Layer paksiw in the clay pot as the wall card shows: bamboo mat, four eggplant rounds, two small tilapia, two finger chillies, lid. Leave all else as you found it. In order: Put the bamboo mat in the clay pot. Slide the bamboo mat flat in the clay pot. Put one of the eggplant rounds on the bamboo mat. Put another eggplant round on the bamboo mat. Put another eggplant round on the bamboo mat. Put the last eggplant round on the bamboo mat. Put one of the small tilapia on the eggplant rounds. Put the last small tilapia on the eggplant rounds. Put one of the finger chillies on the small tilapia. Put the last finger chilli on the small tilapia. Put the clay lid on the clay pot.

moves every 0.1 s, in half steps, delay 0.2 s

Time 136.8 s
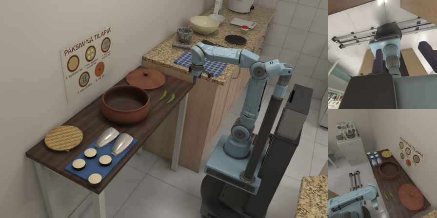C537 R560725615500600499546500589072e635672581

hold
R500496500
R500488500e500488500
R500478500e500476500
R500468500e500464500
R500460500e500460500
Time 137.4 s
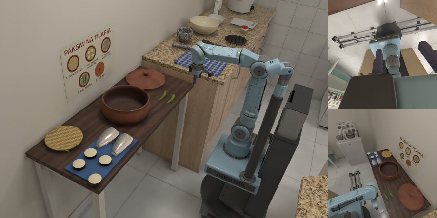C537 R560723615500600499546500589072e635672581

R500450500e500458500
R500448500e500458500
R500454500e500458500
R500460500e500458500
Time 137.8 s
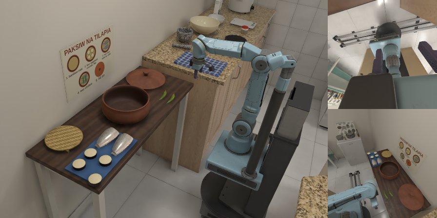C537 R560713615500600499546501589072e635663581

R500460500e500458500
R500458500e500458500
R500456500e500458500
R500460500e500458500
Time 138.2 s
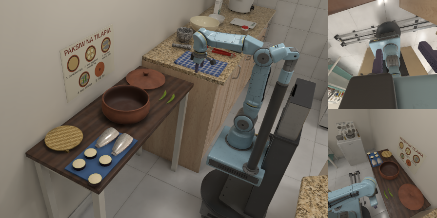C537 R560704615500600499546501589072e635654581

R500460500e500458500
R500460500e500458500
R500458500e500458500
R500460500e500458500
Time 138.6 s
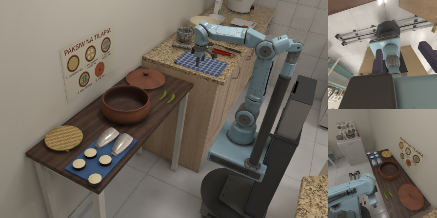C537 R560695615500600499546501589072e635645581

R500458500e500458500
R500458500e500458500
R500458500e500458500
R500458500e500458500
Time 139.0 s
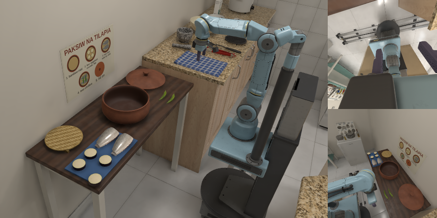C537 R560685615500600499546501589072e635636581

R500460500e500458500
R500468500e500458500
R500478500e500466500
R500490500e500484500
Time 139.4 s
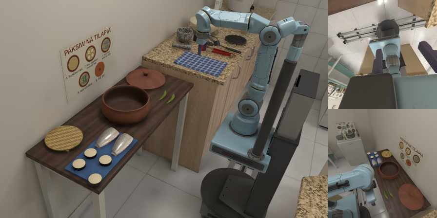C537 R560677615500600499546500589072e635627581

hold
hold
B500501500
B500506500
B500514500
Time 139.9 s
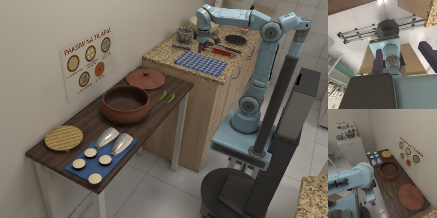C537 R560675615500600499546501589072e635622581

B500524500
B500532500
B500540500
B500548500
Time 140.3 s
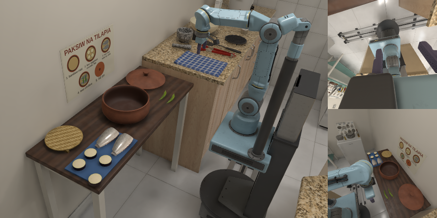C537 R558675610500600499546501589072e632622576

B500554500
B500559500
B500562500
B500565499
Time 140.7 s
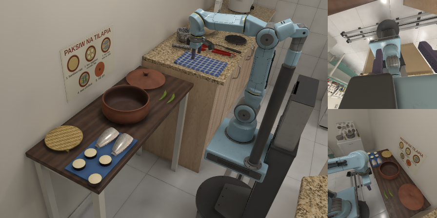C537 R549675592500600499546501589072e623622558

B500567499
B500567500
B500567500
B500565500
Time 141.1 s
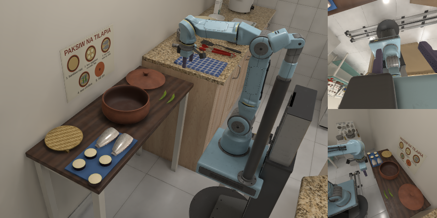C537 R536675567500600499546501589072e610622533

B500561500
B499556500
B499551500
B500545500
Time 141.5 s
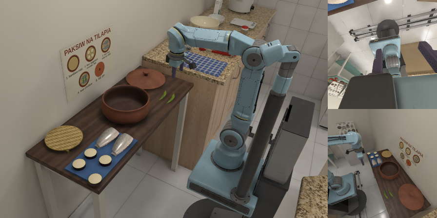C537 R522675542500600499546500589072e597622508

B501538500
B500530500
B499521500
B500512500
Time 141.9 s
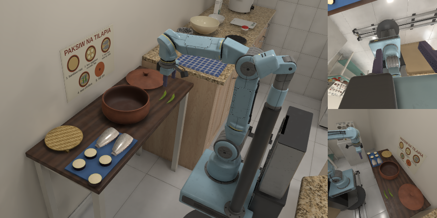C537 R513675524500600499546500589072e588622491

hold
hold
hold
hold
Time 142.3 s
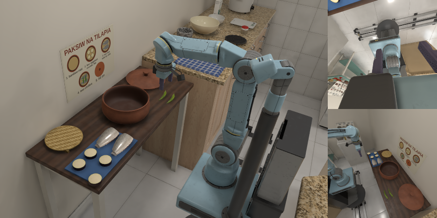C537 R510675519500600499546500589072e585622485

hold
hold
R479516496504492500468
R459534491509486501500
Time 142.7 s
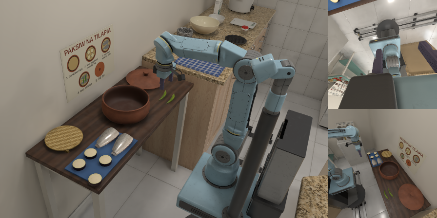C537 R511675519500600499546501589072e585622485

R443548487512480502500
R438550486514478503500
R429558484516474502500
R421564483517472504500
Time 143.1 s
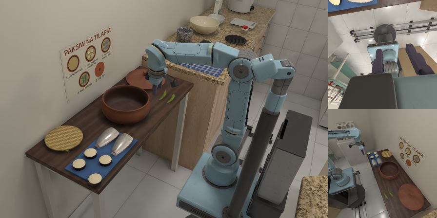C537 R501682517499600506535495593041e580623487

R419566481517472504500
R419564481517472504500
R419564481517472504500
R419564481519472503500
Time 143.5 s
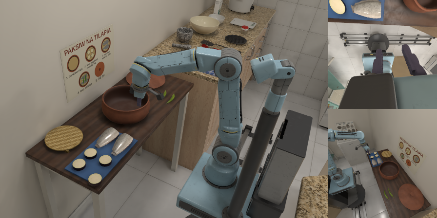C537 R485696513495598518516483597040e567624491

R419566481519470503500
R417566482517470504500
R420564483517472504500
R417564482519472505500
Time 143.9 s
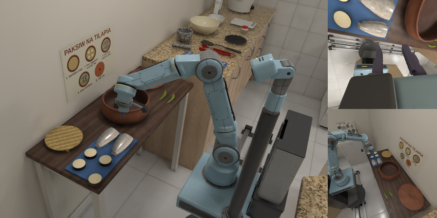C537 R467711510489595528495471596040e551629493

R417564482519472505500
R419564481517472504500
R419564481517470504500
R416564480519470503500
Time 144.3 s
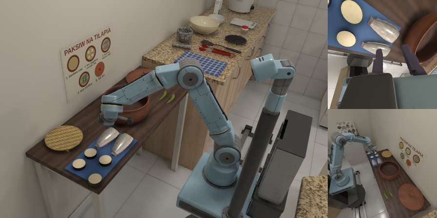C537 R450725506479591537476458588040e534637492

R416564480519472503500
R419564481519472503500
R427556485517474504500
R431550485515476505500
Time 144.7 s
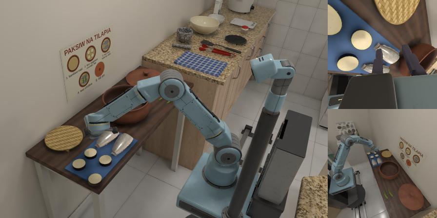C537 R432739501469585542458448574040e518649488

R442542489512480504500
R452536489510484503500
R472520496508490503500
R489506500
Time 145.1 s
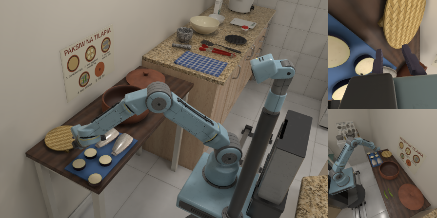C537 R418750498460580545448440561040e506661484

hold
hold
hold
hold
hold
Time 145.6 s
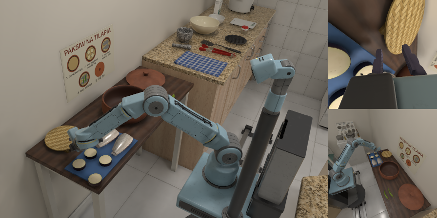C537 R416752498458579545447438558040e504664483

R501498502
hold
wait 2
R493522509499500498500
R487540521
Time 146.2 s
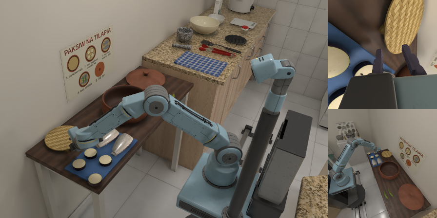C537 R416751498458579545447438558040e504664483

R483544527
R483530527
R484516524
R484506519
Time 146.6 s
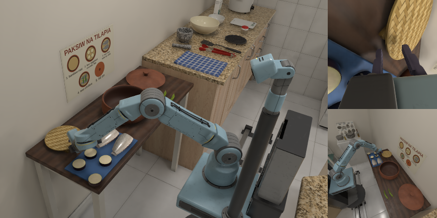C537 R413758502459579545446439558040e501669484

R489502511
hold
R498502501500500500460
hold
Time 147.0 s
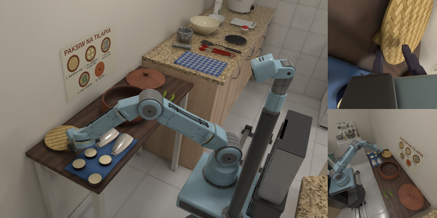C537 R411760506459579545446439558040e499672487

hold
hold
hold
hold
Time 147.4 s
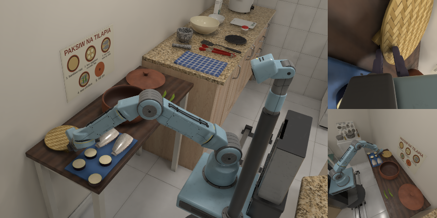C537 R411759506459579545447439558021e499672487

hold
hold
R501480502
R498452505
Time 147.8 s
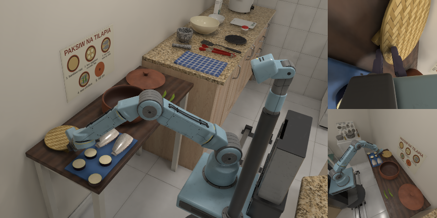C537 R410759506458578546447437557018e499672486

R492430512
R485420517
R480416525
R475420530
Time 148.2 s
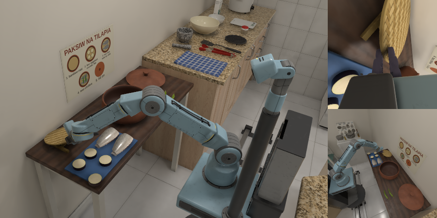C537 R409747507458578546447437557011e501668488

R469422534
R471424536
R488424535499504498500
R511420537500506500500
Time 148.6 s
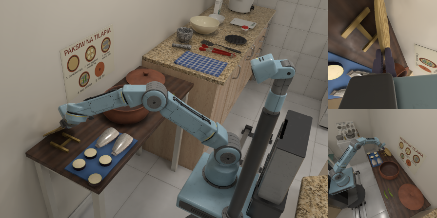C537 R403730514458579546447438558005e503666493

R542430550503510501500
R569450562505514502500e556436525
R581458571506518504500
R583460570506518504500
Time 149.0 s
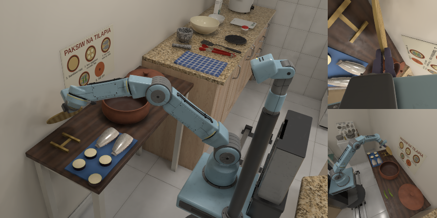C537 R408715524461578549450438560005e507662496

R582462568505518502500
R585460571505518502500
R583462572505518502500
R583464570505518502500
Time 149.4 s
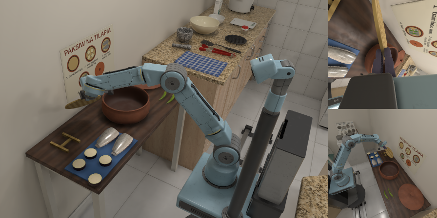C537 R426706539466575557460434564005e520648500

R583468570505518502500
R586468573505518502500
R586474573505518502500
R585482571506518504500
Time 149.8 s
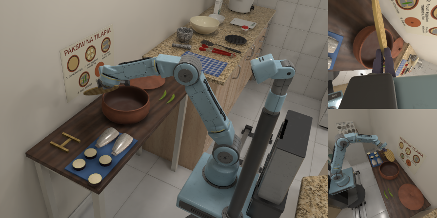C537 R445699554473572564470431566005e533639502

R582500568506518504500
R570522560505516502500
R541544537
R513550512
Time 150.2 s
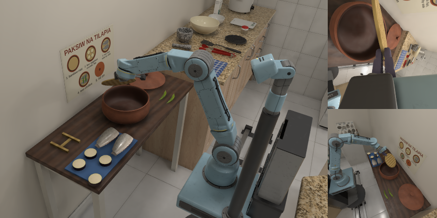C537 R463697569480569570481428566005e543634503

R500536500
hold
hold
hold
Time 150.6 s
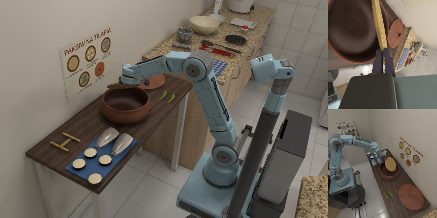C537 R466705572481568570483427566005e542634504

hold
hold
R502518506
R504540516503500501500
R505564524
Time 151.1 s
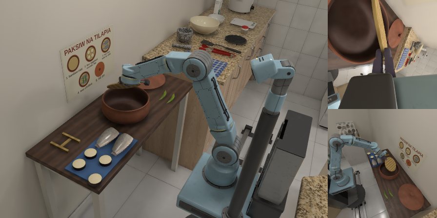C537 R466705572481568570483427566005e542634504

R509576527503500501500
R506578526
R503572518503500501500
R501558508e470522512
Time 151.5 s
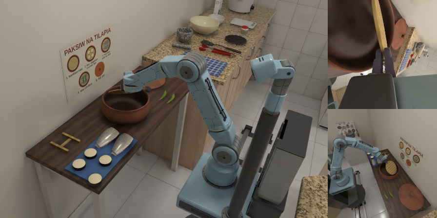C537 R468720577481567572483426565005e537638506

R501548497
R503538490
R503528486500500500512
R503518490
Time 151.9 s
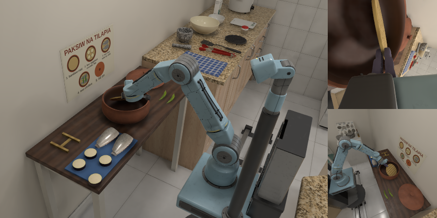C537 R469732578481567572483425564005e530643508

hold
hold
R500502500497500499540
R498516505495500498540
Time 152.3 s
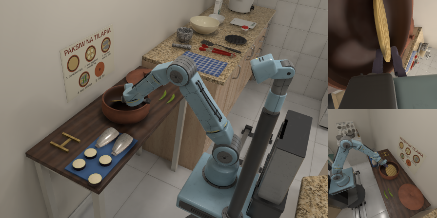C537 R469735577481566572483425564018e528644508

R497530510490500496540
R502536499480500493535
R505534487472502490500
R506530482469504487500
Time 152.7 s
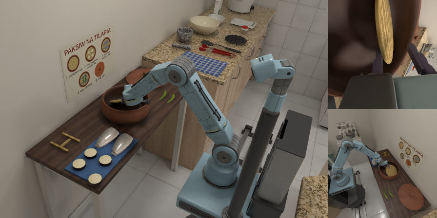C537 R469739578483571568482430569058e527645510

R505526485470504484500
R507522486471506482500
R507522486471506477500
R504522488473506476500
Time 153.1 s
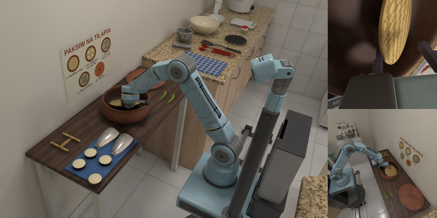C537 R470745574492586551478449583072e529647519

R504520488475506476500
R504518490475506476500
R503520490475504476500
R503520492474502478500
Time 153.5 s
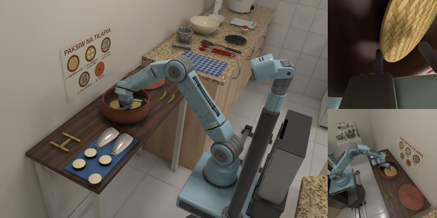C537 R471750571510594532475471592072e527653528

R503518490475502480500
R502514488479502485500
R499512487483500490500
R499506492
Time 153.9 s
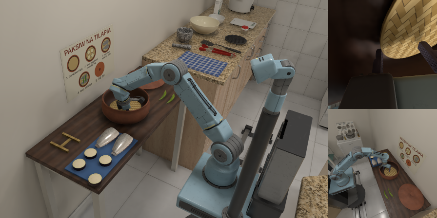C537 R471754569525596514474493596072e523661534

R501502497497500499500
hold
hold
hold
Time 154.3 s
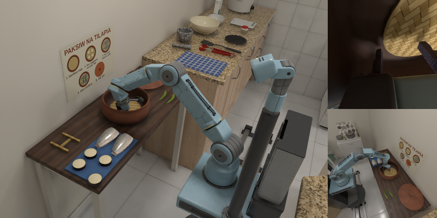C537 R471755567528596508474500597072e521664536

hold
R500474500
R500444500
R499414498
R497404493
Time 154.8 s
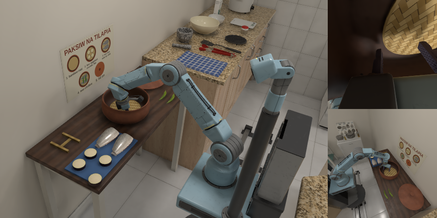C537 R471751567528596508474500597072e522663535

R486412465499498503500
R474434433498494505497
R463462409496492506500
R459482400497490508500e497484467
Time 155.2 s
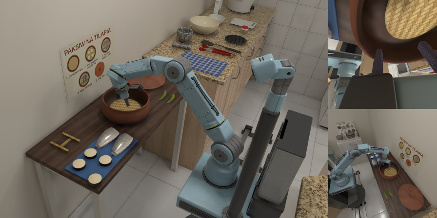C537 R469732562527596508473500596072e526655530

R456496397495490509500
R457502396495492509500
R457508395497492508500
R457510396497490508500
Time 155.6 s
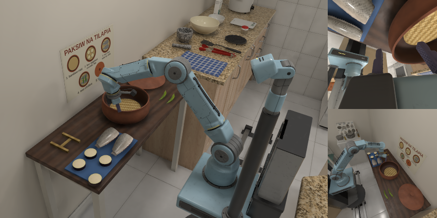C537 R460728541520598507466501594069e525651522

R457512396495490509500
R457516396495490509500
R457516396495490509500
R456516397495492509500
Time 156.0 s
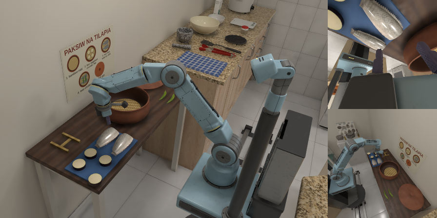C537 R450731519514599505460501592069e521652514

R456518399497492508500
R458518398497492510500
R460518397496490510500
R459522400495490509500
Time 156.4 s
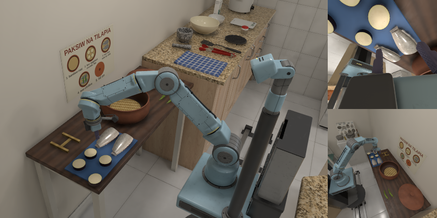C537 R441735496508600503454501589069e514655505

R458530403497492508500
R464536411497492508500
R477544445e473534481
R492548480
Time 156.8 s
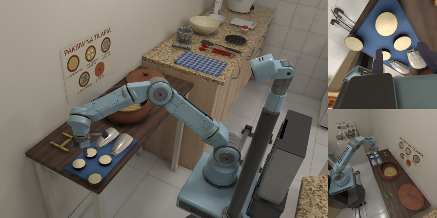C537 R432740475501600501448500585069e507661495

R497534499
hold
hold
hold
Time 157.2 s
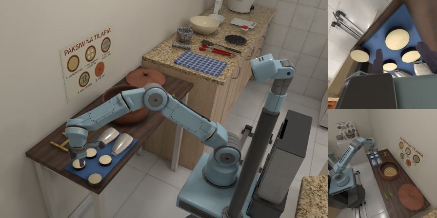C537 R430748470500600500447500584069e502667493

R500522504
R499542507
R498548505
R500536500498500501500
R500520500
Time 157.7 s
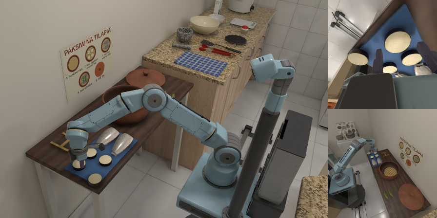C537 R429753470500600500446500584069e501669493

hold
R500500500
R500500500500500500485
R500500500
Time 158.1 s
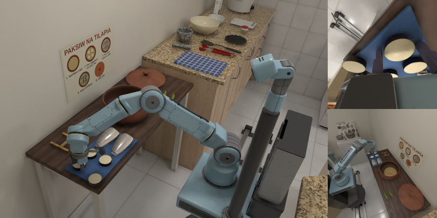C537 R429758471500600499446500584069e500671494

hold
hold
hold
hold
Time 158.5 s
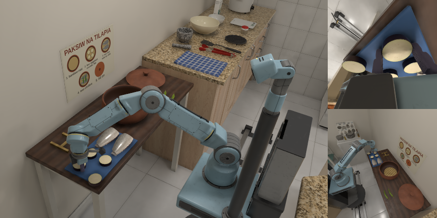C537 R429758471500600499446500584056e500671494

R500500500500500500497
hold
hold
hold
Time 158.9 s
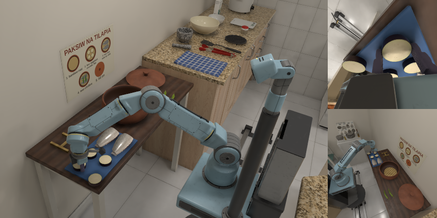C537 R429758471500600499446500584055e500671494

hold
R500474500
R503448507
R513440538
R521450573
R528458594
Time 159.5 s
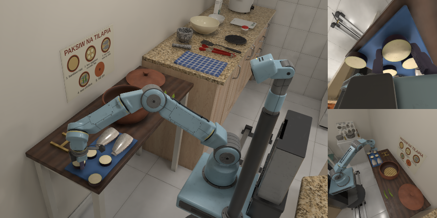C537 R430752471500600499446500584055e501668494

R530462600
R530468600
R530472600502500499500
R531472602e537478552
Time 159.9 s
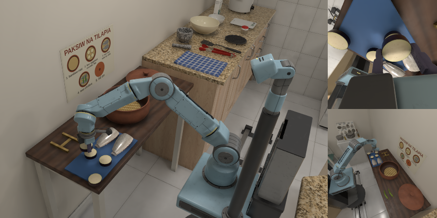C537 R435742489499600499446500584055e510660504

R531474602
R530474604
R531476602
R531476602
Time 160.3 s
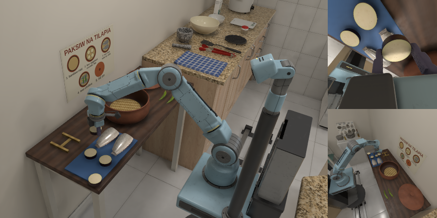C537 R442736511500600500446500584055e518654515

R533478606
R532480604
R529484603502500499500
R531488606
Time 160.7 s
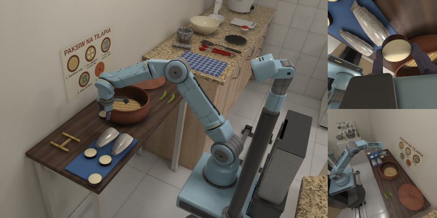C537 R449731534500600500446500584055e526652524

R533494606
R532506604
R529518596
R517516558
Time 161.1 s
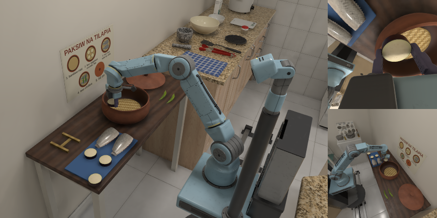C537 R456729556500600500446500584055e531653532

R506504519
hold
hold
hold
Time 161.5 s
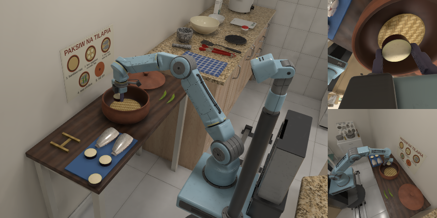C537 R460731569500600500446500584055e532656538

hold
R499500498
hold
R499500498
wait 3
R502520504
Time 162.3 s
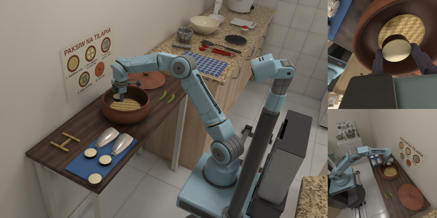C537 R460731569500600501446499584055e532656538

R501542508e497518519
R502566510499498498500
R503580512
R502580510
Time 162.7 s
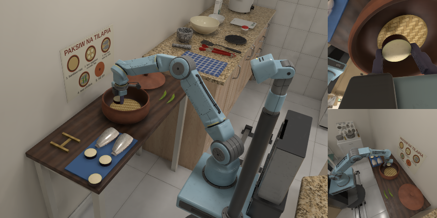C537 R460737570500600500446500584055e532658540

R503570507
R502554504
R501536502500500500514
R500518500
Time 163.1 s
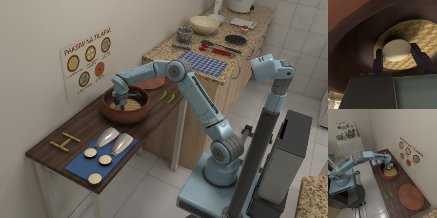C537 R461753572501600500446500584055e529664545

hold
hold
hold
hold
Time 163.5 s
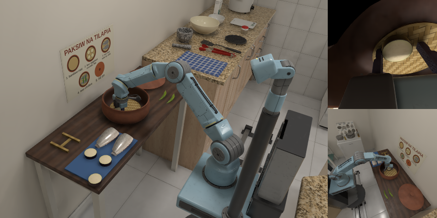C537 R461757572501600500446500584069e528667546

hold
hold
R501500502
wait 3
R500474500
R499444498
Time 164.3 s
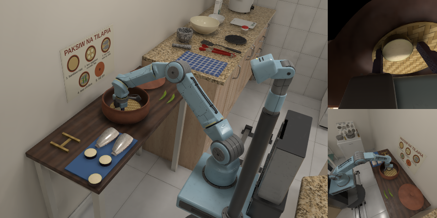C537 R461757572501600500446500584069e528667546

R501414491
R499404481
R496410454501500497500
R495428424502500495500
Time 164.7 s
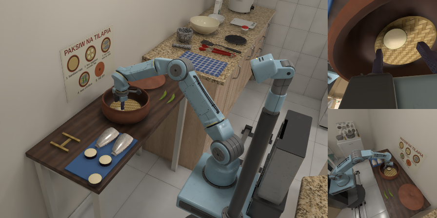C537 R461743571500600500446500584069e530662543

R493452404503500492500
R494472396505500491500
R493488393505500491500
R491496389506500493500e488482451
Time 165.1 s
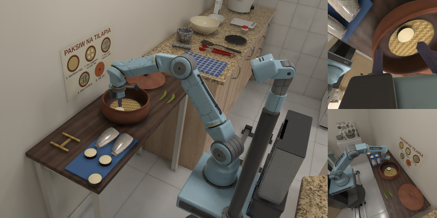C537 R460729554504600502446500584069e532652532

R491504389506500493500
R491510389503500492500
R491512389503500492500
R492516391505502491500
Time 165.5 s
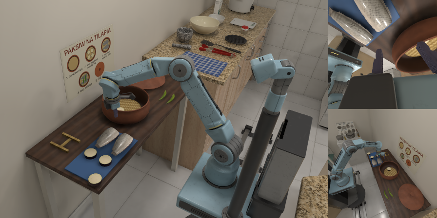C537 R458729531510599507446500584069e529648521

R494518390506500493500
R492520391504500494500
R492520391503500492500
R492520391503500492500
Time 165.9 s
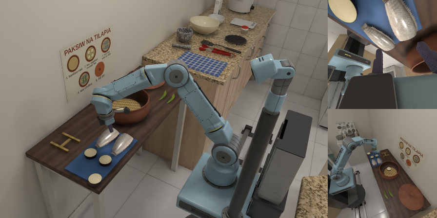C537 R456732507516598510446500584069e523648509

R492520391504500494500
R493522393506500493500
R492524391505500491500
R492524391503500492500
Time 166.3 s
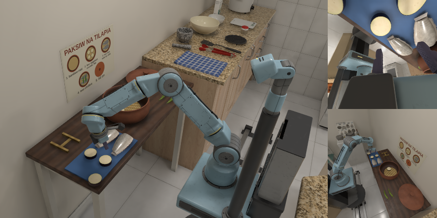C537 R454737483521597513446500584069e516652498

R494524396504500494500e465540445
R494528401504500494500
R494532422502500495500
R495532452501500497500
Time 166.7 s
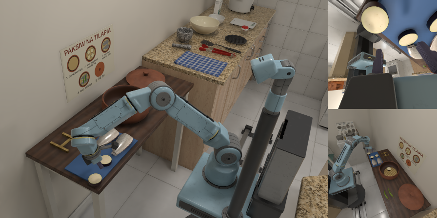C537 R452742460526595517446500584069e508659485

R498520479
hold
hold
R501522502
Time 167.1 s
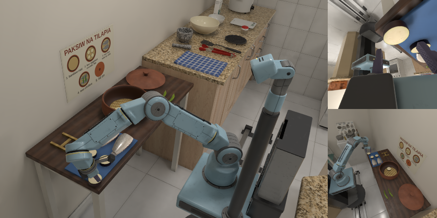C537 R451747451528594518446500584069e503666477

R501542502501502497500
R501546502501502497500
R500536500
R500518500
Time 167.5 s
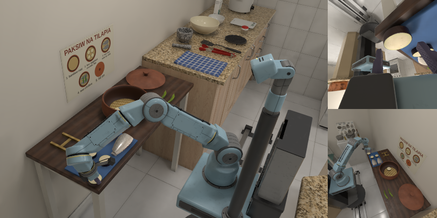C537 R452753451529594518447500585069e502668477

hold
hold
R500500500500500500484
hold
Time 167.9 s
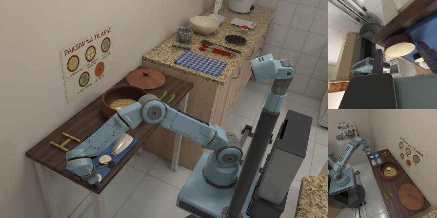C537 R452757451529594518447500585069e500671477

hold
hold
hold
hold
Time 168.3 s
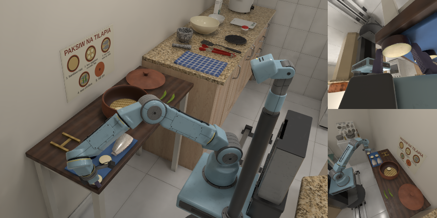C537 R452757451529594518447500585055e500671477

R502478510
R504454526
R509440555
R514442581
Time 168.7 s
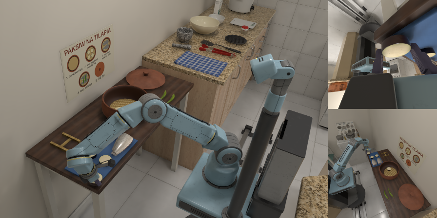C537 R452754452529594518447500585055e501669478

R516448597
R518458601
R517466605
R519472605500498500500
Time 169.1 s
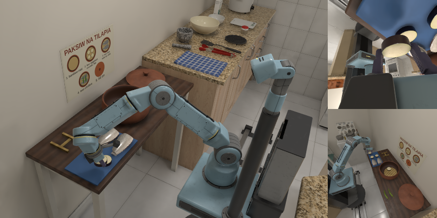C537 R455742470529594518447500585055e508659486

R517474605
R519476609e530478552
R518480607e529482551
R519480609502500499500e528484547
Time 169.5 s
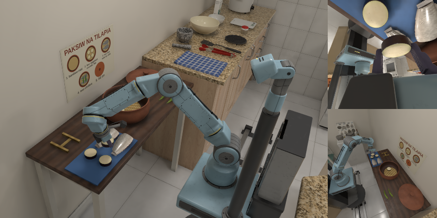C537 R459736493529594518446500584055e516652497

R519482609
R520484611
R519486609
R517486610
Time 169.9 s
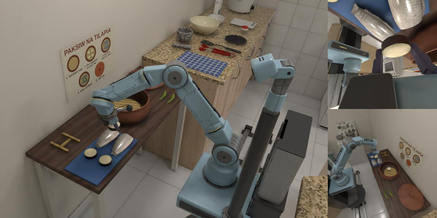C537 R464732517529594518446500584055e522648508

R518488612
R519492609
R518496607
R519500609
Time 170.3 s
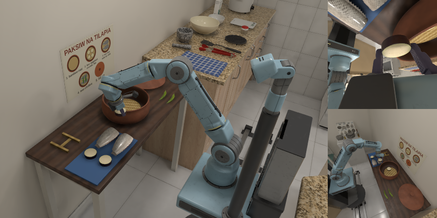C537 R468729540529594518446500584055e526648517

R520506611
R518510603
R511508563
R504502520
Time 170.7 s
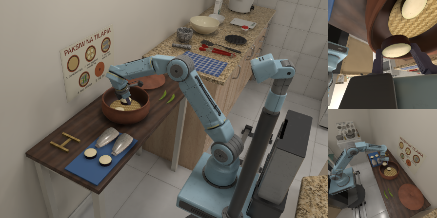C537 R472729564529594518446500584055e528651526

hold
hold
R502512516
R506526534
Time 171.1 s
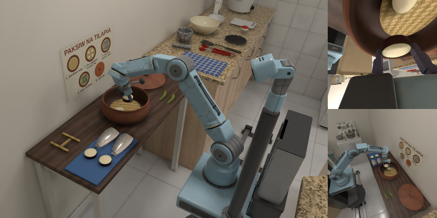C537 R473730569529594518446500584055e529653529

R509540555
R510548565e494536544
R511558569502500499500e494544548
R510562565
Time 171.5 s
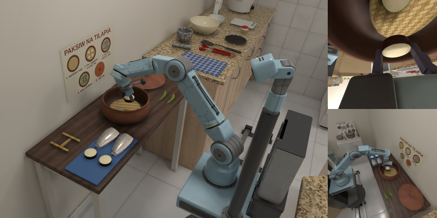C537 R475737578529594518446500584055e528656533

R509562553
R507558538
R504548520
R500536506500500500514
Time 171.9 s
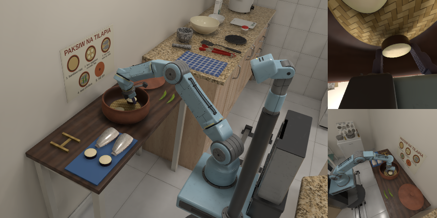C537 R477750591529594519446500584055e526666543

R500518500
hold
hold
hold
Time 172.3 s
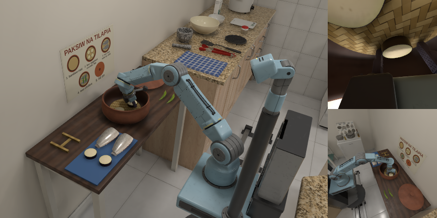C537 R477756592529594519446500584069e525670546

hold
R499476498
R497448493
R494422481500498500500
R488412466
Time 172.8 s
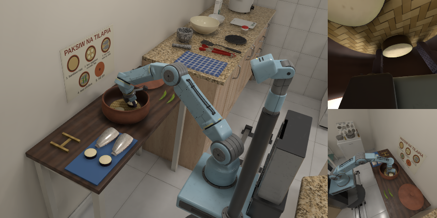C537 R477755592529594519446500584069e525669545

R482416447500498500500
R476428430500496500500
R469450415500496500500
R466468406500496500500
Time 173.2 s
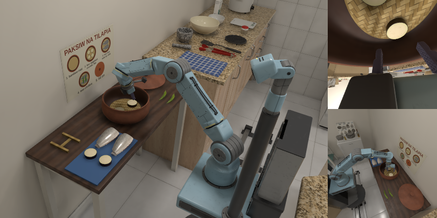C537 R475737585529594519445500584069e527660538

R465484400500496500500
R465494398500496500500e487488462
R463504399498494501500
R463512400498494501500
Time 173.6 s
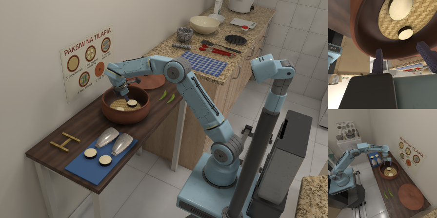C537 R467729565528594521442499582069e525654527

R463516400500496500500
R463520400500496500500
R465522400500496500500
R466522402500496500500
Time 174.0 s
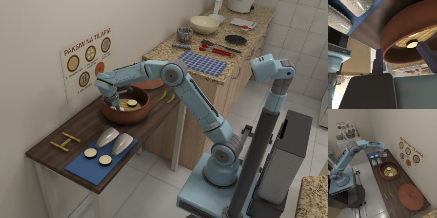C537 R459731544527594521439499579069e521654519

R466524402500494500500
R464526402498494501500
R464524402498496501500
R464526402500496500500
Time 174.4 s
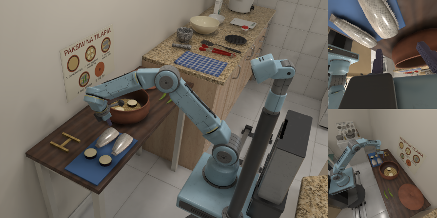C537 R451736522526594523436499577069e514657510

R465530404500496500500
R469532409500496500500
R476532430500496500500e471534471
R482530451e478530483
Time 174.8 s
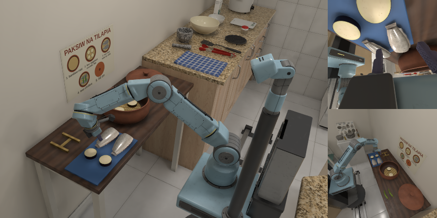C537 R443741501525594523434499575069e506663499

R491520478e490516491
hold
hold
hold
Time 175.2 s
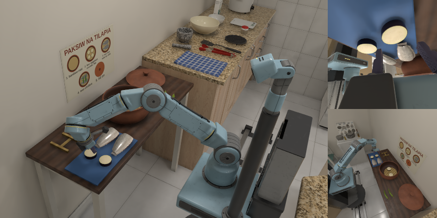C537 R439747490525594524432499574069e501669494

R502522499498500501500
R504542498
R502546499499500498500
R500534500
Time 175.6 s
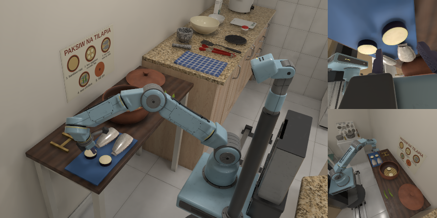C537 R440749490525594523432500574069e501669495

R500520500
hold
hold
R500500500500500500484
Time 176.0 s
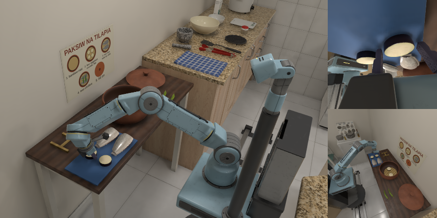C537 R440757489525594523432500574069e499673495

hold
hold
hold
hold
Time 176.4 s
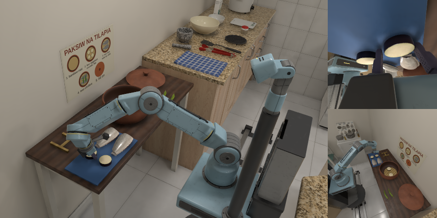C537 R440757489525594523432500574057e499673495

hold
R503476507
R510448520
R520432544
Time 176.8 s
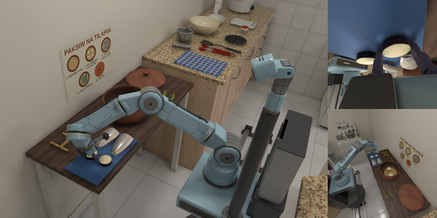C537 R440756490526594523432500574055e499673495

R530430568
R537440584
R542450591
R543460595
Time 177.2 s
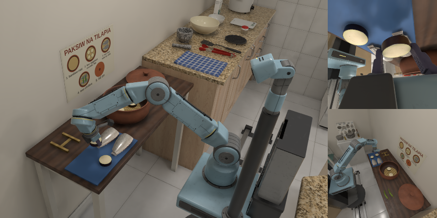C537 R445742501525594523433500574055e505664499

R544464597
R543468599
R545474598e545476546
R546478602
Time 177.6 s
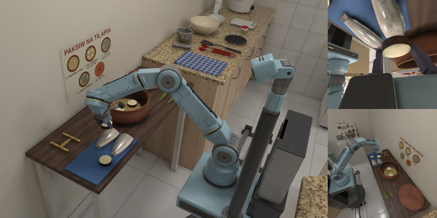C537 R455734521525594523433500574055e516654508

R546482602
R546488602
R544498603
R544514603
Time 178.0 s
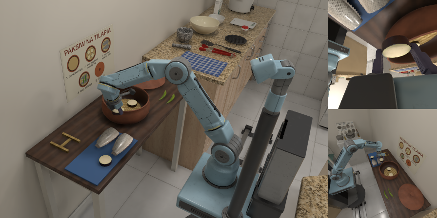C537 R465729543525594522433500574055e525649518

R542524593502498499500
R527518554
R508506518
hold
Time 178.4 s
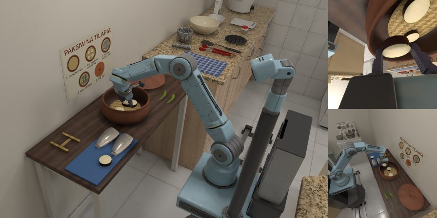C537 R475732564525594523432500573055e531649526

hold
R504514509
R508534520
R514556533500502500500
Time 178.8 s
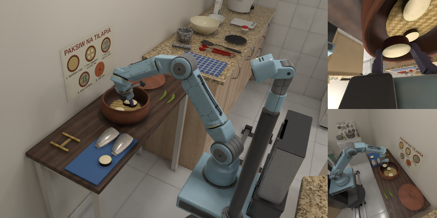C537 R475733565525594523432500573055e531649527

R517570536
R516574533
R509568522
R504552509
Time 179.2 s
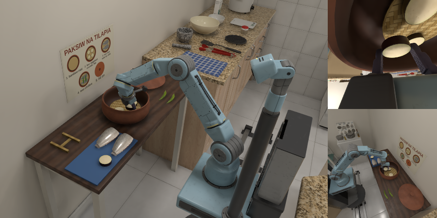C537 R478745571526594523433500574055e530654532

R501536502500500500514e494518518
R500518500e498510512
hold
hold
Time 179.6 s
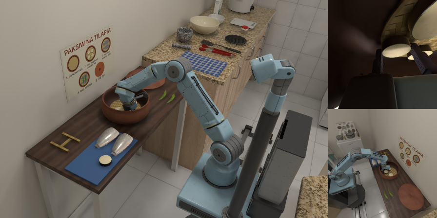C537 R479756573526594523433500574058e527659537

hold
hold
R500476500
R500448500
R500418500
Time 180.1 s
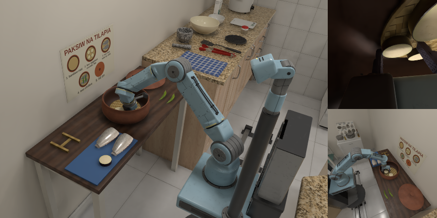C537 R479756573525594523433500574069e527659537

R500406494499502503500
R493412468498508505500
R486430439497516508500
R478456414496520512500
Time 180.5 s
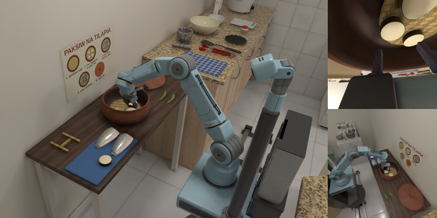C537 R479740573525594523433500574069e532652533

R475478402495524515500
R473492397493526516500
R472500395493526516500
R475504396493526516500
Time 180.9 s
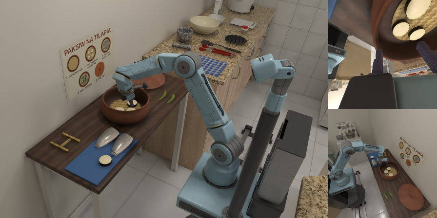C537 R474730556519597517444496583069e535645524

R472508395493526516500
R473512397495526515500
R472514395496526517500e494494470
R473514397494526518500
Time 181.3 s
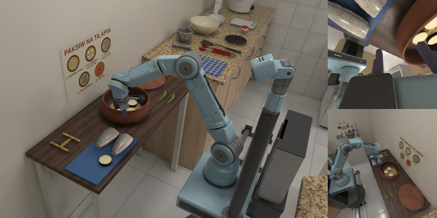C537 R468730534510599510463494593069e535642516

R473514398493526516500
R472514395493526516500
R472516399493526516500
R473518398494526518500
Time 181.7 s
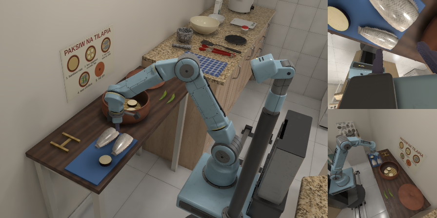C537 R462733511500600506483494598069e533641509

R473522397494526518500
R474528400495524515500
R475536413495522513500
R485544448497514508500
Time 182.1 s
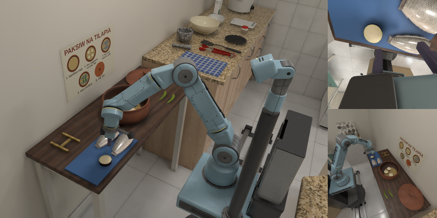C537 R456737489489599503503497600069e529641499

R495546483
R500530500
R500510500
hold
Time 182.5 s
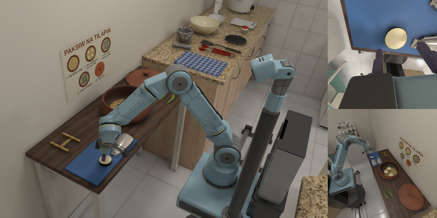C537 R452746477483599503514500599069e523645492

hold
R497522503
R494544507499498503500
R495548504
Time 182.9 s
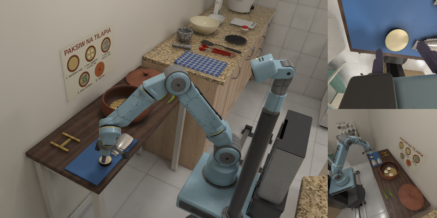C537 R452748477483599503513500599069e522645492

R499536503500500500500
R500520500
hold
hold
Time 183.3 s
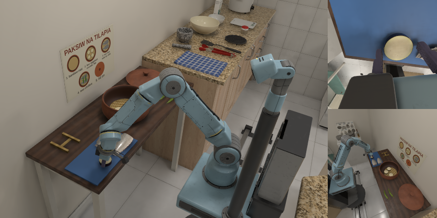C537 R452756478482598502513500599069e518649492

R500500500500500500484
R500500500
hold
hold
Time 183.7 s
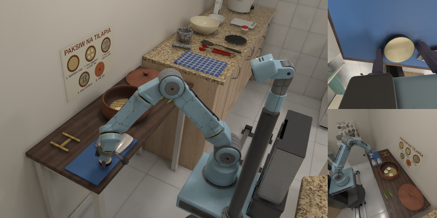C537 R452757478482598502513500599068e517650492

hold
hold
hold
R501474502
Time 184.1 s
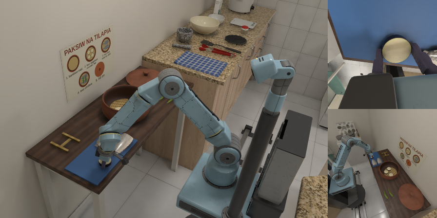C537 R452757478482598502513500599055e517650492

R499446509500502500500
R501432539500506500500
R498434574500510500500
R499446598500512500500
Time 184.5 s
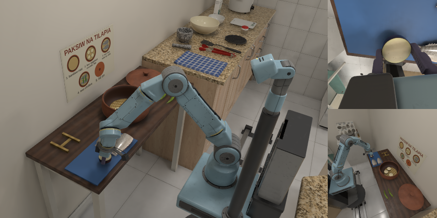C537 R452750479482598502514500599055e520647493

R500458606500514500500
R498466607500514500500
R500470610500514500500
R500474610500514500500
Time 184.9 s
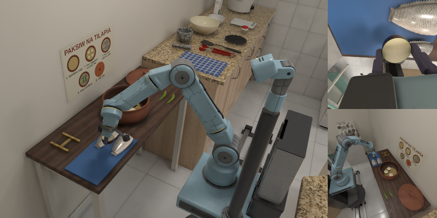C537 R452739500482598504523500597055e528643501

R499476613500516500500
R498478611500516500500e507510549
R499480613500514500500
R501482612500514500500
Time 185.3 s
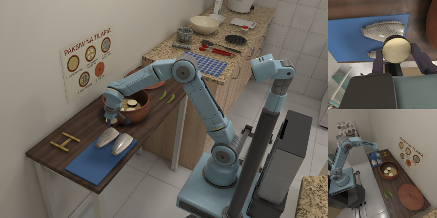C537 R452733524483598506534500594055e531642510

R501482612500516500500
R499486613500516500500
R499492613502514499500
R499498613502514499500
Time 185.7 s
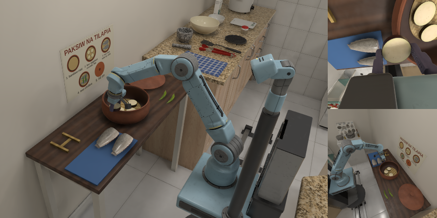C537 R452729548484598507544501590055e532646521

R499502613500516500500
R500514610500516500500
R499522604500514500500
R500516563
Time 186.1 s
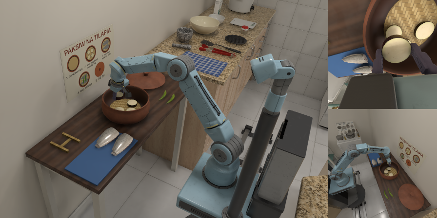C537 R452729573485598509554500584055e529653531

hold
R499498498
hold
hold
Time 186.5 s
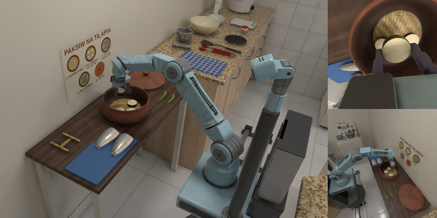C537 R452732584486599510558500582055e527661538

hold
hold
R499500498
hold
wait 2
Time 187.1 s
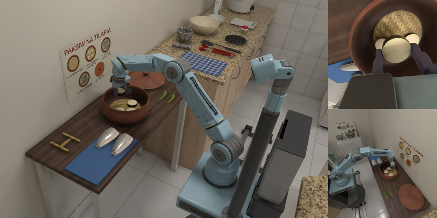C537 R452732584486599510558500582055e527660538

R501518508500502500500
R499538520500504500500
R500560530500504500500
R501574534502504499500
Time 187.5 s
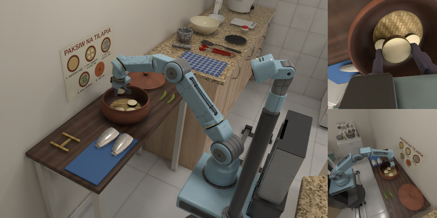C537 R452734585486599510559500581055e526661538

R501578528502504499500
R499568518
R499552507
R501536502501500502514
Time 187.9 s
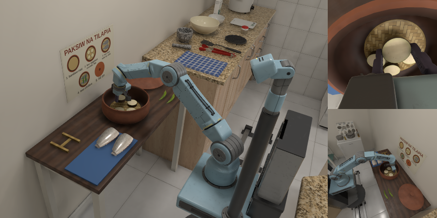C537 R452750591487599511561499579055e523669543

R500518500
R500504500
hold
hold
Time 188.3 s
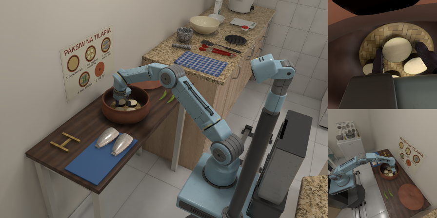C537 R452756592486598511561500579069e522673545

hold
R500476496499498498500
R503450490499494498500
R503430475499484498500e521462487
R505430459501474497500e525454483
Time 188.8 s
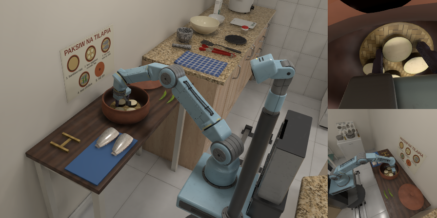C537 R452755592486598511560500580069e522672545

R505438448500468496500
R508452445500464496503
R506468446500464496500
R506474446500464496500
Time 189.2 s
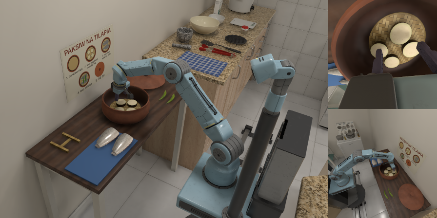C537 R453740584486599509546498589069e527663541

R506480446500466496500
R506482446500464496500
R506484446502464495500
R506488446502466495500
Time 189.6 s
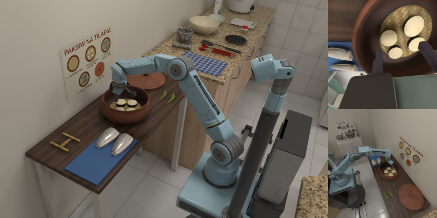C537 R454734572488599506520497598072e530656536

R507488443500464496500
R506490446500464494500
R505494448500464496500
R505496444500464496500
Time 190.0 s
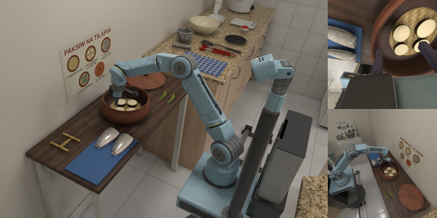C537 R455731560490599504493496600072e533651532

R508496445500466496500
R506496446500464496500
R506500446500464496500
R506502446500466496500
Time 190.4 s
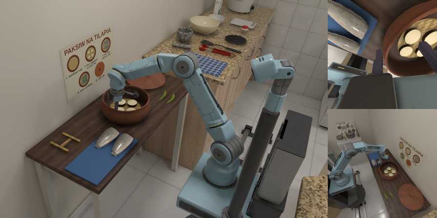C537 R456730548492600502467496594072e534648528

R506506446500466496500
R506508446502464495500
R506514446502464495500
R508522445500464496500
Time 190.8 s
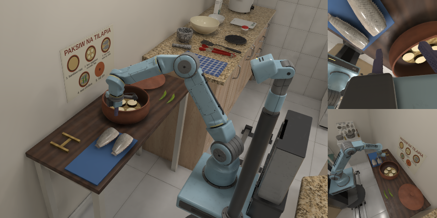C537 R457730536495600500443497582072e534646525

R507540449500466496500
R504556453500468496500
R502558467500480496500e476522510
R502550484499490498500e479520513
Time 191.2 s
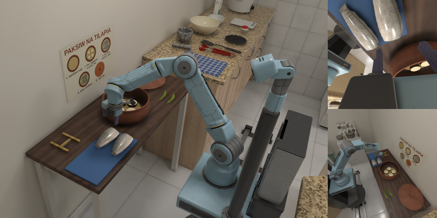C537 R459735524499600500423499564072e532647523

R500530496
hold
hold
hold
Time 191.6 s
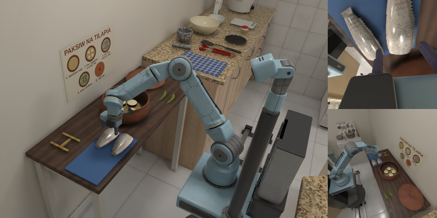C537 R459746520501600500417500555072e528650525

hold
hold
R501500502
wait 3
R494516500501496502500
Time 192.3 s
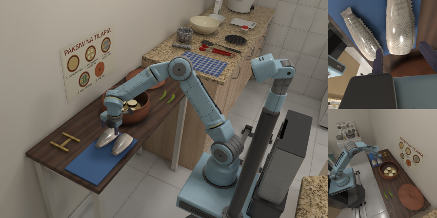C537 R459746520500600500417500555072e528650525

R488534503501492502500
R490546502500494500500
R496548502
R498540501
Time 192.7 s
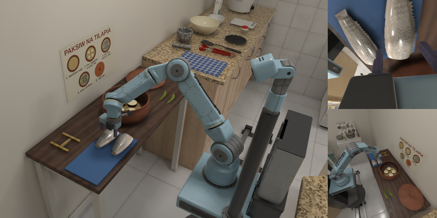C537 R458750520500600500415500552072e526652526

R500530500
R500514500
R500504500
R500500500500498500484
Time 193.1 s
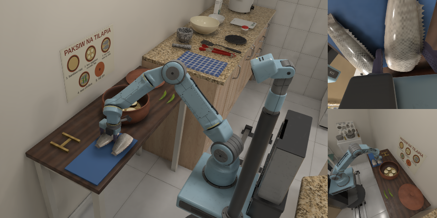C537 R458758520500600500415500552072e522657527

hold
hold
hold
hold
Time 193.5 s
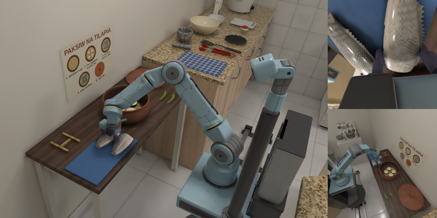C537 R458758520500600500414500552064e522657527

hold
hold
hold
R500476500500500500496
R500448500500502500500
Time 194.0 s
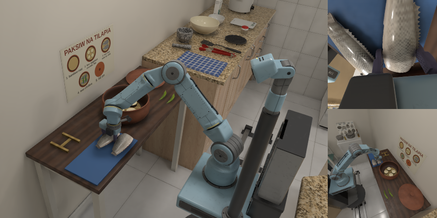C537 R458758520500600500414500551060e522657527

R500420506501504502500
R502406516500506500500
R506408541500516500500
R509424563500526500500
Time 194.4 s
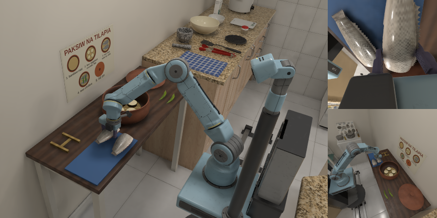C537 R458748521500600500415499553059e526652525

R509448581500532500500
R509468589500534500500
R509482591500536500500
R510492589500536500500
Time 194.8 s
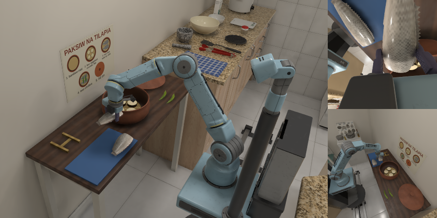C537 R459732533500600500425499566059e534647526

R511500591500536500500
R510506593500536500500e503524538
R509510591500538500500
R511510584500534500500
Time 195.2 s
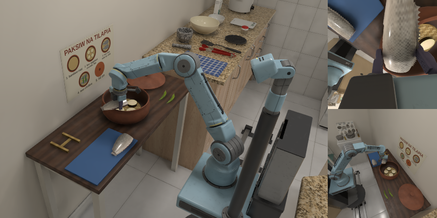C537 R462730553500600500446500584059e535649531

R505506550501520502500
hold
R500498500502500499500
R499498498
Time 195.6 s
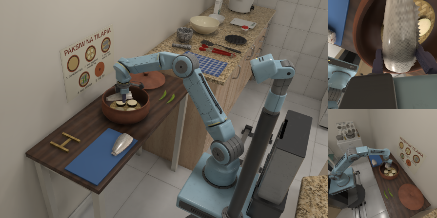C537 R464732569500600500467500594059e535654538

hold
hold
hold
R503512523500508500500
R505526548500518500500
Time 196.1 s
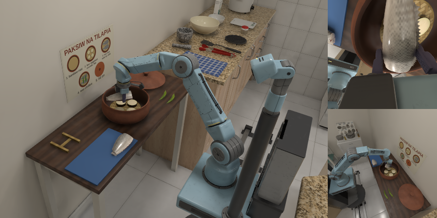C537 R464732569500600500467500594059e535654538

R507542570498528501500
R509552579501530502500
R509562574501528502500
R506564558500524500500
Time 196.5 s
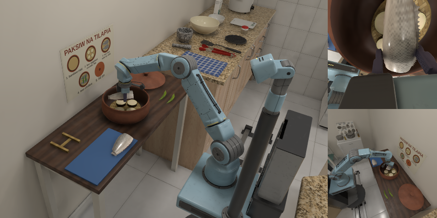C537 R465737578500600500479500598059e533659543

R505554533500514500500
R501542513500504500510
R500522500500500500508
hold
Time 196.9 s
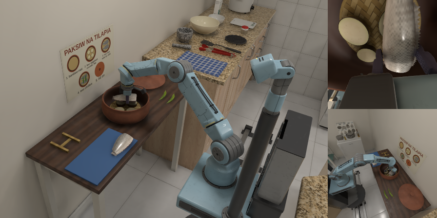C537 R466750591500600500495500600059e531669550

hold
R500500500
hold
hold
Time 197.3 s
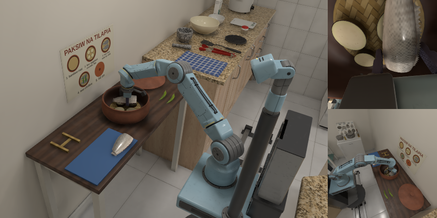C537 R466753591500600500495500600067e530670551

R501474497
R503444490502496499500
R506420472502488499500
R508416451501480497504
R510428431503472497500
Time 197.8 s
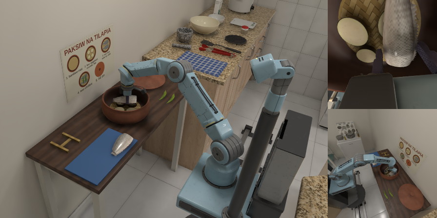C537 R466747590500600500494500600067e531667549

R514444412504466494500
R516464407504464494500e527446454
R514478408504464494500
R514488408504462494500
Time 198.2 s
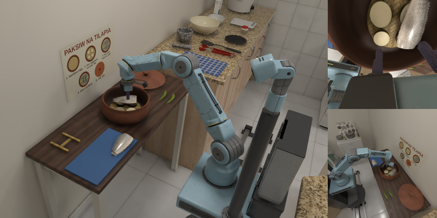C537 R469732576502600502475498597071e536654539

R515496405504462494500
R516502407502464495500
R514504408502464495500
R513508406504462494500
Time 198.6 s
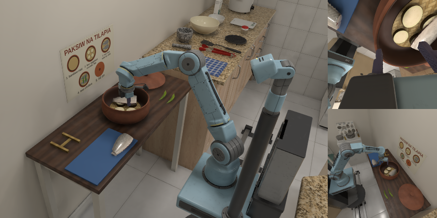C537 R472729555505600507449497586071e540644529

R513512406504462494500
R514518408504462494500
R514526408502464495500
R513538410503464497500
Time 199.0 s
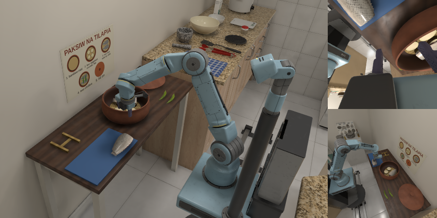C537 R475730535507599511427497568071e542639520

R512550419503468497500
R509556442503478497500
R503552471501488497500
R503532490
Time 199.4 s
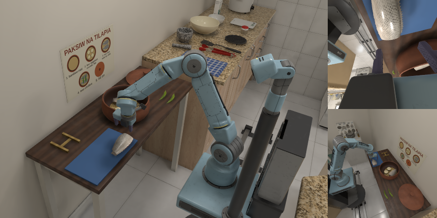C537 R478738516506599515411499546071e539638514

R501510497
hold
hold
R498516501
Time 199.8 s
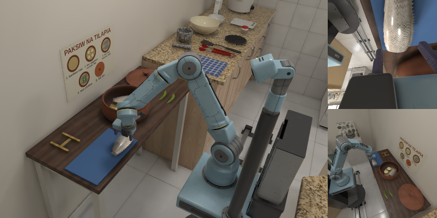C537 R478745512507598516409499541071e535641514

R497534499499502498500
R497546499e472524516
R498546501
R500538500
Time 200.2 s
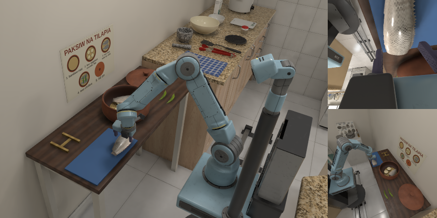C537 R478749512507598516409500542071e533642514

R500528500
R500514500
hold
hold
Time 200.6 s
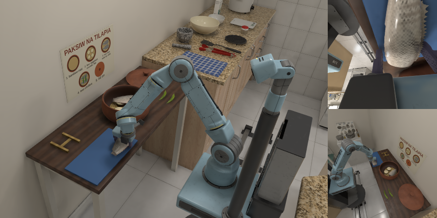C537 R478757512508598516409500542071e528647517

R500500500500500500485
hold
hold
hold
hold
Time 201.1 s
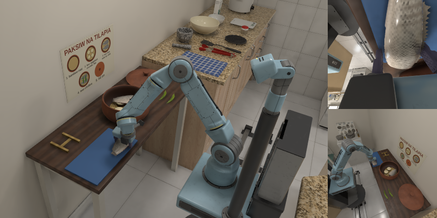C537 R478758512508598516409500542065e528647517

hold
hold
R500500500500500500495
hold
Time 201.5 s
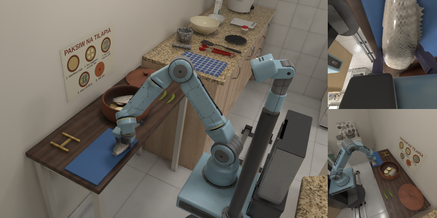C537 R478758512508598516409500542060e528647517

hold
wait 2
R499476503
R499448509500504500500
R497424525501514502500
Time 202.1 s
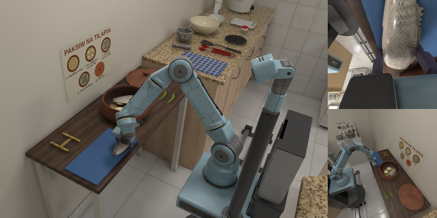C537 R478758512508598516409500542059e528647517

R493416542500522500500
R490424556500530500500
R488438565500534500500
R487454568500536500500
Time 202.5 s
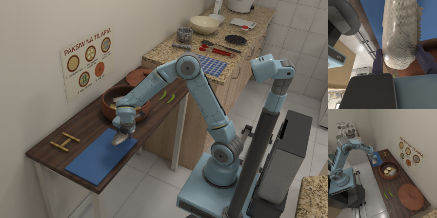C537 R477744517509598515414500550059e536641516

R489466567500536500500
R489474567500536500500
R489478567500536500500
R487482568500536500500
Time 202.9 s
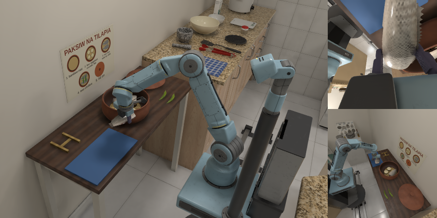C537 R474733531512598512430500571059e539641519

R486486566500536500500
R487492568501536502500
R489498567503536501500
R489508567500536500500
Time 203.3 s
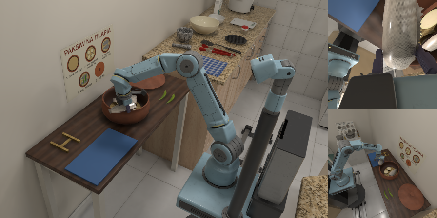C537 R472729546515598508452501588059e536644524

R486516562500534500500
R493512540500522500500
R499504513
hold
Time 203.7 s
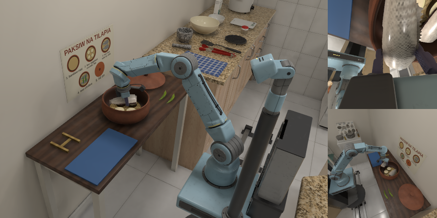C537 R469730561517598504477500597059e532651530

hold
R497514510502506499500
R495532519502510499500
R492554529500514500500
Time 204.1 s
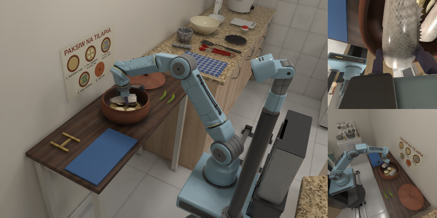C537 R469731562517598503481500598059e531652531

R492566533501518502500e482540535
R494568528501516502500
R496560517500510500500
R499546507
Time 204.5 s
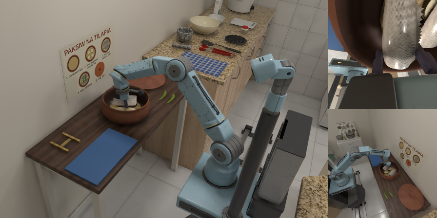C537 R468741568517598502491500600059e528658536

R499532503500500500510
R502516499501500502509
hold
R499500498500500500500
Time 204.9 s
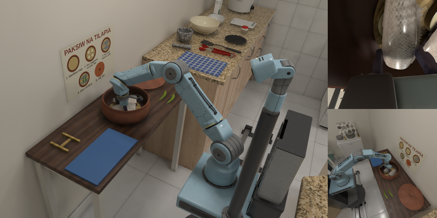C537 R468752570518598501495500600059e525664540

hold
hold
hold
R503474503500502500500
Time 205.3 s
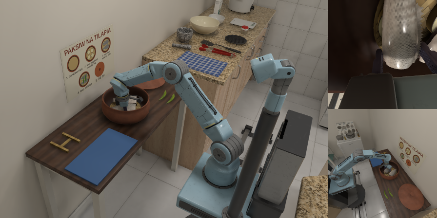C537 R467753570517599501495500600068e525664540

R507448506500506500500
R515428515503516501500
R522426528503526501500
R530436535501532502500
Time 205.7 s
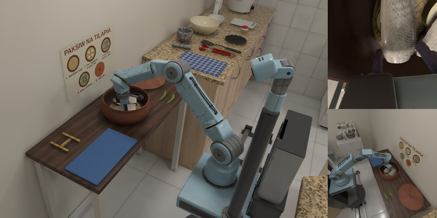C537 R468747571517599501498499600068e526662539

R531452539502536504460
R530470537503536503500
R532478536503536501500
R531484539503536501500
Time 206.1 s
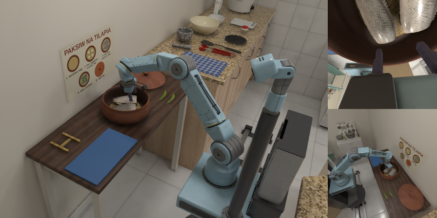C537 R474734578515599499520498598066e532656538

R531486539503536503500
R531490539503536503500
R533494538503536503500
R530498537503534501500
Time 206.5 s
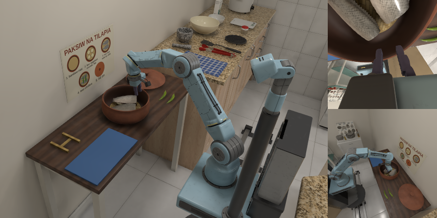C537 R481730586513599497546496589028e536654540

R531498539503536501500
R531500539503536503500
R531500539503536503500
R531500539503536503500
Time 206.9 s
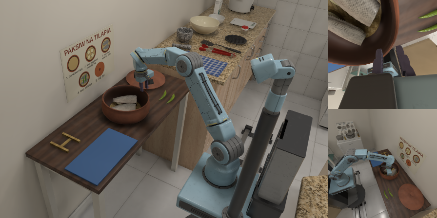C537 R488729594511599496569495573028e539654542

R531504539503536503500
R531506539503536503500
R531506539503536503500
R530508537501536502500
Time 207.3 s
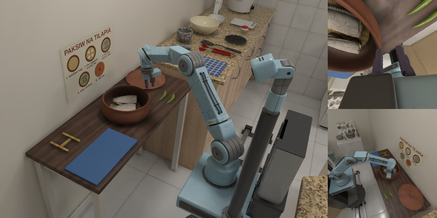C537 R494729603508600496586495551028e542655545

R531510539501536502500
R532512541503536503500
R530512537503534503500
R532514536503534503500e515512522
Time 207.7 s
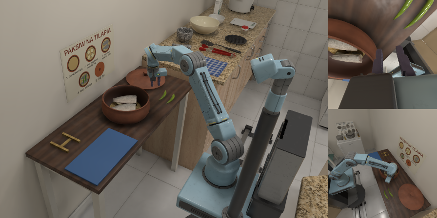C537 R502731611505600496597496526028e544657549

R532520541503536503500
R531526539503536503500
R529532540503536503500
R531546539503536501500
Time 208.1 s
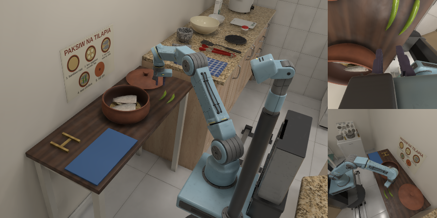C537 R509734620502600497600498499028e547659553

R528560536503532501500
R518560523503522501500
R509552511501512502500
R504532505
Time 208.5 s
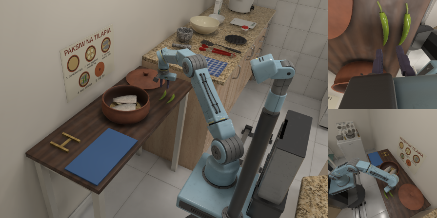C537 R515744628501600499596499473028e548665559

hold
hold
hold
R495522504502502499500
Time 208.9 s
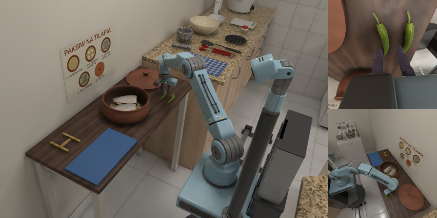C537 R516751629500600500595500468028e548668561

R494544507
R493550505
R498536501
R500518500
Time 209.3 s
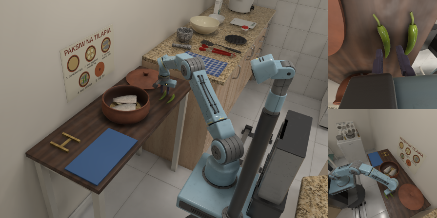C537 R516756630500600500594500467028e546671562

R500506500
hold
R500500500500502500485
hold
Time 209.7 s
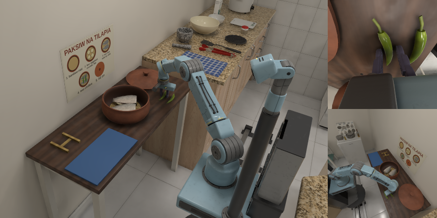C537 R516761630500600500594500467028e546673563

R500500500500500500500
hold
hold
hold
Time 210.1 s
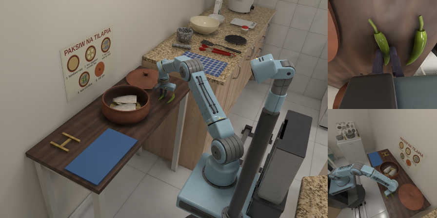C537 R516761630500600500594500466015e546673563

R499476498
R497450497
R490424491500498500500
R481414484500496500500
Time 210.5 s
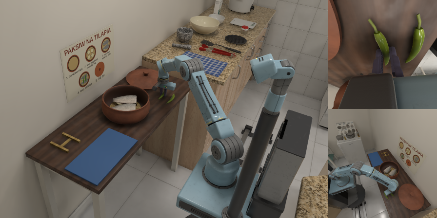C537 R515757630500600500594500466014e546672563

R465410473500492500500
R454418463500490500500
R439436452500488500500
R432448444500486500500
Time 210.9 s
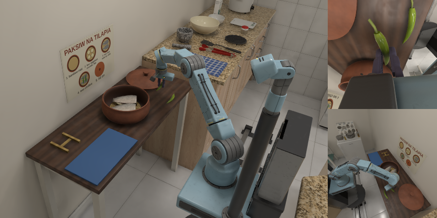C537 R510739626500600501596500470014e545664557

R424466441500484500500
R421480439499484498500
R418490437497484499500
R418496437498482501500
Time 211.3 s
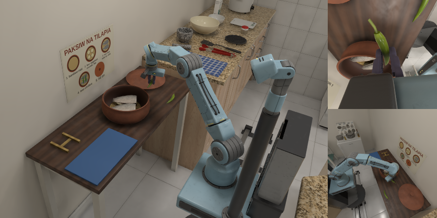C537 R494729614500600501598500481014e540659549

R420504436500482500500
R426510440500484500500e470508480
R452508463
hold
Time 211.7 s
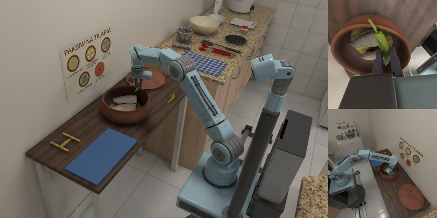C537 R476729600501600500600499494014e532660542

R500500500501500502500
hold
hold
R488510492500498500500
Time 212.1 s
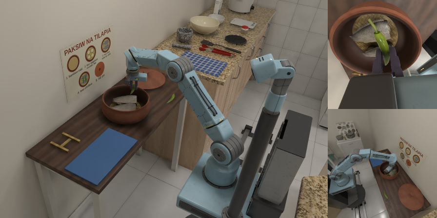C537 R472729597500600500600500497014e529661541

R475520480499494498500
R459536469499490498500
R455546464500490500500
R462552470500492500500
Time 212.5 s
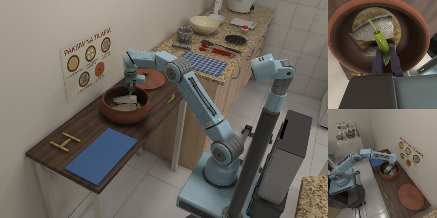C537 R469732594501600500600499500014e528662541

R475552480
R488544492500498500500
R497532497500498500510
R500518500
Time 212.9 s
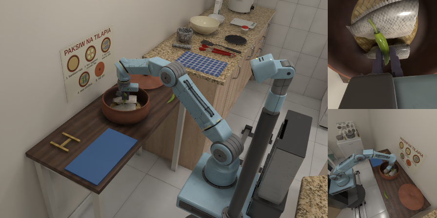C537 R462743589501600500600499504014e522667540

hold
hold
hold
hold
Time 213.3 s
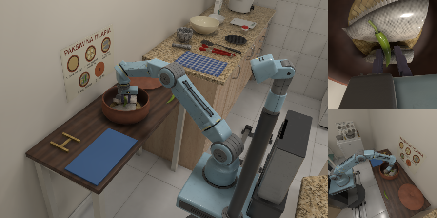C537 R461747589501600500600499505025e521668540

R503476503
R511450506500502500500
R532434515501508502500
R554432527500512500503
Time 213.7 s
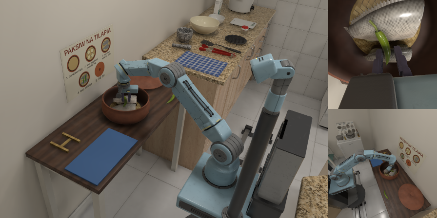C537 R462743589501600500600499505024e521668540

R575448541498514501500
R586468547498516501500
R591488549500518500500
R594498550500518500500
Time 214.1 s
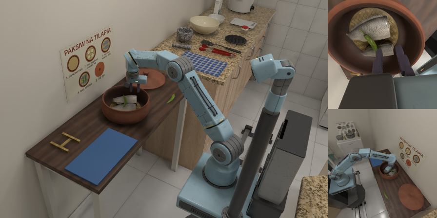C537 R475731596500600500600500496028e529659540

R594506550500518500500
R594512550500518500500
R592518551500518500500
R591524549500516500500
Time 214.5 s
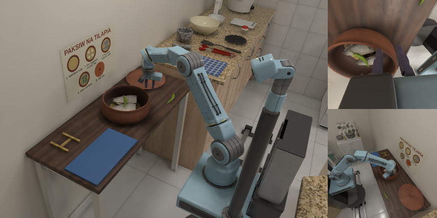C537 R495731606500600500598500482028e540654543

R591530549500516500500
R586536547500516500500
R578550543500516500500
R569562536500514500500e529522538
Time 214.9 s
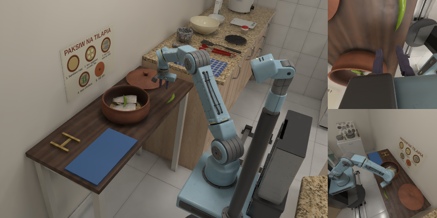C537 R515736617499600500595501470028e548654548

R547560524500510500500
R522550512
R506528504
hold
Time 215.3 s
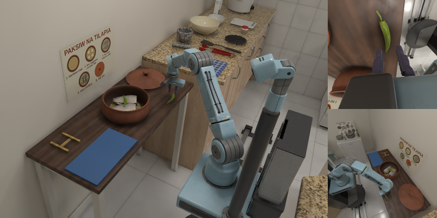C537 R528749623499600500592501461028e554658555

hold
hold
R499524503501498497500
R499544503
R498548501500498500500
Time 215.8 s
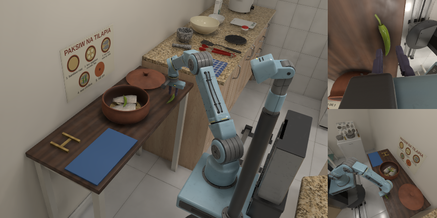C537 R528751623499600500592501461028e554659557

R500536500
R500520500
R500508500
hold
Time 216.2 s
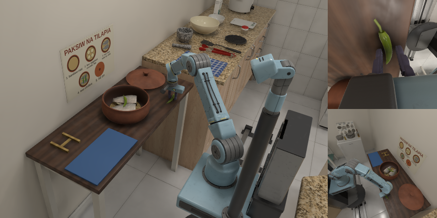C537 R528760624500600500593500463028e552663560

R501500502500500500486
hold
R500500500
hold
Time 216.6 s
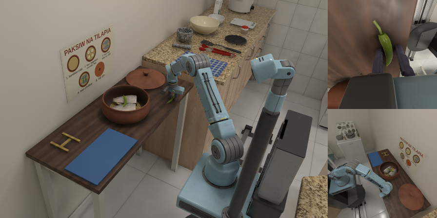C537 R528761624500600500593500463026e552664560

hold
hold
R499476498
R497450497
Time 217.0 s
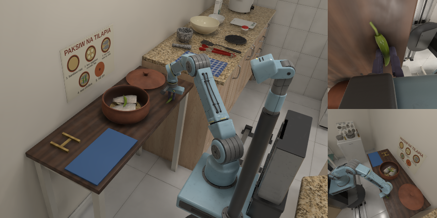C537 R528761624500600500593500463015e552664560

R488424492500498500500
R479412487499494498500
R465410478500492500500
R450418469500490500500
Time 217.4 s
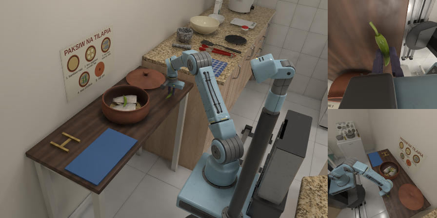C537 R526749623500600500593500464015e553660556

R436434461500486500500
R425448455500484500500
R419464449500482500500
R416476448500482500500
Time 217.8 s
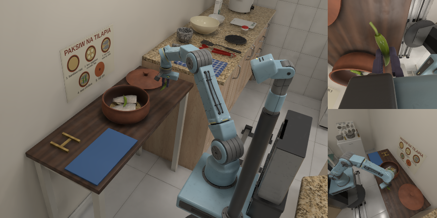C537 R515732616500600501596500472015e550653548

R415488446500482500500
R413496445500482500500
R411504446500482500500
R411512446500480500500
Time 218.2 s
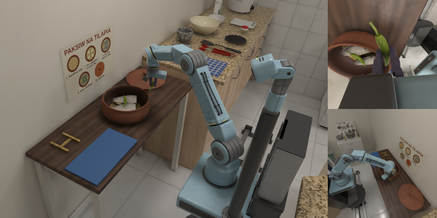C537 R496728604500600501599500486015e543651542

R417526450500482500500
R427534454498484501500e462526498
R453526470e478518500
Re494506500
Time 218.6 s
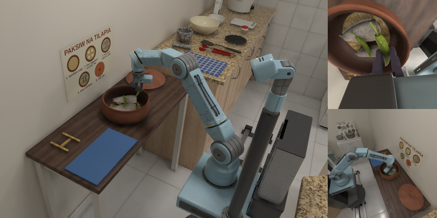C537 R478731593500600500600500500015e534655538

R500498500
hold
R498502501500498500500
R491514495
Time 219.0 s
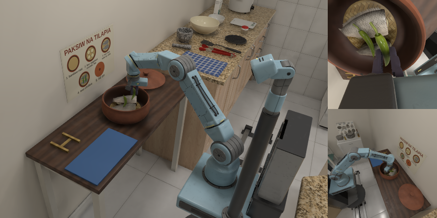C537 R474733591500600500600500502015e531657538

R483528490500496500500
R483542490500496500500
R491548495
R497542499
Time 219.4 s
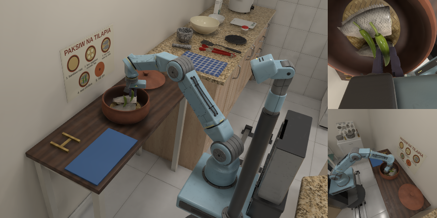C537 R471737589500600500600500504015e529658538

R497530499500500500510
R500518500
hold
hold
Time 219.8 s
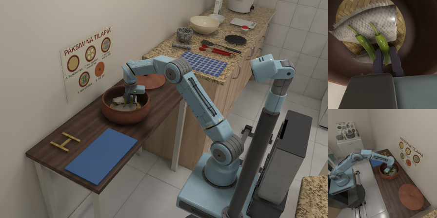C537 R470746589500600500600500505019e527662540

hold
hold
R494478500503494501500
R487460501503486501500
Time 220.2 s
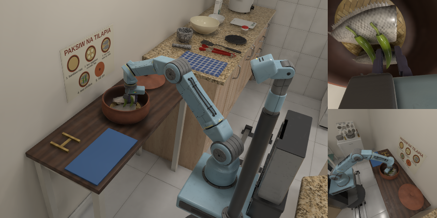C537 R471746589500600500600500505025e527662540

R478456500505478502500
R473464502505470502529
R468470502505466502500
R469476504506466504500
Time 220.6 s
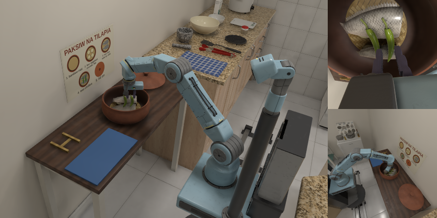C537 R467739590499600503599501517025e527661539

R467482503506464504500
R467484503508464503500
R467486503508466503500
R468486502506466504500
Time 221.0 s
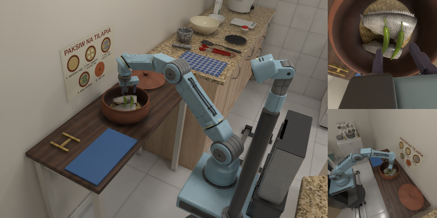C537 R460733590495600506590502543054e526662539

R468488502506466504500
R468490502506468504500
R472492501505470502500
R477494503505474502500
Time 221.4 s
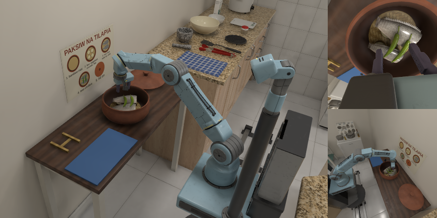C537 R453731591490599509577501564054e524665540

R479496502505478502500
R481494501503482503500
R489496500503490501500
hold
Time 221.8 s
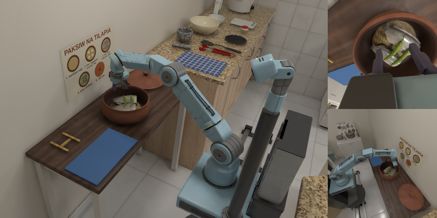C537 R448729591487599511563500578054e522667540

hold
hold
B500499500
B500494500
B500486500
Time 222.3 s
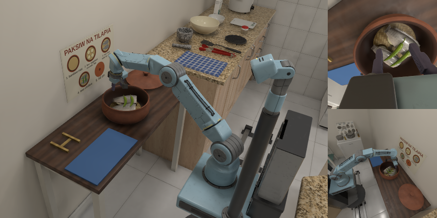C537 R447729591486598511561499579054e522668540

B500475500
B500465500
B500457500
B500450500
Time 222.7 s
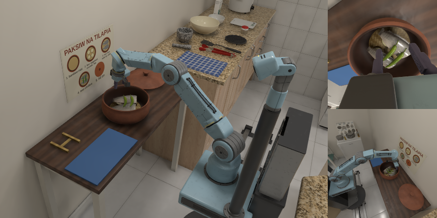C537 R451729598486598511561499579054e524668546

B500443500
B500438499
B501436499
B501435500
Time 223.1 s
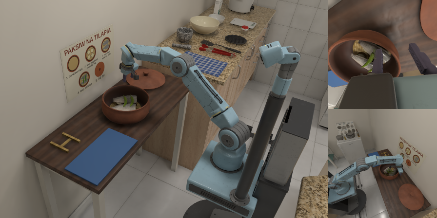C537 R461729618486598511561499579054e534668564

B500435500
B500436500
B500441500
B500446500
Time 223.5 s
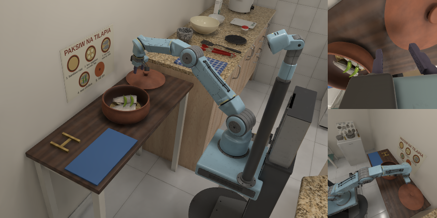C537 R475729644486598511561500579054e547668590

B500453500
B500461500
B500470500
B500479500
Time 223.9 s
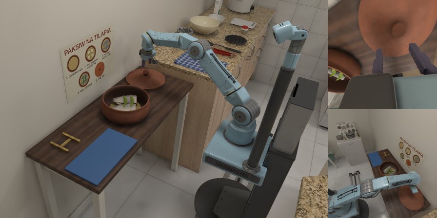C537 R485729664486598511561500579054e558668611

B500490500
hold
hold
hold
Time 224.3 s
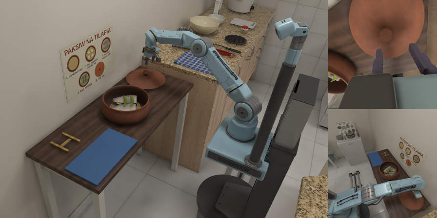C537 R489729671486598511561500579054e563668620

hold
hold
R497508499500492500500
R495516498500484500500
R492524497500476500500
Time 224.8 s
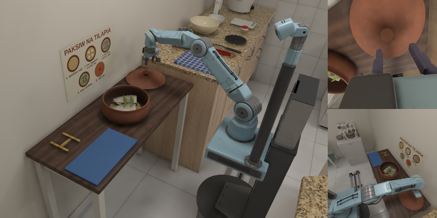C537 R488729670486598511561499579054e563668619

R489530494500470500500
R489534494500468500500
R490540496500468500500
R493550499500478500500
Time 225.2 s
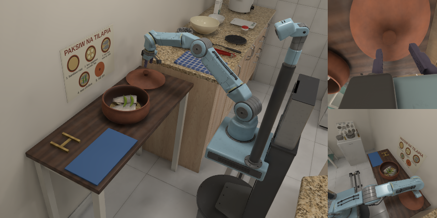C537 R487734669485598509547499588054e562670621

R495556498500488500500
R497550499500494500500
R500536500
R500518500
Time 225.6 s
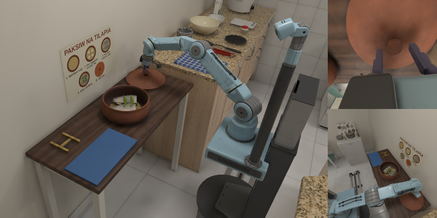C537 R485744669484598506531500595054e561675624

hold
R500500500
R500500500500500500473
hold
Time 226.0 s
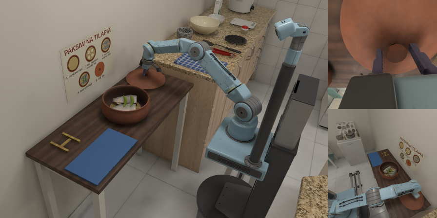C537 R485749669483598506530500595054e561676625

hold
hold
R498500496
hold
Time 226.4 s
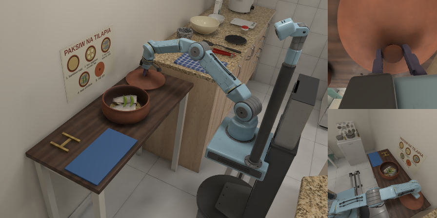C537 R485749669483598506530499595039e561676625

hold
hold
R498472494
R498444490
R496412480
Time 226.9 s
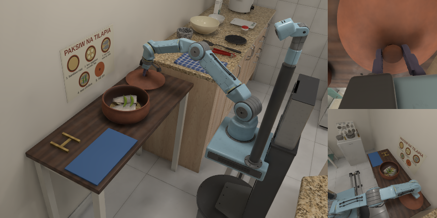C537 R485749669484598506530499595039e561676625

R494396466
R487400443500500500500
R484414424
R480434409
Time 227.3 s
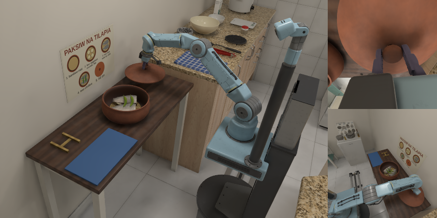C537 R484731663484598505530500595039e562670620

R479448401
R476462395
R476474393
R477482391
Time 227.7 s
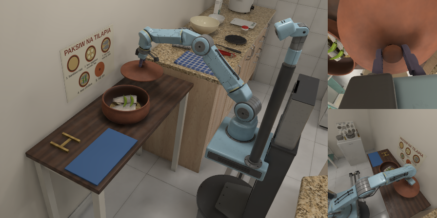C537 R479719643484599505530500595039e562660609

R479488390
R477492391e492486454
R477494393
R477494393
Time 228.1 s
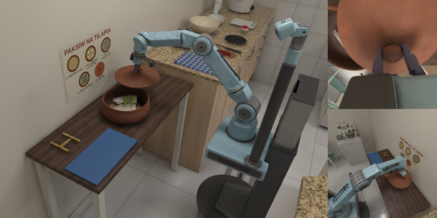C537 R474716620484599505530500595039e561655597

R477496393
R477502393
R478506399
R484510418
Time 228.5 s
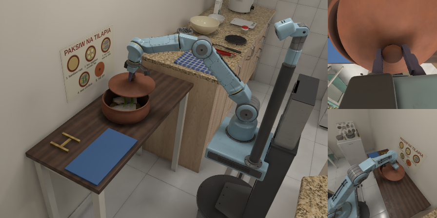C537 R468717596484599505530500595039e558654587

R490514444
R496508474
hold
hold
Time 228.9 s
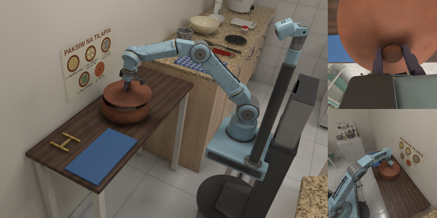C537 R465720581484599505530500595039e554655579

hold
R494508502
R488520503
R490524502
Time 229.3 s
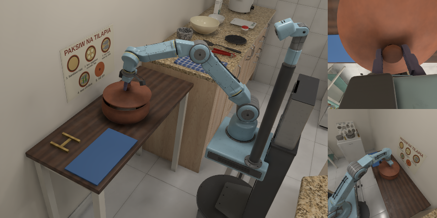C537 R464720580484599505530500595039e554655578

R498516501
R502506499
R500504500500500500500
R500502500
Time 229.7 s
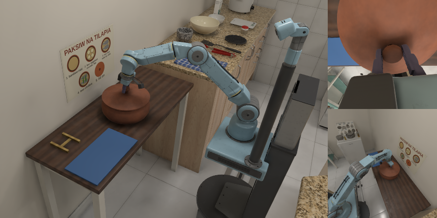C537 R463725581484598506530499595039e551658578

hold
R500496500500500500500
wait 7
R500496500500500500533
R500500500
hold
hold
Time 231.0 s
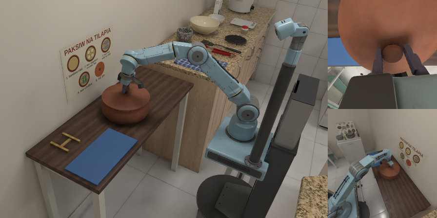C537 R463724581483598506530499595048e551658578

hold
hold
hold
R501488497
R500468496498500501500
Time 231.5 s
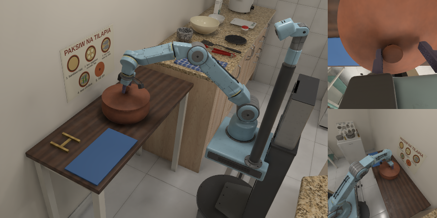C537 R463725581484598506530499595072e551658578

R515446494497500499500
R538432493498500496500
R565434490500500494500
R584452489498500490500
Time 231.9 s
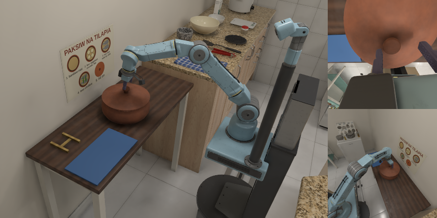C537 R465717580484599505530500595072e553656578

R594466492495500489500
R596472493496500491500
R587478490498500490500
R566484492499500492500
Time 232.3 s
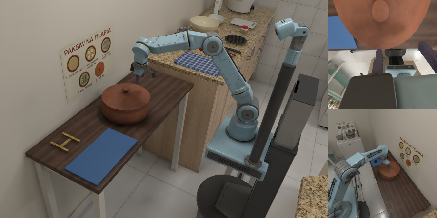C537 R483707578490600503530500595072e566644576

R539492495
R516496498
R502500499499500498500
hold
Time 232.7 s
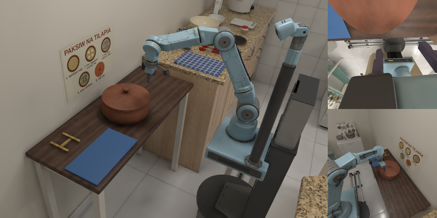C537 R495703576494600502530500595072e578636575

hold
hold
hold
hold
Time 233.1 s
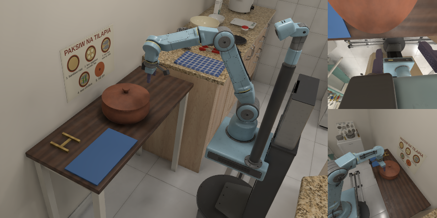C537 R495703576495600502530500595072e578636575

hold
hold
hold
hold
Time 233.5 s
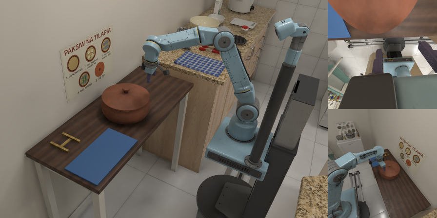C537 R495703576495600502530500595072e578636575

hold
hold
hold
hold
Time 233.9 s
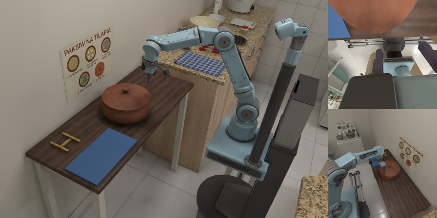C537 R495703576495600502530500595072e578636575

done
